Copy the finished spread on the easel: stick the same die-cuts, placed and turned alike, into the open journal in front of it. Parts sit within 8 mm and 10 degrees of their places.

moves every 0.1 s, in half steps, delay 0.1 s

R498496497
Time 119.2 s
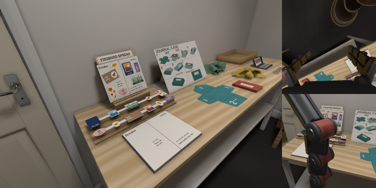C528 R602534299500600500401500488132e563388239

B502497504
B508490515
B515481530
B523473543
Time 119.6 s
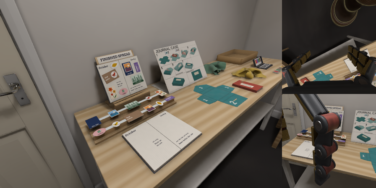C528 R600534303500600501401500485132e563388242

B529466555
B534460564
B538456570
B539455572
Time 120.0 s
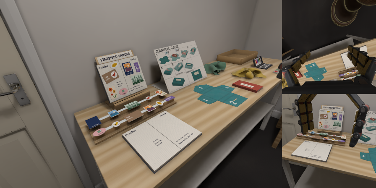C528 R593535330500600500405500468132e566389260

B539456571
B536458567
B532463560
B527469550
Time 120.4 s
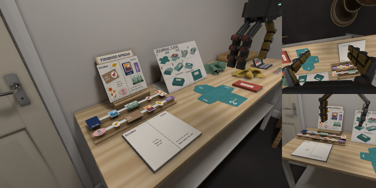C528 R577535359500600500414500449132e566388285

B520476537
B512485523
hold
hold
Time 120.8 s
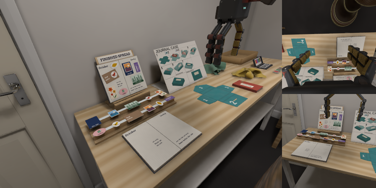C528 R568535371500600500419500441132e563388298

hold
hold
hold
hold
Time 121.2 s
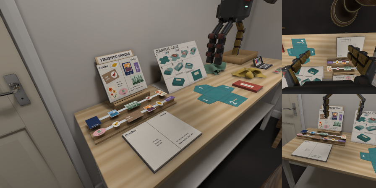C528 R568534369500600501419500441132e563388298

R500498500
hold
hold
hold
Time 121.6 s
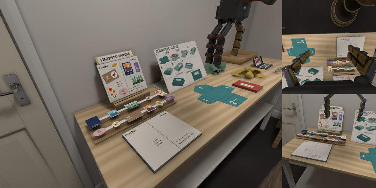C528 R568534370500600500419500441132e563388299

R492504503500500500460
R483514510500502500460
R467528522500508500460
R451540532500516500500
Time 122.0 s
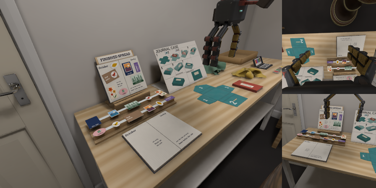C528 R566537372500600500418500442132e563390301

R442552539500534500500
R435556544502548499460
R432558543503558500460
R432558543503564500460
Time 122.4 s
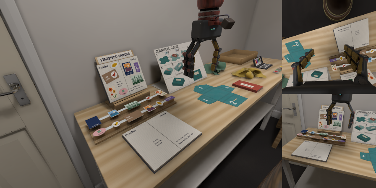C528 R552549382501600499405500468106e557399312

R434558545503566500460
R432558546503566500500
R432558546503568500500
R432558546503568500500
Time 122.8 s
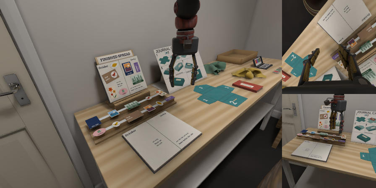C528 R537563392501600499402501518069e548412324

R433558548503566500500
R435558546503566500500
R440552540503562500500
R448544534504556502500
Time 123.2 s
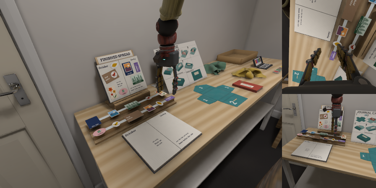C528 R523577403501600499422502563062e539427334

R464532525504540502500
R480518513503524500500
R492504506501512502500
R499498498501504502500
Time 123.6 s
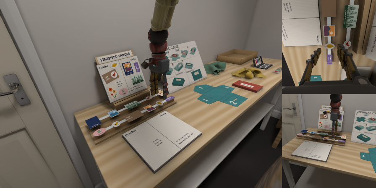C528 R516584408501600499441501581062e534437338

hold
hold
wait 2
R500494497
R499492496
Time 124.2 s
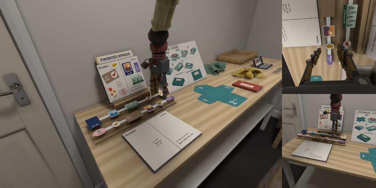C528 R516584408500600500442500581062e534437338

hold
hold
hold
R500504497
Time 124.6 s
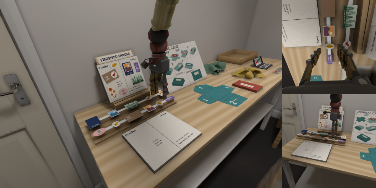C528 R516583408500600500442500581062e534437338

R499512498
R499522498
R499526498
R500530497
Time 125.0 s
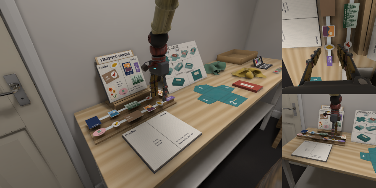C528 R516587408500600500442500581062e534439339

R499528496
R499524496
R500518497
R500512497
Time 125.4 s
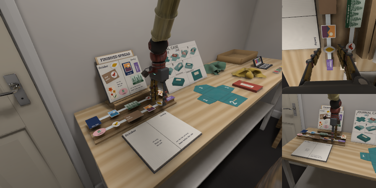C528 R516594408500600499442501581062e533445341

R500506497500500500483
hold
hold
hold
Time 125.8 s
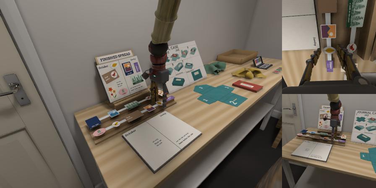C528 R516596408500600499442501581062e533447341

hold
hold
hold
hold
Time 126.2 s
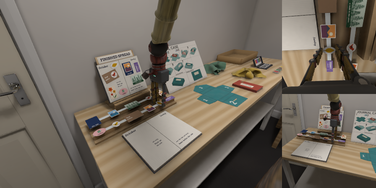C528 R516596408500600499442501581048e533447341

hold
R500490497503500500495
R498480494503502500500
R492470486500508500500
R482464473499518498500
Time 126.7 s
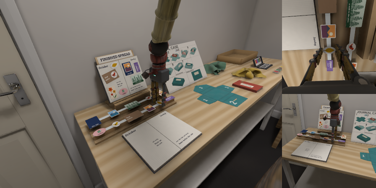C528 R516594408500600500443500582047e533445341

R472472453499534498500
R460484437500550500500
R456492428500558500500
R458496427500560500500
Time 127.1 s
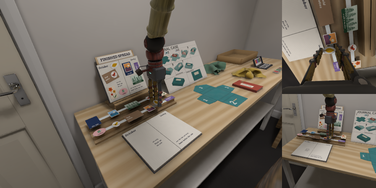C528 R510589399500600500465500594047e530437336

R456496428498562501500
R456498428498562501500
R457500430500562500500
R461506432500562500500
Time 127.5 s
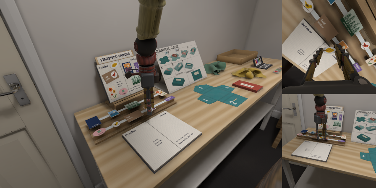C528 R500589383500600500510500599047e523432330

R468516447500558500500
R480526463498554501500
R491526482500542500500
R498516494500526500500
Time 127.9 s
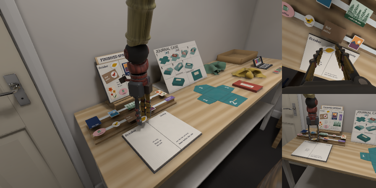C528 R493593371500600500552500585047e516433326

R500506497500512500500
R502500499501504502500
R502496499
hold
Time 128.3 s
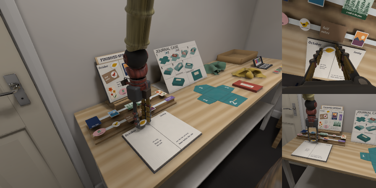C528 R492596371500600500562500578047e516435326

hold
hold
R502498499
R504498499
hold
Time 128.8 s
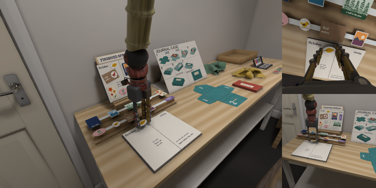C528 R492596371500600500562500578047e516434326

R502496499
hold
hold
R500502500
R500508500
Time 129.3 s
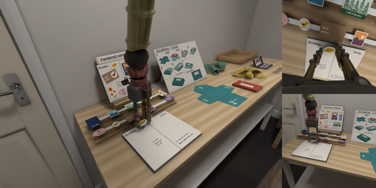C528 R492596371500600500562500578047e516434326

R500512500
R500512500500502500500
R500510497
R500508497
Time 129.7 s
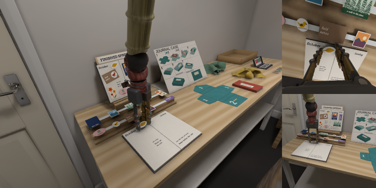C528 R492599371500600500563500578047e515437327

R502504499
R502502499500500500510
R502498499500500500507
hold
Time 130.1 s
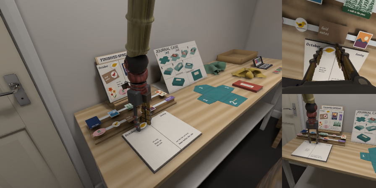C528 R492601371500600500563500578047e515439328

hold
hold
hold
hold
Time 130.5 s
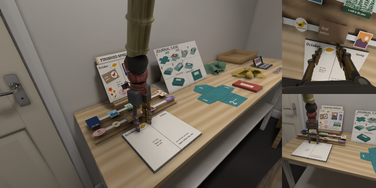C528 R492601371500600500563500578054e515439328

R502490499
R502484499500500500485
R502486499
hold
hold
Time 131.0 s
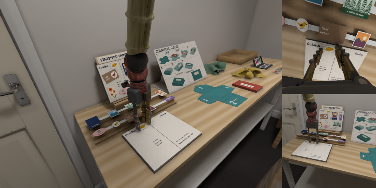C528 R492599371500600500563500578044e515437327

hold
R502502499
R502508499
R502512499
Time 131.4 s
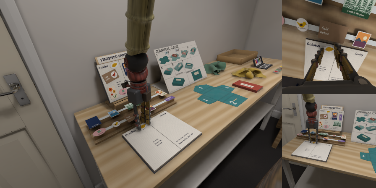C528 R492600371500600500563500578039e515437328

R502510499
R502514499
R499516498
hold
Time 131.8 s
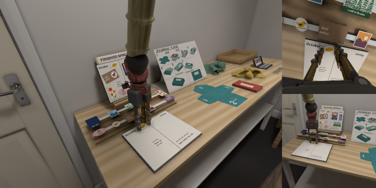C528 R492600371500600500563500578040e515439328

R502516499500500500497
hold
hold
hold
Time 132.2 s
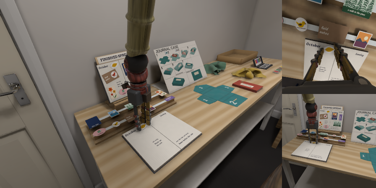C528 R492600371501600499563500578040e515439328

R500516497501500502496
R500518497501500502490
R500518497500500500510
hold
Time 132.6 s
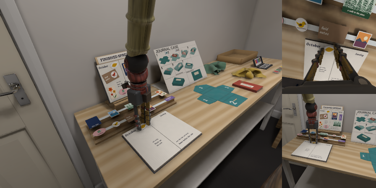C528 R492600371500600500563500578034e515439328

R502518496500500500506
R502516496
R502506496
R500492497501498502540
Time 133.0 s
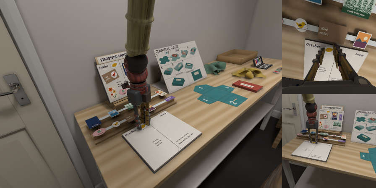C528 R492600372501600500563500578035e514439328

R493462498501490502540
R482436499500480500540
R453438500500466500540
R424460505498450501540
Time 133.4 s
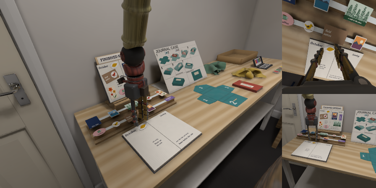C528 R489592372500600500554500584045e515433325

R403480510498442501537
R397494510500440500500
R399498508500438500500
R402498509498438501500
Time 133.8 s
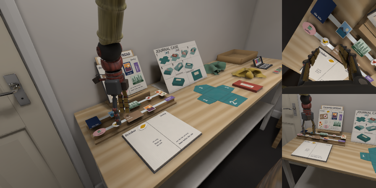C528 R467589374501600500513500599080e505435322

R403496510500438503500
R404496509500440503500
R413498508501442502500
R425500506501446502500
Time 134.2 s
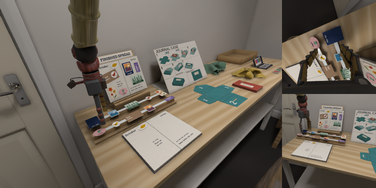C528 R445589376501600499467501594086e494443320

R449504506500460503500
R472506503500474503500
hold
R502498499501498502500
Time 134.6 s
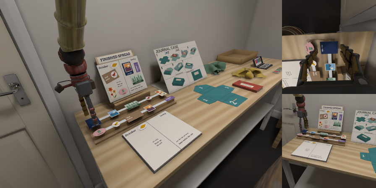C528 R435590377501600500442501582086e488450319

hold
hold
hold
hold
R504496499
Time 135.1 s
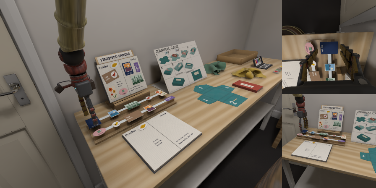C528 R435591377500600500442500582086e488450319

R506496501
hold
hold
hold
R502502496
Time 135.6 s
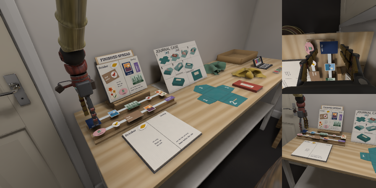C528 R435591377500600500443500582086e488450319

R501510494
R500516497
R502514499
R502510499
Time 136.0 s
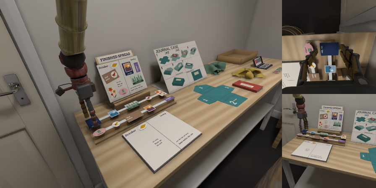C528 R435594377501600500443500582086e488452320

R503508498
R503506498
R503502498
R503500500
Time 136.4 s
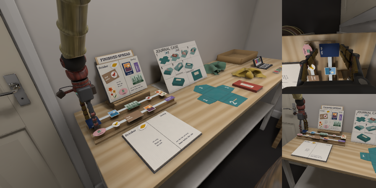C528 R435596376501600500443500582086e487454320

R503498500500498500485
hold
hold
hold
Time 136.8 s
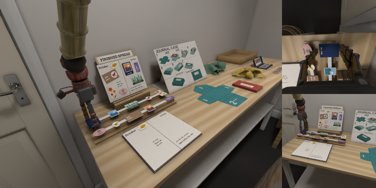C528 R435596376501600500442500581086e487455320

hold
hold
R503494498500500500495
R503484498
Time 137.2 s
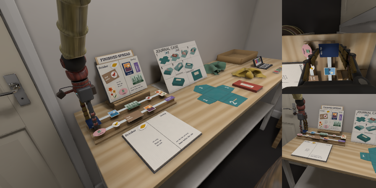C528 R435596377501600500442500581074e487455320

R509470498
R537464500
R570468497
R596478498498500501500
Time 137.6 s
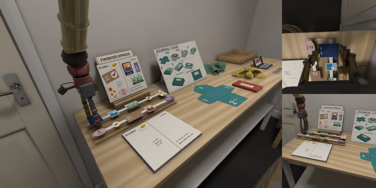C528 R440591376501600500442500581073e489449319

R608490497
R612498496
R610498497
R609496496
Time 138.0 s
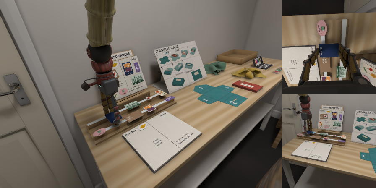C528 R463590376500600500442500581073e500439322

R611496494
R610496497
R610496497499498498500
R609496496
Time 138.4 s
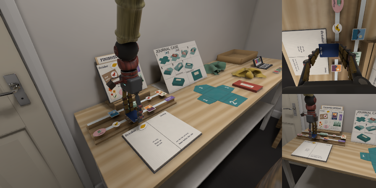C528 R487590375500600500442500581073e513433325

R608500494
R596512495
R579526496
R546530498
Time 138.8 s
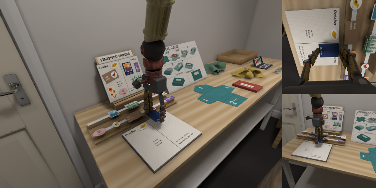C528 R509592374500600499441500581073e526430328

R519526498502498499500
R503512498
hold
hold
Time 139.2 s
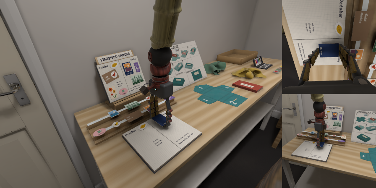C528 R513597374500600500440500580073e529434330

R500496497
hold
hold
R497496500
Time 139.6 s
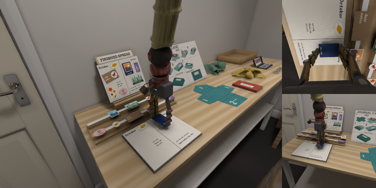C528 R513597374500600500440500580073e529433330

R496496498
hold
hold
hold
R502502499
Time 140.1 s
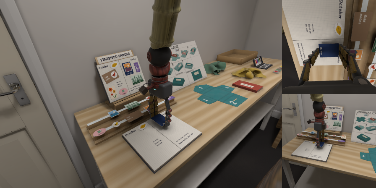C528 R513597374500600500440500580073e528434330

R502508499
R502512499
R500512500
R500510497
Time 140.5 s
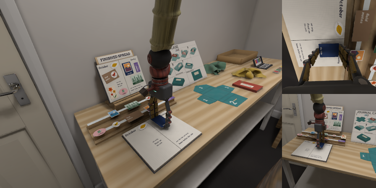C528 R513599375500600500440500580073e528435331

R499508496
R500504497
R500502497500500500510
R502500499500500500506
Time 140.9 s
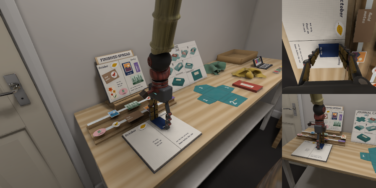C528 R513601375500600500440500580073e528437332

hold
hold
hold
hold
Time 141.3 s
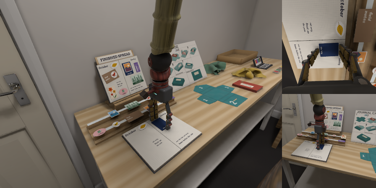C528 R513602374500600500440500580079e528438332

R499496498
R499490498
R500482497
hold
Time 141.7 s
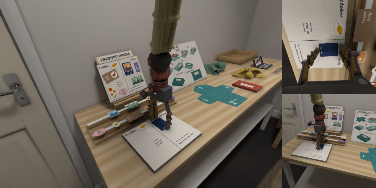C528 R513601375500600500440500580079e528437332

R500492497
hold
R500496500500500500486
hold
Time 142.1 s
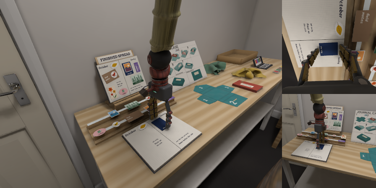C528 R513599375500600500440500580079e528436331

hold
hold
hold
R500498497
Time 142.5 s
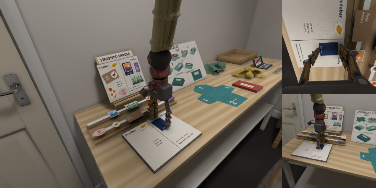C528 R513599375500600500440500580069e528436331

hold
hold
R500498497
R500504497
R500510497
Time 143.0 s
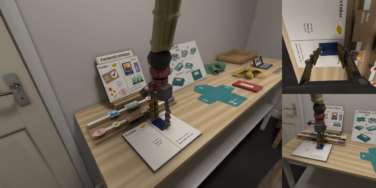C528 R513600375500600500440500580065e528436331

R500512497
R502512496
R502516496500500500497
Re495520516
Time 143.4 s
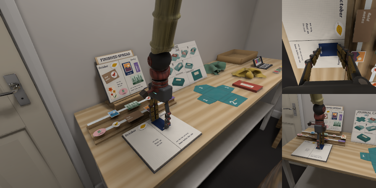C528 R513601375500600500440500580066e528437332

R502516496
hold
R502516496
hold
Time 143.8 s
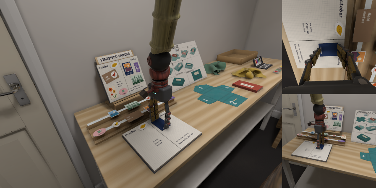C528 R513601375500600500440500580066e528438332

hold
hold
R502504496
R500490497500500500510
R496460505500502500504
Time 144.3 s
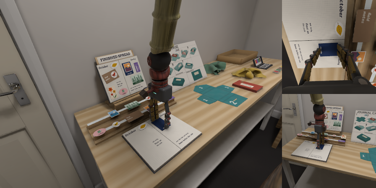C528 R513601375500600500440500580065e528437332

R492432519
R476434548
R464460572500502500494
R457484582
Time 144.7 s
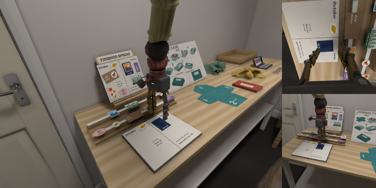C528 R510590380500600500441500581070e528431330

R459496576
R472502553500502500500
R486500528
R494496509
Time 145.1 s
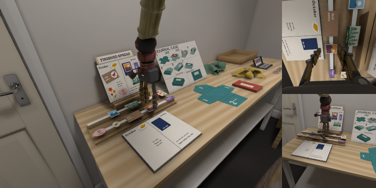C528 R502590396501600499442501581062e525438335

hold
hold
hold
R503506500
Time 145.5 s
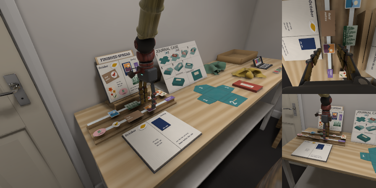C528 R501589397500600500442501582062e525439335

R504512499
R504516499
R502516499
R500514497
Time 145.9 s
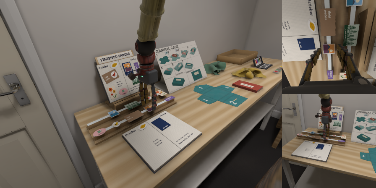C528 R502592398500600499442501582062e525441336

R500510497
R500506497
R500504497
hold
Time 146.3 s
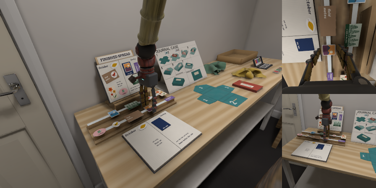C528 R502595398500600500442501582062e525443337

hold
R500494497500498500484
hold
hold
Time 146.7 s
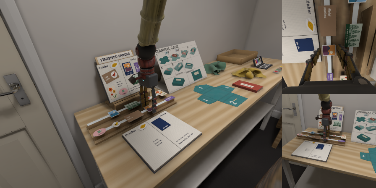C528 R502596398500600499442501581062e524444337

hold
hold
hold
hold
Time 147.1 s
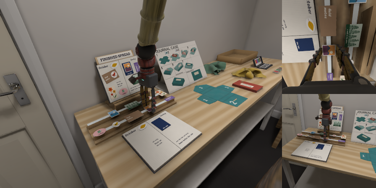C528 R502596398500600499442501581049e524444337

R500488497500500500496
R502476493
R512466476
R523466450
R532476429500498500500
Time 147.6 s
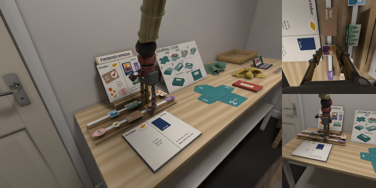C528 R503592396500600499442501581049e525439335

R538492417
R534512425500498500500
R526526441
R515528466499498498500
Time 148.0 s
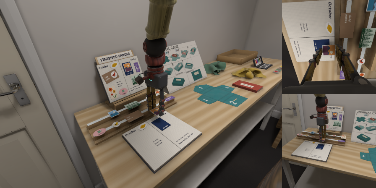C528 R510590380500600500441500581049e528431330

R506522485
R502510496
hold
hold
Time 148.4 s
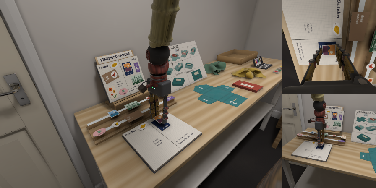C528 R512596376501600500440501580049e528433331

hold
hold
hold
R499502498
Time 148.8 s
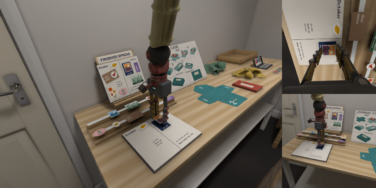C528 R512596376501600500440500580049e528433330

R499508498
R499512498
R499512498
R500512497
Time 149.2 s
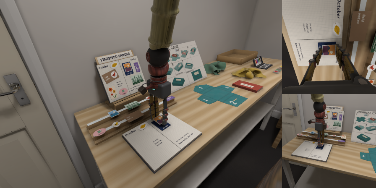C528 R512598376501600500440501580049e528435331

R500508497
R500504497
R500500497501500502510
R500500497500500500506
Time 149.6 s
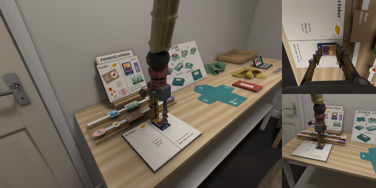C528 R512600376500600500440500580049e528437332

hold
hold
hold
hold
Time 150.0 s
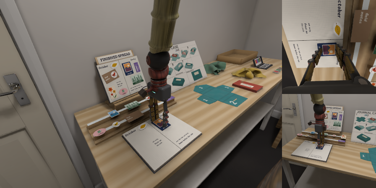C528 R512600376500600500440500580057e527437332

hold
hold
hold
R500492497
R500486497500500500490
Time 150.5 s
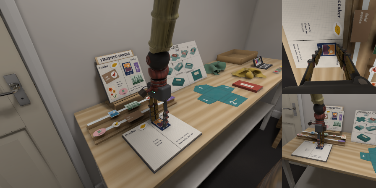C528 R512600376500600500440500580055e527437332

R500486500500500500486
hold
hold
R500498497
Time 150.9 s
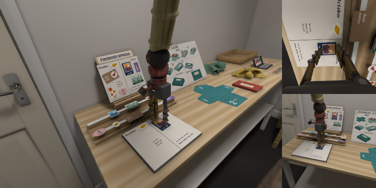C528 R512599376500600500440500580052e528436331

hold
hold
R500502497
R500506497
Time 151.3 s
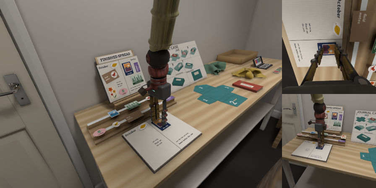C528 R512599376500600500440500580041e528436331

R500510497
R500512497
R500516497
R500518497
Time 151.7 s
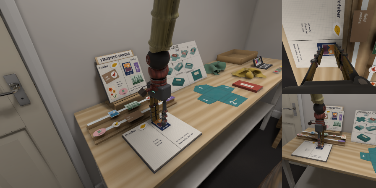C528 R512600376500600500440500580042e527437332

R502518496500500500497
R502518496
hold
hold
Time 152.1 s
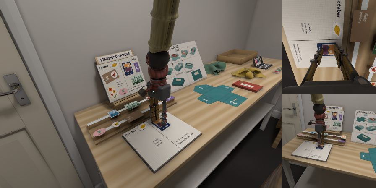C528 R512600376501600500440501580043e527438332

R502518496501500502508
hold
hold
R502508496
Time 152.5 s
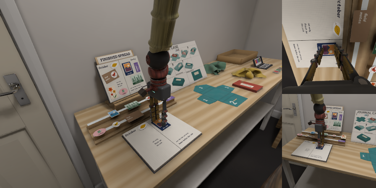C528 R512600376500600500440500580042e527438332

R503492498500500500510
R506464505500500500504
R510438517
R524438545
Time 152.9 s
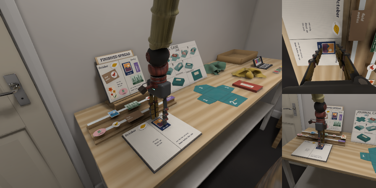C528 R512596378501600500440501580052e528435331

R537460570500502500488
R542484589
R542496596500502500500
R542500593
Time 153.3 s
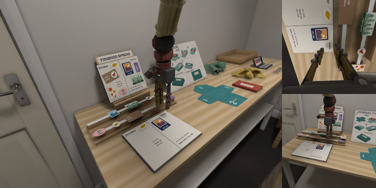C528 R520589394500600499441501581040e534433334

R542496589
R538494581503502500500
R532496569
R523498548502502499500
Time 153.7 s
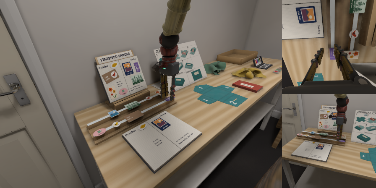C528 R529589413500600499442501581040e541442341

R513500528
R504498512
hold
hold
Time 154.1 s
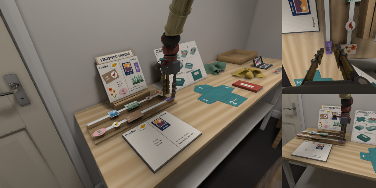C528 R531589419500600499442501582040e543447344

hold
hold
hold
R500504497
R500512497
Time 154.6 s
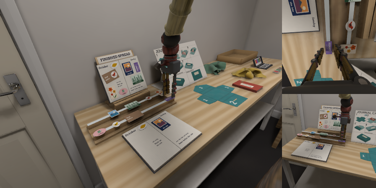C528 R531589419500600500442501582040e543447344

R502516496
R502516496
R499514496
R498510497
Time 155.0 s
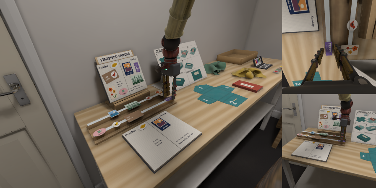C528 R532593419500600499442501582040e543450345

R499506498
R500502497500500500485
hold
hold
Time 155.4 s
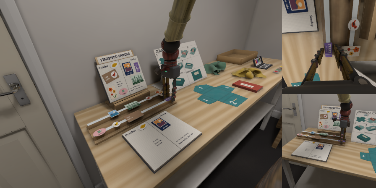C528 R531596419500600499442501582040e543452345

hold
hold
hold
hold
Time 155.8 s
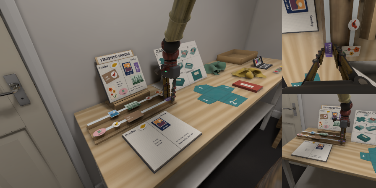C528 R532596419500600499442501582029e543452345

R500496497501500502495
hold
R500492497
R499486496502498499500
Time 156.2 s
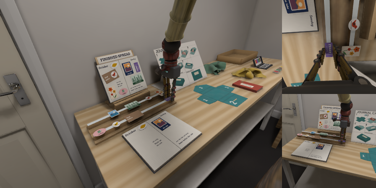C528 R532596419500600500442500582027e544452345

R498476494502492499500
R496468485500482500500
R496470468500466500500
R494478449500450500500
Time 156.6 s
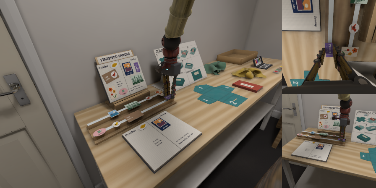C528 R531591417500600500434500575027e543447344

R493486438497440500500
R492492433497436500500
R493496430498434501500
R491496432500434500500
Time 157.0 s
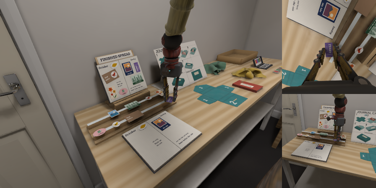C528 R530589404500600500408500538027e542439339

R490496430500434500500
R492500429498434501500
R493508438498432501500
R495516446497434500500
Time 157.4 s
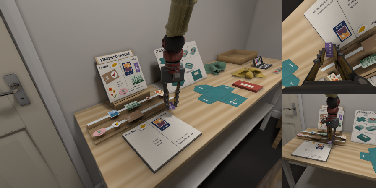C528 R528590389500600500401500489027e540432334

R495522464500438500500
R498524477500444500500
R499518488500460500500
R499510496500476500500
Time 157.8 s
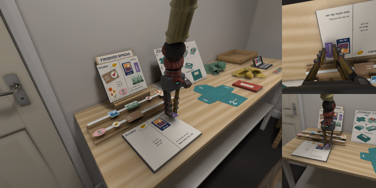C528 R527595383500600500415500447027e539433333

R499502496500488500500
R499498496
hold
hold
hold
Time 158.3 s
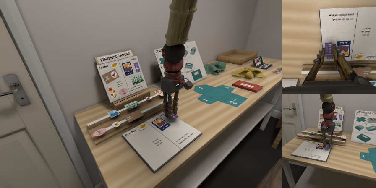C528 R527596382500600500420500440027e538435334

R502502499
R502506499
R503510498
R502512499
R500510497
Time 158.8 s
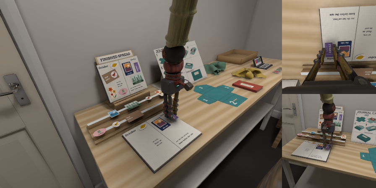C528 R527598383500600500420500440027e538436335

R500506497
R500502497
R500500497501500502510
R499498498501500502506
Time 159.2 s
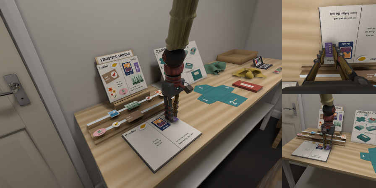C528 R528601383500600500420500440027e538438335

Re491506512
hold
hold
R500498497
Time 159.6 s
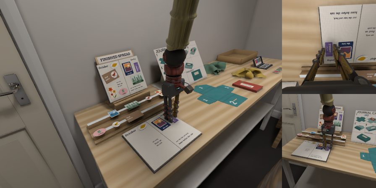C528 R527601383500600500420500441033e538438336

hold
R500490497
R500484497500500500486
hold
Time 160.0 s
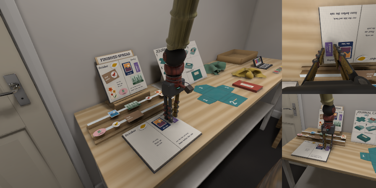C528 R527600383500600500420500440033e539438336

hold
hold
hold
R499502498
R498508497
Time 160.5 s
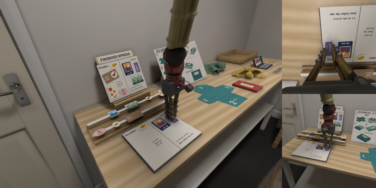C528 R528599383500600500420500440019e539437335

R499510496
R500510497
R500514497
R500516497
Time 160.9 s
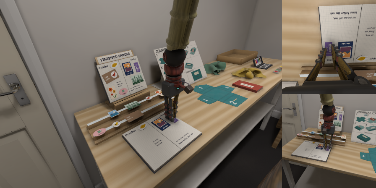C528 R527601383499600500420500440019e538438336

hold
hold
R500508497
R500498497502498499540
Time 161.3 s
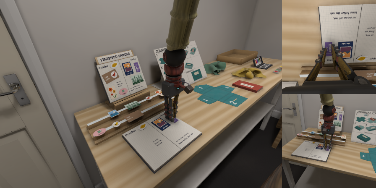C528 R527601383499600500420500440020e538439336

R500476500502492499540
R499452506500484500540
R498438527500468500540
R494444549500452500540
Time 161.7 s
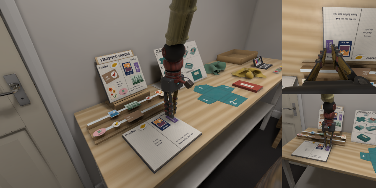C528 R527595385500600500426500433020e539435335

R491466572500442500540
R490486583500436500540
R489496588500434500540
R490496587500436500536
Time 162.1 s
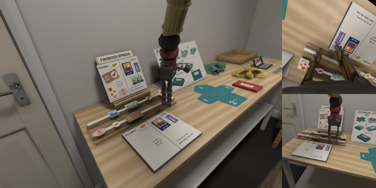C528 R525589401500600500462500407050e539435337

R491496584501436502500
R490496583503434500500
R490496583503434500500
R490498583503436500500
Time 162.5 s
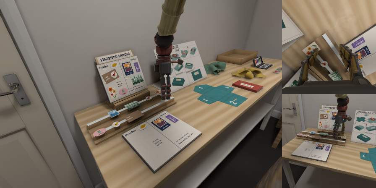C528 R523589420500600499511499401082e539447343

R491500572501440502500
R493502558501448502500
R495502536503462500500
R496502518503476500500
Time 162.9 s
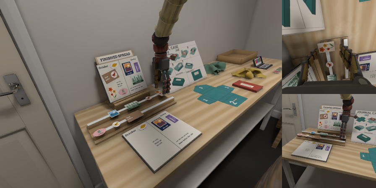C528 R521590436500600499551499414082e539461349

R496498505503488500500
hold
R500496497
hold
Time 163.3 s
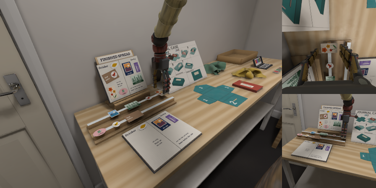C528 R521590437500600500558500419082e538464349

hold
hold
R499494496
R500494493
hold
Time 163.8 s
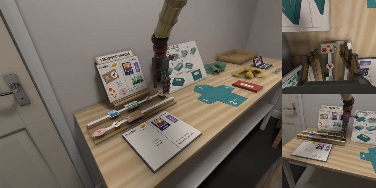C528 R521590437500600500558500418082e539464349

hold
hold
R499502498
R499510498
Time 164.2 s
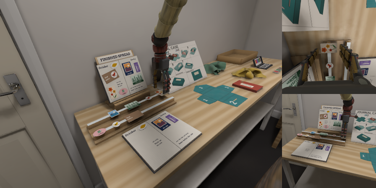C528 R521590437500600500558500418082e538464349

R500514497
R500514497
R500512497
R499508496
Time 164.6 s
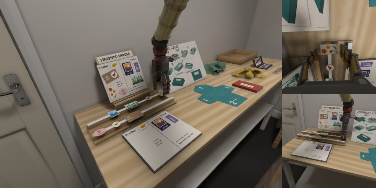C528 R521594437500600500558500418082e538467350

R499504496
R499502496
hold
hold
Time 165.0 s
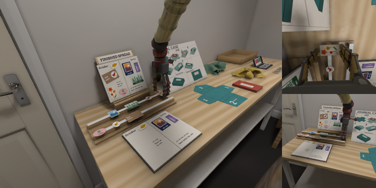C528 R521596437500600500558500418082e538469350

R500496497500500500485
hold
hold
hold
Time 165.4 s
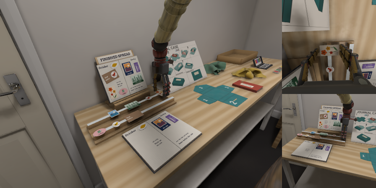C528 R521596437500600500558500418080e538469350

hold
hold
R499494496
R499484496500500500496
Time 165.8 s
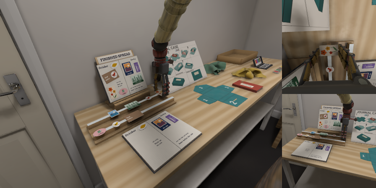C528 R521596437500600500558500418069e538469350

R500472490
R496466468
R490466440
R484476415
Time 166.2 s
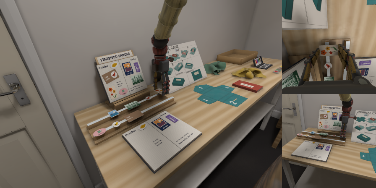C528 R520591433500600500558500418069e538463349

R481486402
R480494397
R480496397500498500500
R482498396
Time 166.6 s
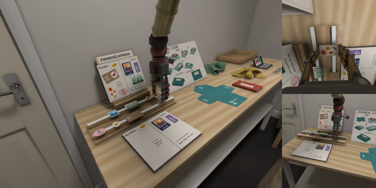C528 R516589412500600501558501418069e535446342

R482496396
R480494397497500500500
R480496397
R482496396
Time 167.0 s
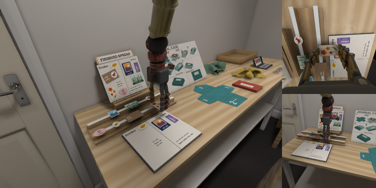C528 R512589390500600501558501419069e531434334

R482496396498498501500
R480496397
R480496397
R482496399
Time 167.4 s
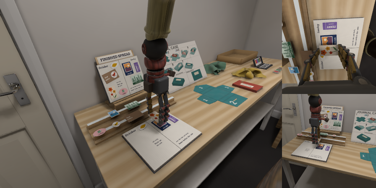C528 R508589368500600501559501419069e526427325

R483498398
R482498399
R483500400497498500500
R485512414
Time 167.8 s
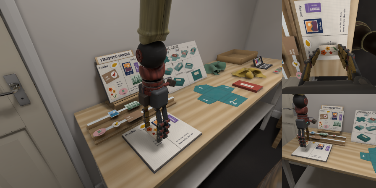C528 R503589346500600501559501419069e521422316

R490526433
R496530461
R499524486
R500512497
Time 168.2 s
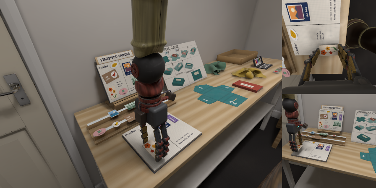C528 R501595334500600500560500420069e515424313

hold
R503496498
hold
hold
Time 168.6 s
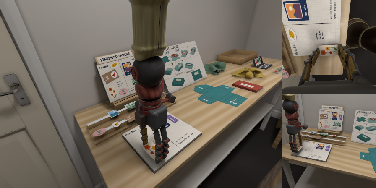C528 R501596333500600500560500420069e514425313

hold
R504498502
R504498502
hold
hold
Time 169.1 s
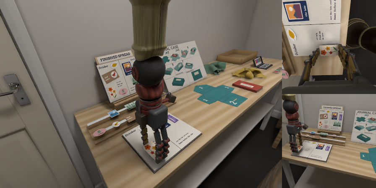C528 R501596334500600500560500420069e514425314

R500504500
R499510498
R499514498
R500512500
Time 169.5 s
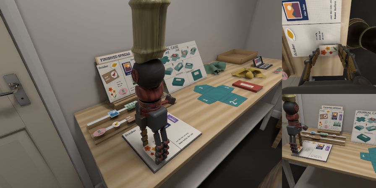C528 R501598333500600499560499420069e514427314

R502510499
R502508499
R502506499
R503502500501500502510
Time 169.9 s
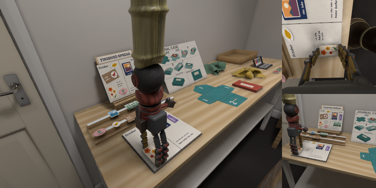C528 R500601334500600499560500420069e513429315

R503500500501500502506
Re488502514
hold
hold
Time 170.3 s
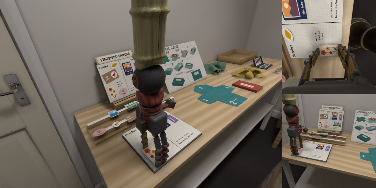C528 R500601334499600500560500420069e513430316

hold
R502496499
R502488499
R502484499
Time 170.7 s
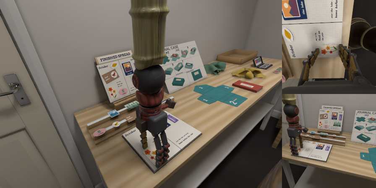C528 R500601334499600500560500420075e512430316

R502486499
hold
hold
R502498499500500500486
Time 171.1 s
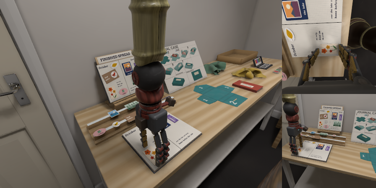C528 R500599334499600500560500420075e513428315

hold
hold
hold
hold
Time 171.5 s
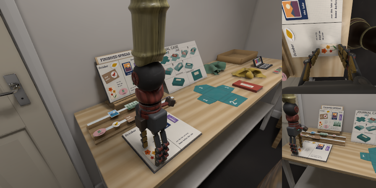C528 R500600334500600500560500420068e513428315

hold
R503498500
R503502500
R502508499
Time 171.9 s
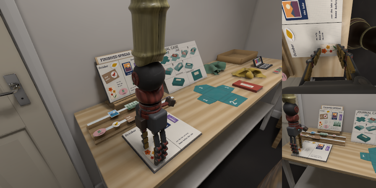C528 R500600334500600500560500420061e513428315

R502510499
R502512499
R503514498
R503516498500500500497
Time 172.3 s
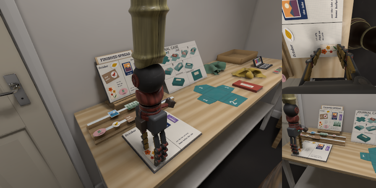C528 R500601334500600500560500420063e512429316

hold
R503516498
R503516498500500500505
hold
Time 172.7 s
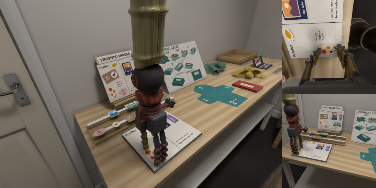C528 R500601334500600500560500420064e512430316

hold
hold
R503506498
R503492498501500502510
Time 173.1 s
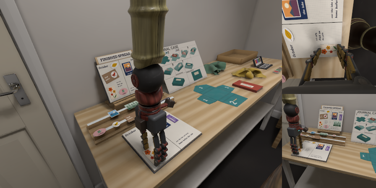C528 R500601334500600500560499420062e512430316

R502468503501500502505
R498442511
R489436538500502500500
R479452566
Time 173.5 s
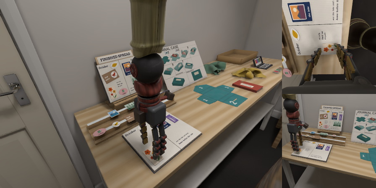C528 R500593336500600500560500420059e514424314

R470476587
R467494592
R468498594
R468496591
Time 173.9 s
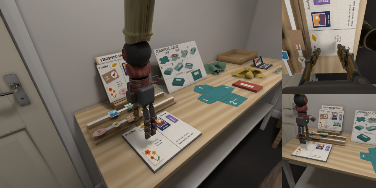C528 R493589355500600499559499419066e515423317

R470496590
R470496587503502500500
R473498580
R476500568
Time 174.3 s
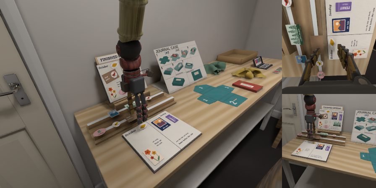C528 R486589375500600500558499419066e514430324

R485502546
R492502526
R497500510
hold
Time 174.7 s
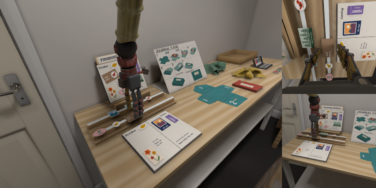C528 R483590384500600500558499419066e513436328

hold
hold
hold
hold
R500504500
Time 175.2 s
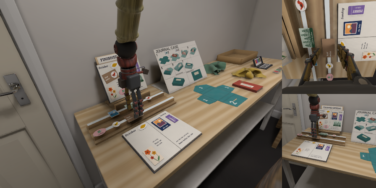C528 R482590384500600500558500419066e513436328

R499510498
R499516498
R499516498500498500500
R502514499
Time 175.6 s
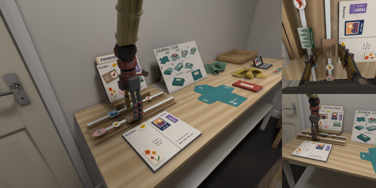C528 R482593384500600500559500419066e512439329

R502510499
R502506499
R502502499
R502500499
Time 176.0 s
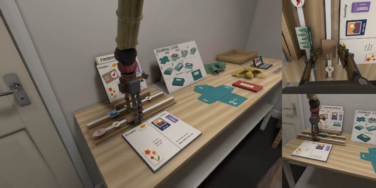C528 R482595384500600500559500419066e512441330

R502498499500500500484
hold
hold
hold
hold
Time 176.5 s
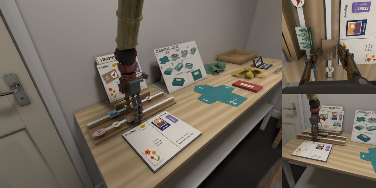C528 R482596385500600500559500419066e512442330

hold
hold
hold
R500496497
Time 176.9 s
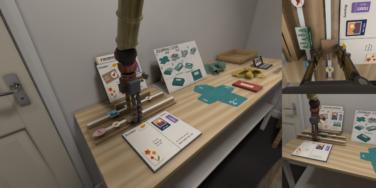C528 R482596385500600500559500419053e512442330

R502484496500500500497
R504472489
R514466465501496502500
R522468433501492502500
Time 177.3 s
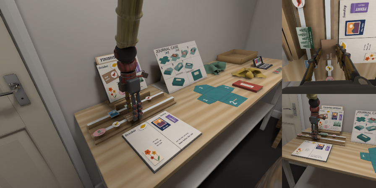C528 R482593384500600500559500419053e512439329

R530480407500488500500
R534492399499484498500
R534512405497482500500
R527524422498484501500
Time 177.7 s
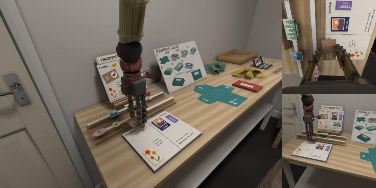C528 R488589366500600501566501425053e514428321

R517530452497486500500
R508526481499490498500
R504514495500494500500
hold
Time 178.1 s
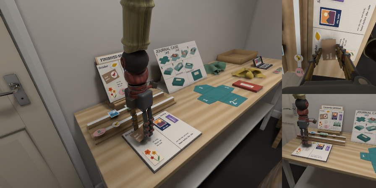C528 R492596355500600500574500432053e513430320

R502496499
hold
hold
R503502500500502500500
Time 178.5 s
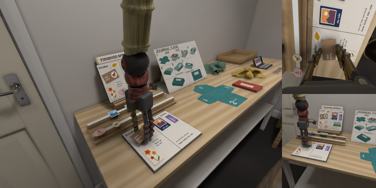C528 R492596354500600500574500433053e513430320

R503508500
R502514499500502500500
R502514499
R503510498
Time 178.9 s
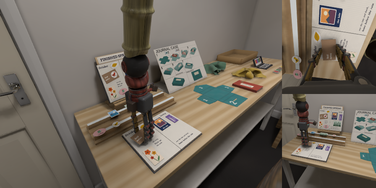C528 R492598355500600500573500432053e512432321

R502508499
R502504499
R502502499500500500506
hold
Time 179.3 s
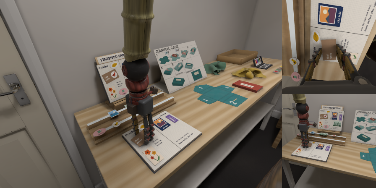C528 R492601355500600500573500432053e512434322

hold
hold
hold
hold
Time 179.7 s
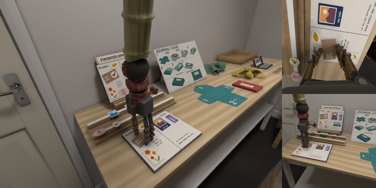C528 R492601355500600500573500432057e512434322

hold
R502492499
R502486499500500500490
R502486499500500500487
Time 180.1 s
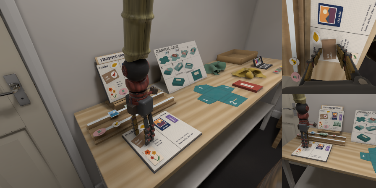C528 R492601355500600500573500432059e512434322

hold
hold
hold
hold
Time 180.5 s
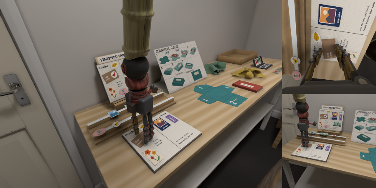C528 R492599355500600500573500432047e512433321

hold
R502502499
R502508499
R502512499
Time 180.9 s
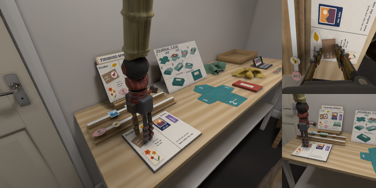C528 R492600355500600500573500432046e512433321

R504512499
R504516499
R503518498500500500497
R503518498
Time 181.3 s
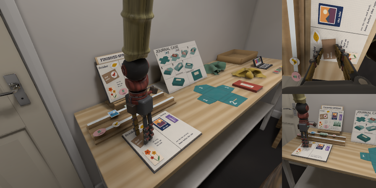C528 R492601355500600500573500432047e512434322

R503518498501500502500
hold
hold
R503518498501500502496
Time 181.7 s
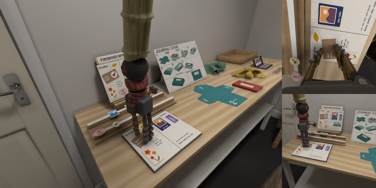C528 R492601355500600500573499432046e512435322

R503518498501500502508
hold
hold
R504508499
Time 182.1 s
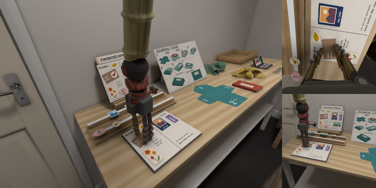C528 R492601355500600500573500432046e512435322

R504494499501500502510
R504468505501504502504
R504440515501506502500
R501436544501508502500
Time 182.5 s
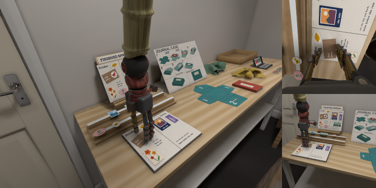C528 R492597356500600500572500430056e513432321

R500454573500512500488
R498478594499514498500
R497494600500514500500
R498502591500514500500
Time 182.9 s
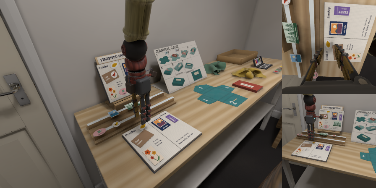C528 R491589372500600500565500424044e516429323

R500502573502512499500
R502506546503510500500
R500508523503508500500
R500504507
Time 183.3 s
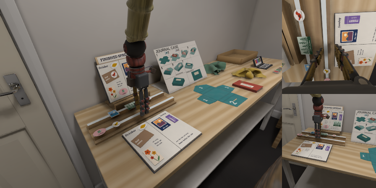C528 R491591387500600499559500419044e518436330

R500502500
R500508497
R500518497
R500522497
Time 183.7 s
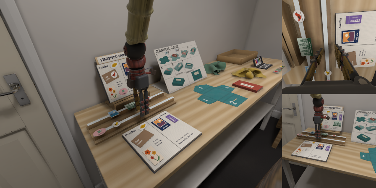C528 R491593387500600500558500418044e518438331

R500520497
R504510495
R507500492
R509496488
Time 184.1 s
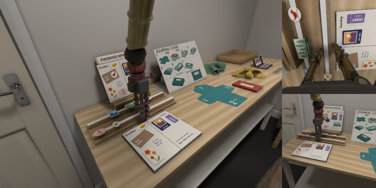C528 R491597387500600500558500418044e517442332

R508496487
R508498487
R507498490
R506498491
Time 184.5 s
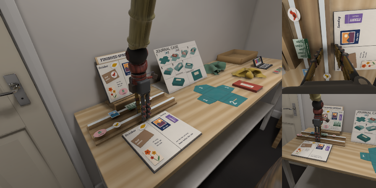C528 R492597385500600501558501418045e518440331

hold
hold
hold
R502488496
R502478499500500500519
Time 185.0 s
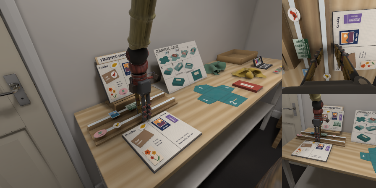C528 R493597385500600500558500418045e518440331

R492462513
R483456530
R469468556
R460488573
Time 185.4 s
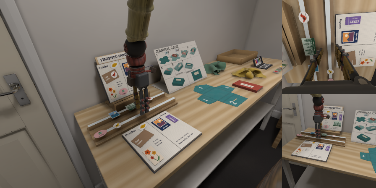C528 R490589389500600501558501418047e518437330

R460498573
R466500561
R479498538
R490498520
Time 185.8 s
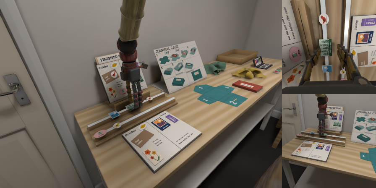C528 R482589404500600500558499418064e515446335

R496498508
hold
hold
hold
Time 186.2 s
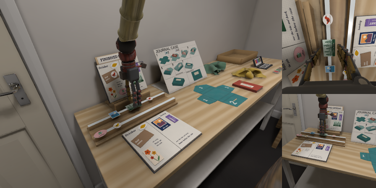C528 R481590406500600500558500418064e515449336

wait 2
R501494494
hold
R500496497
hold
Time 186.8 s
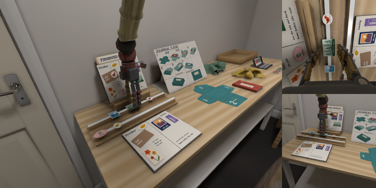C528 R481589406500600500558500418064e515448336

hold
R502504499
R500510497500498500500
R500516497
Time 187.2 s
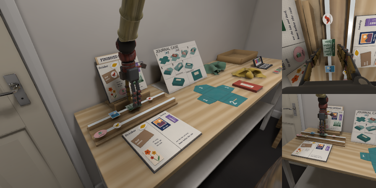C528 R481590406500600500558500418064e515449336

R500516497
R502514496
R500510497
R502506499
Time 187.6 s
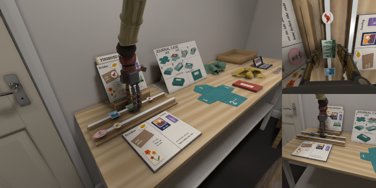C528 R481594406500600500559500419064e514452337

R502502499
hold
R500496497500500500485
hold
hold
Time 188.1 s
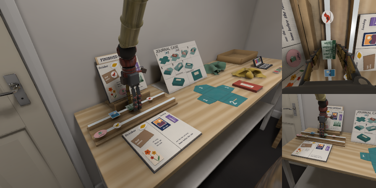C528 R481596406500600500559500419064e514453337

hold
hold
hold
hold
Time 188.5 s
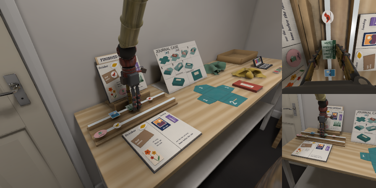C528 R481596406500600500559500419052e514453337

R502496499500500500495
R502494499
R500484497
R505472494
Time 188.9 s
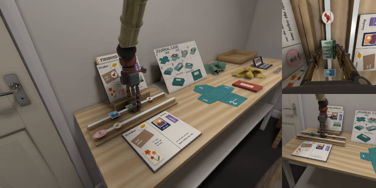C528 R481595406500600500559500419051e514453337

R528466477
R554468455
R573478440
R582490433
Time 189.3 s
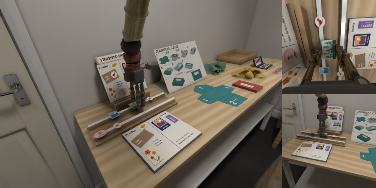C528 R488589400500600501559501419051e517444334

R586498431
R584498432497498500500
R583496430
R584496429
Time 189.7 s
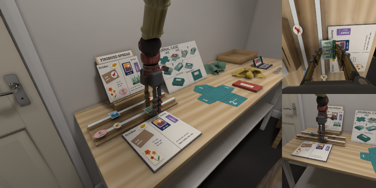C528 R507589385499600500559501419051e526433331

R584496429
R583500430
R574512439
R560524450
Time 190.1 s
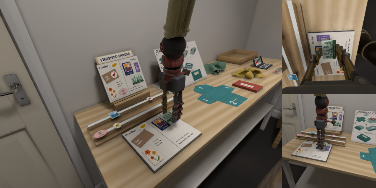C528 R525590370499600500559501420051e536426327

R534528469
R512524486502498499500
R502512496
R500502497
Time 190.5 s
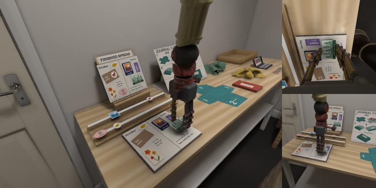C528 R532596365500600500560500420051e540429328

hold
hold
R500502497
R503508498
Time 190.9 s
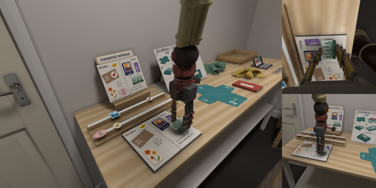C528 R532596365500600500560500420051e540429329

R503512498
R502514499
R500512497
R500508497500500500500
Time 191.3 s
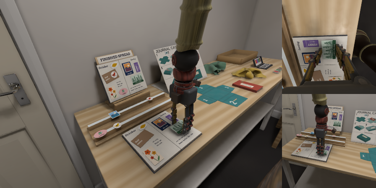C528 R533600365500600500560500420051e541432330

R499504498
R499500498500500500510
R499500498500500500506
hold
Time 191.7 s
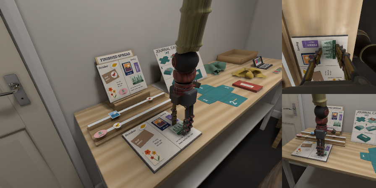C528 R533601365500600500560500420051e540433331

hold
hold
hold
R502498496500500500496
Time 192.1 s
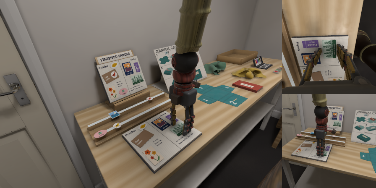C528 R532601365500600500560500420058e540433331

hold
hold
R500492497
R500486497500500500490
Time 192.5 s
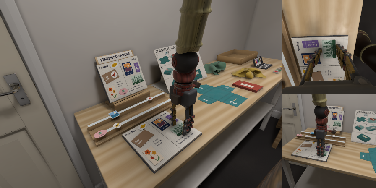C528 R533601365500600500560500420056e540433331

R500486497500500500487
hold
hold
R499498498
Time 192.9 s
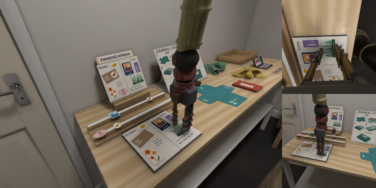C528 R533599365500600500560500420043e541432330

R499502498
R499506498
R500510497
R500512497
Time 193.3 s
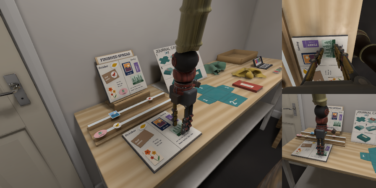C528 R533600365500600500560500420043e540433330

R500516497
R500518497
hold
hold
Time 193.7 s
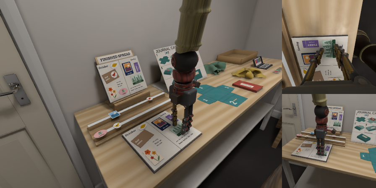C528 R532601365500600500560500420044e540433331

R500506497
R500490497501500502503
R495458506
R488432521
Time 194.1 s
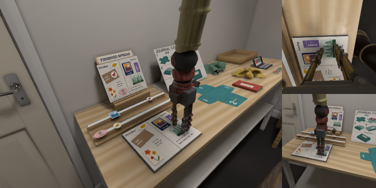C528 R532599365500600499560499420043e540433330

R473438550
R459464576
R449484596500502500500
R449496598
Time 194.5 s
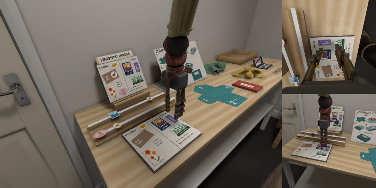C528 R525589379500600500560500420048e539427329

R449498596
R451496594
R451494594
R451496592503502500500
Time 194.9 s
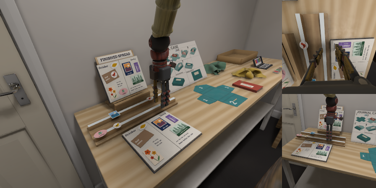C528 R514589401500600499559499419048e533437336

R452498586
R458498577
R471498554
R484498532
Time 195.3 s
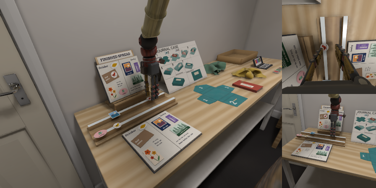C528 R504589419500600499559499419048e529450342

R493498510
hold
hold
R500496497
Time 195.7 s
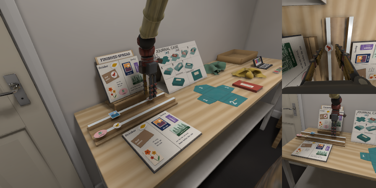C528 R503589422500600500559500419048e528454343

hold
R500504497500502500500
R500510497
R502516496
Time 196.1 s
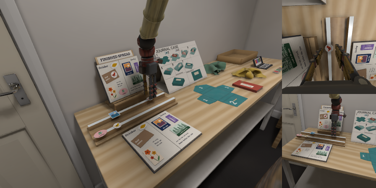C528 R503591422500600500558500418048e528454343

R500516497
R500514497
R500510497
R500506497
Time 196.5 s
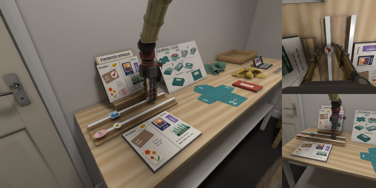C528 R503595422500600500558500418048e528458344

R500502497
hold
hold
R499496496500500500483
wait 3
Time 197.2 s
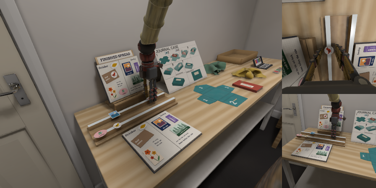C528 R503596422500600500558500418048e528459344

hold
hold
hold
hold
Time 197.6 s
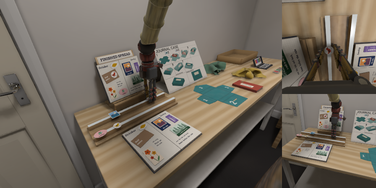C528 R503596422500600500558500418035e528459344

R500496497500500500494
hold
R500490497
R500478497
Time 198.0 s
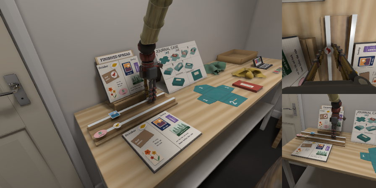C528 R503596422500600500558500418034e528459344

R497468480
R494464449500498500500
R490472420500496500500
R488482401500492500500
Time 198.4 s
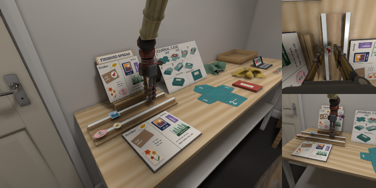C528 R503590415499600500559501419034e528451342

R487494392499490498500
R488496391499492498500
R488498394497492500500
R490496393497490500500
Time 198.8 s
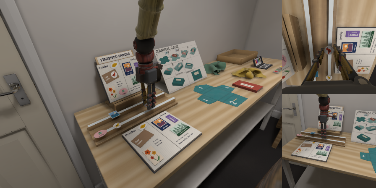C528 R500589392500600501563501423034e524438333

R488496391498490501500
R488496391498490501500
R490504400497490500500
R491518414497492500500
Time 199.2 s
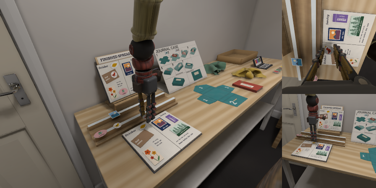C528 R497589369500600501569501428034e520429324

R494526439498494501500
R497526470500496500500
R502518489500496500500
hold
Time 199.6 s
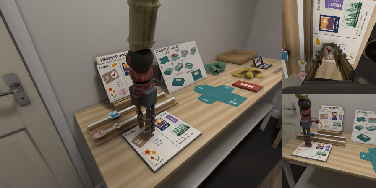C528 R496595358500600500572500431034e517430321

R502498499
hold
hold
R500502500
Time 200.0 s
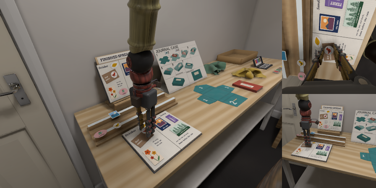C528 R496596358500600500573500431034e516430321

R500508500
R499512498500502500500
R500514497
R500512497
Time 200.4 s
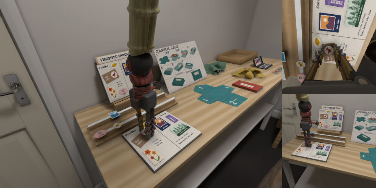C528 R495598358500600500572500431034e516432322

R502508499
hold
R502500499500500500510
R502500499500500500506
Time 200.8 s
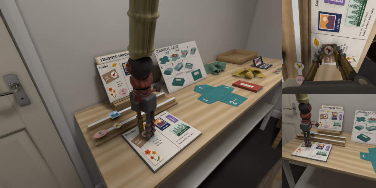C528 R495600358500600500572500431034e515434322

hold
hold
hold
hold
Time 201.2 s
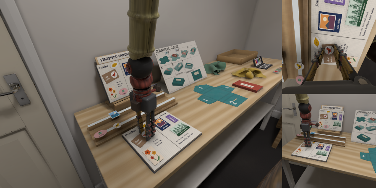C528 R495600358500600500572500431039e515434322

R502498499
R502492499
R502486499500500500490
R502486499500500500485
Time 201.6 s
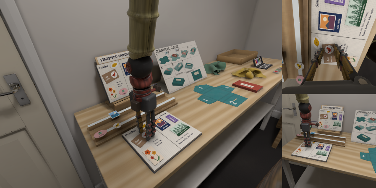C528 R495600358500600500572500431039e515434322

hold
hold
R502498499
R502504499
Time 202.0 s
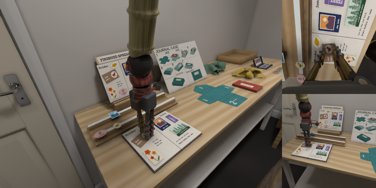C528 R495599358500600500572500431025e515433322

R502508499
R502510499
R502512499
R502516499
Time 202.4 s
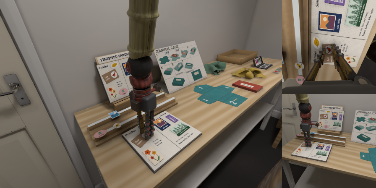C528 R495600358500600500572500431025e515434322

R502518499
hold
hold
R503506498501500502497
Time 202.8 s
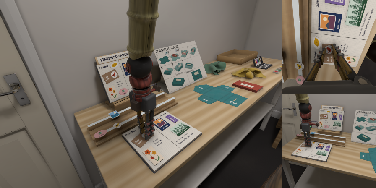C528 R495600358501600499572499431026e515435323

R502492496501500502523
R495466496501502502500
R480438497501504502500
R450438497501506502500
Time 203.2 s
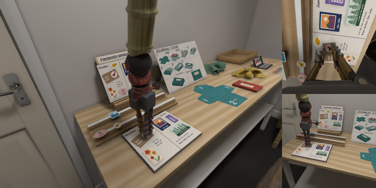C528 R494596358500600500572500430024e515432321

R424460495500508500500
R405482496499510498500
R399494498500510500500
R397498500500510500500
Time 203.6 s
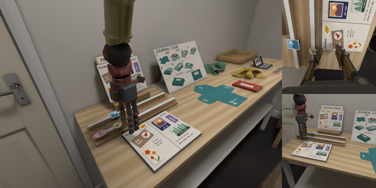C528 R476589358500600500567500426050e508428316

R402498496500512500500
R412496496500510503500
R428498497500510503500
R450498500501508502500
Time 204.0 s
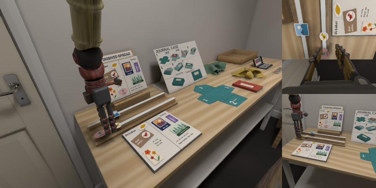C528 R455589357501600500561499421049e497433312

R472500499501504502500
R487498500
hold
hold
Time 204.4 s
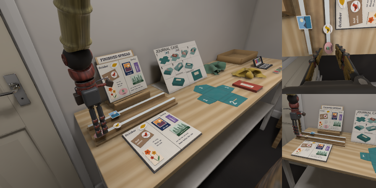C528 R449589357500600500558500419049e493436311

hold
hold
R503496500
R504496502
hold
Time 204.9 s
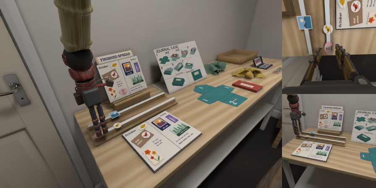C528 R449589357500600500558500419049e493436311

hold
hold
R502504499500502500500
R500512497
R500518497
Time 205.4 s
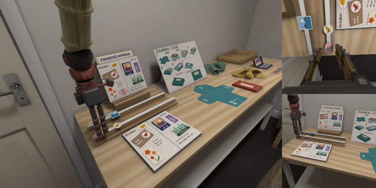C528 R449590357500600500558500418049e493436312

R500516500
R503514500
R504510499
R504506499
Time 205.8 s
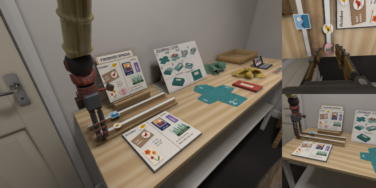C528 R448594357500600500558500418049e492440313

R502502499
hold
hold
R503496500500500500483
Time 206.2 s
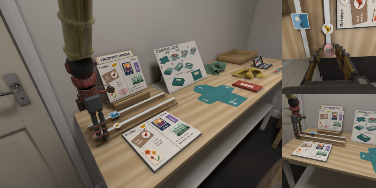C528 R448596357500600500558500418049e491441313

hold
hold
hold
hold
hold
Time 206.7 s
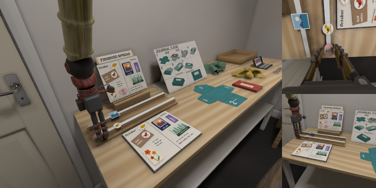C528 R449596357500600500558500418038e491441313

hold
hold
R502494499501500502494
R502486499
R508476497
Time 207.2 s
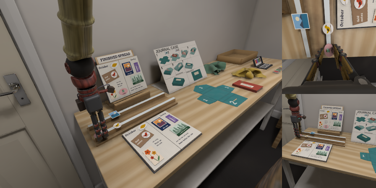C528 R448595357500600501558501418036e491441313

R530468493
R555468486497500500500
R577476480
R594488475
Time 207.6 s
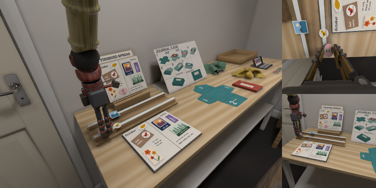C528 R456590355500600500558500418036e495434312

R600496473500498500500
R598498474
R597498472
R597496472499498498500
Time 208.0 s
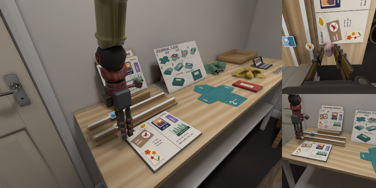C528 R477589350499600500558501419036e505427312

R598496474
R598496474
R598498474
R595502474500498497500
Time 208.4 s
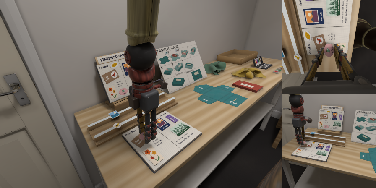C528 R498589344499600500559500419036e516422313

R582514476
R562526483500498500500
R536530491
R514524495
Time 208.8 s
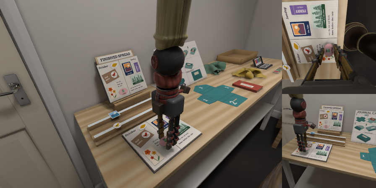C528 R515594340499600500560500420036e525422316

R503510498
Re486504521
hold
hold
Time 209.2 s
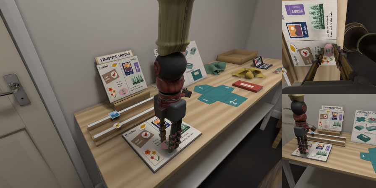C528 R515596340500600500560500420036e525425319

R503502500
R503508500
R502514499
R502514499
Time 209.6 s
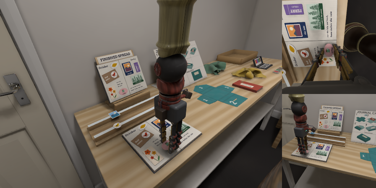C528 R515598340500600500560500420036e525426320

R502512496
R503506498
R502504499
R502502499500500500510
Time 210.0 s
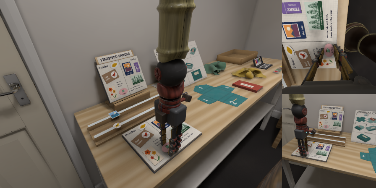C528 R516601340500600500560500420036e525429321

R500500497500500500506
hold
hold
hold
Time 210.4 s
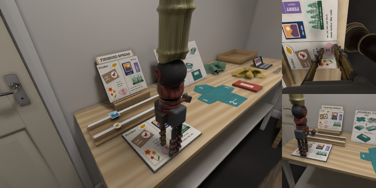C528 R516601340500600500560500420042e524429321

hold
hold
R502492499
R502486499500500500485
R502486499
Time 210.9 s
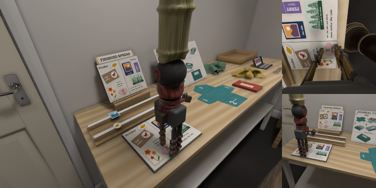C528 R516601340500600500560500420042e525429321

hold
hold
hold
R502504499
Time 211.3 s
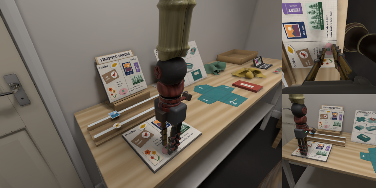C528 R516599340500600500560500420027e525428320

R502510499
R500512497
R500510497
R500514497
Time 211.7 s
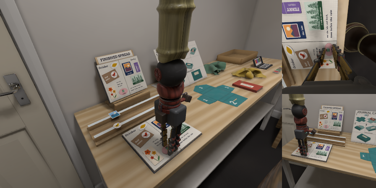C528 R516601340500600500560500420028e524429321

R500518497
hold
hold
R500504497500500500497
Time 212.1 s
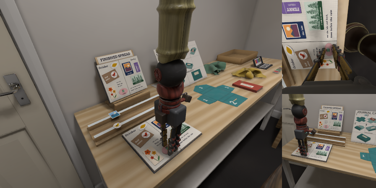C528 R516601340500600500560500420028e524430321

R500488497500500500540
R502454499501500502540
R502418499501500502540
R503394500500500500540
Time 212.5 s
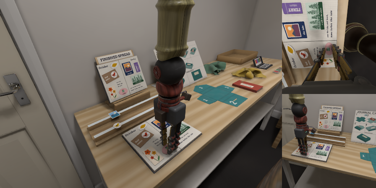C528 R515597340500600500560500420027e525426319

R502392506500500500540
R498406524500500500540
R495428536499500498540
R494460539497500500540
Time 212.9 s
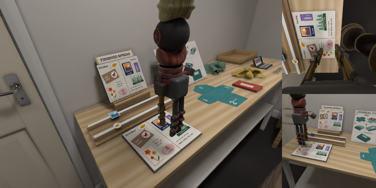C528 R515576342499600501560501420050e530408309

R497486532497500500540
R500498517500500500540
R502496503502500499540
R502496496500500500540
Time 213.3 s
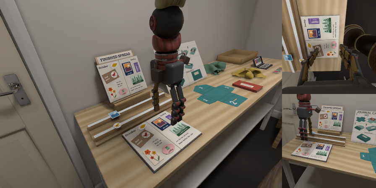C528 R514571349500600500560500420085e532406309

R500496497501500502538
hold
R502498499
hold
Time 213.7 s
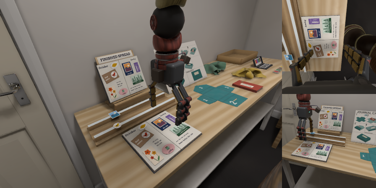C528 R514571349500600500560500420120e532406309

hold
R500498497
R499498496
hold
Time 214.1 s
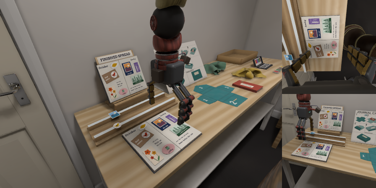C528 R514571349500600500560500420132e532406309

hold
R502496499
hold
hold
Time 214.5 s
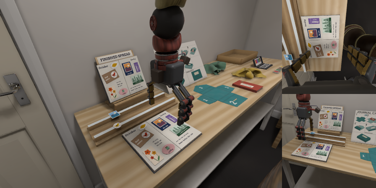C528 R514571349500600500560500420132e531406309

hold
hold
hold
hold
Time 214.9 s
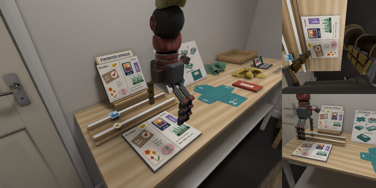C528 R514571349500600500560500420132e532406309

done
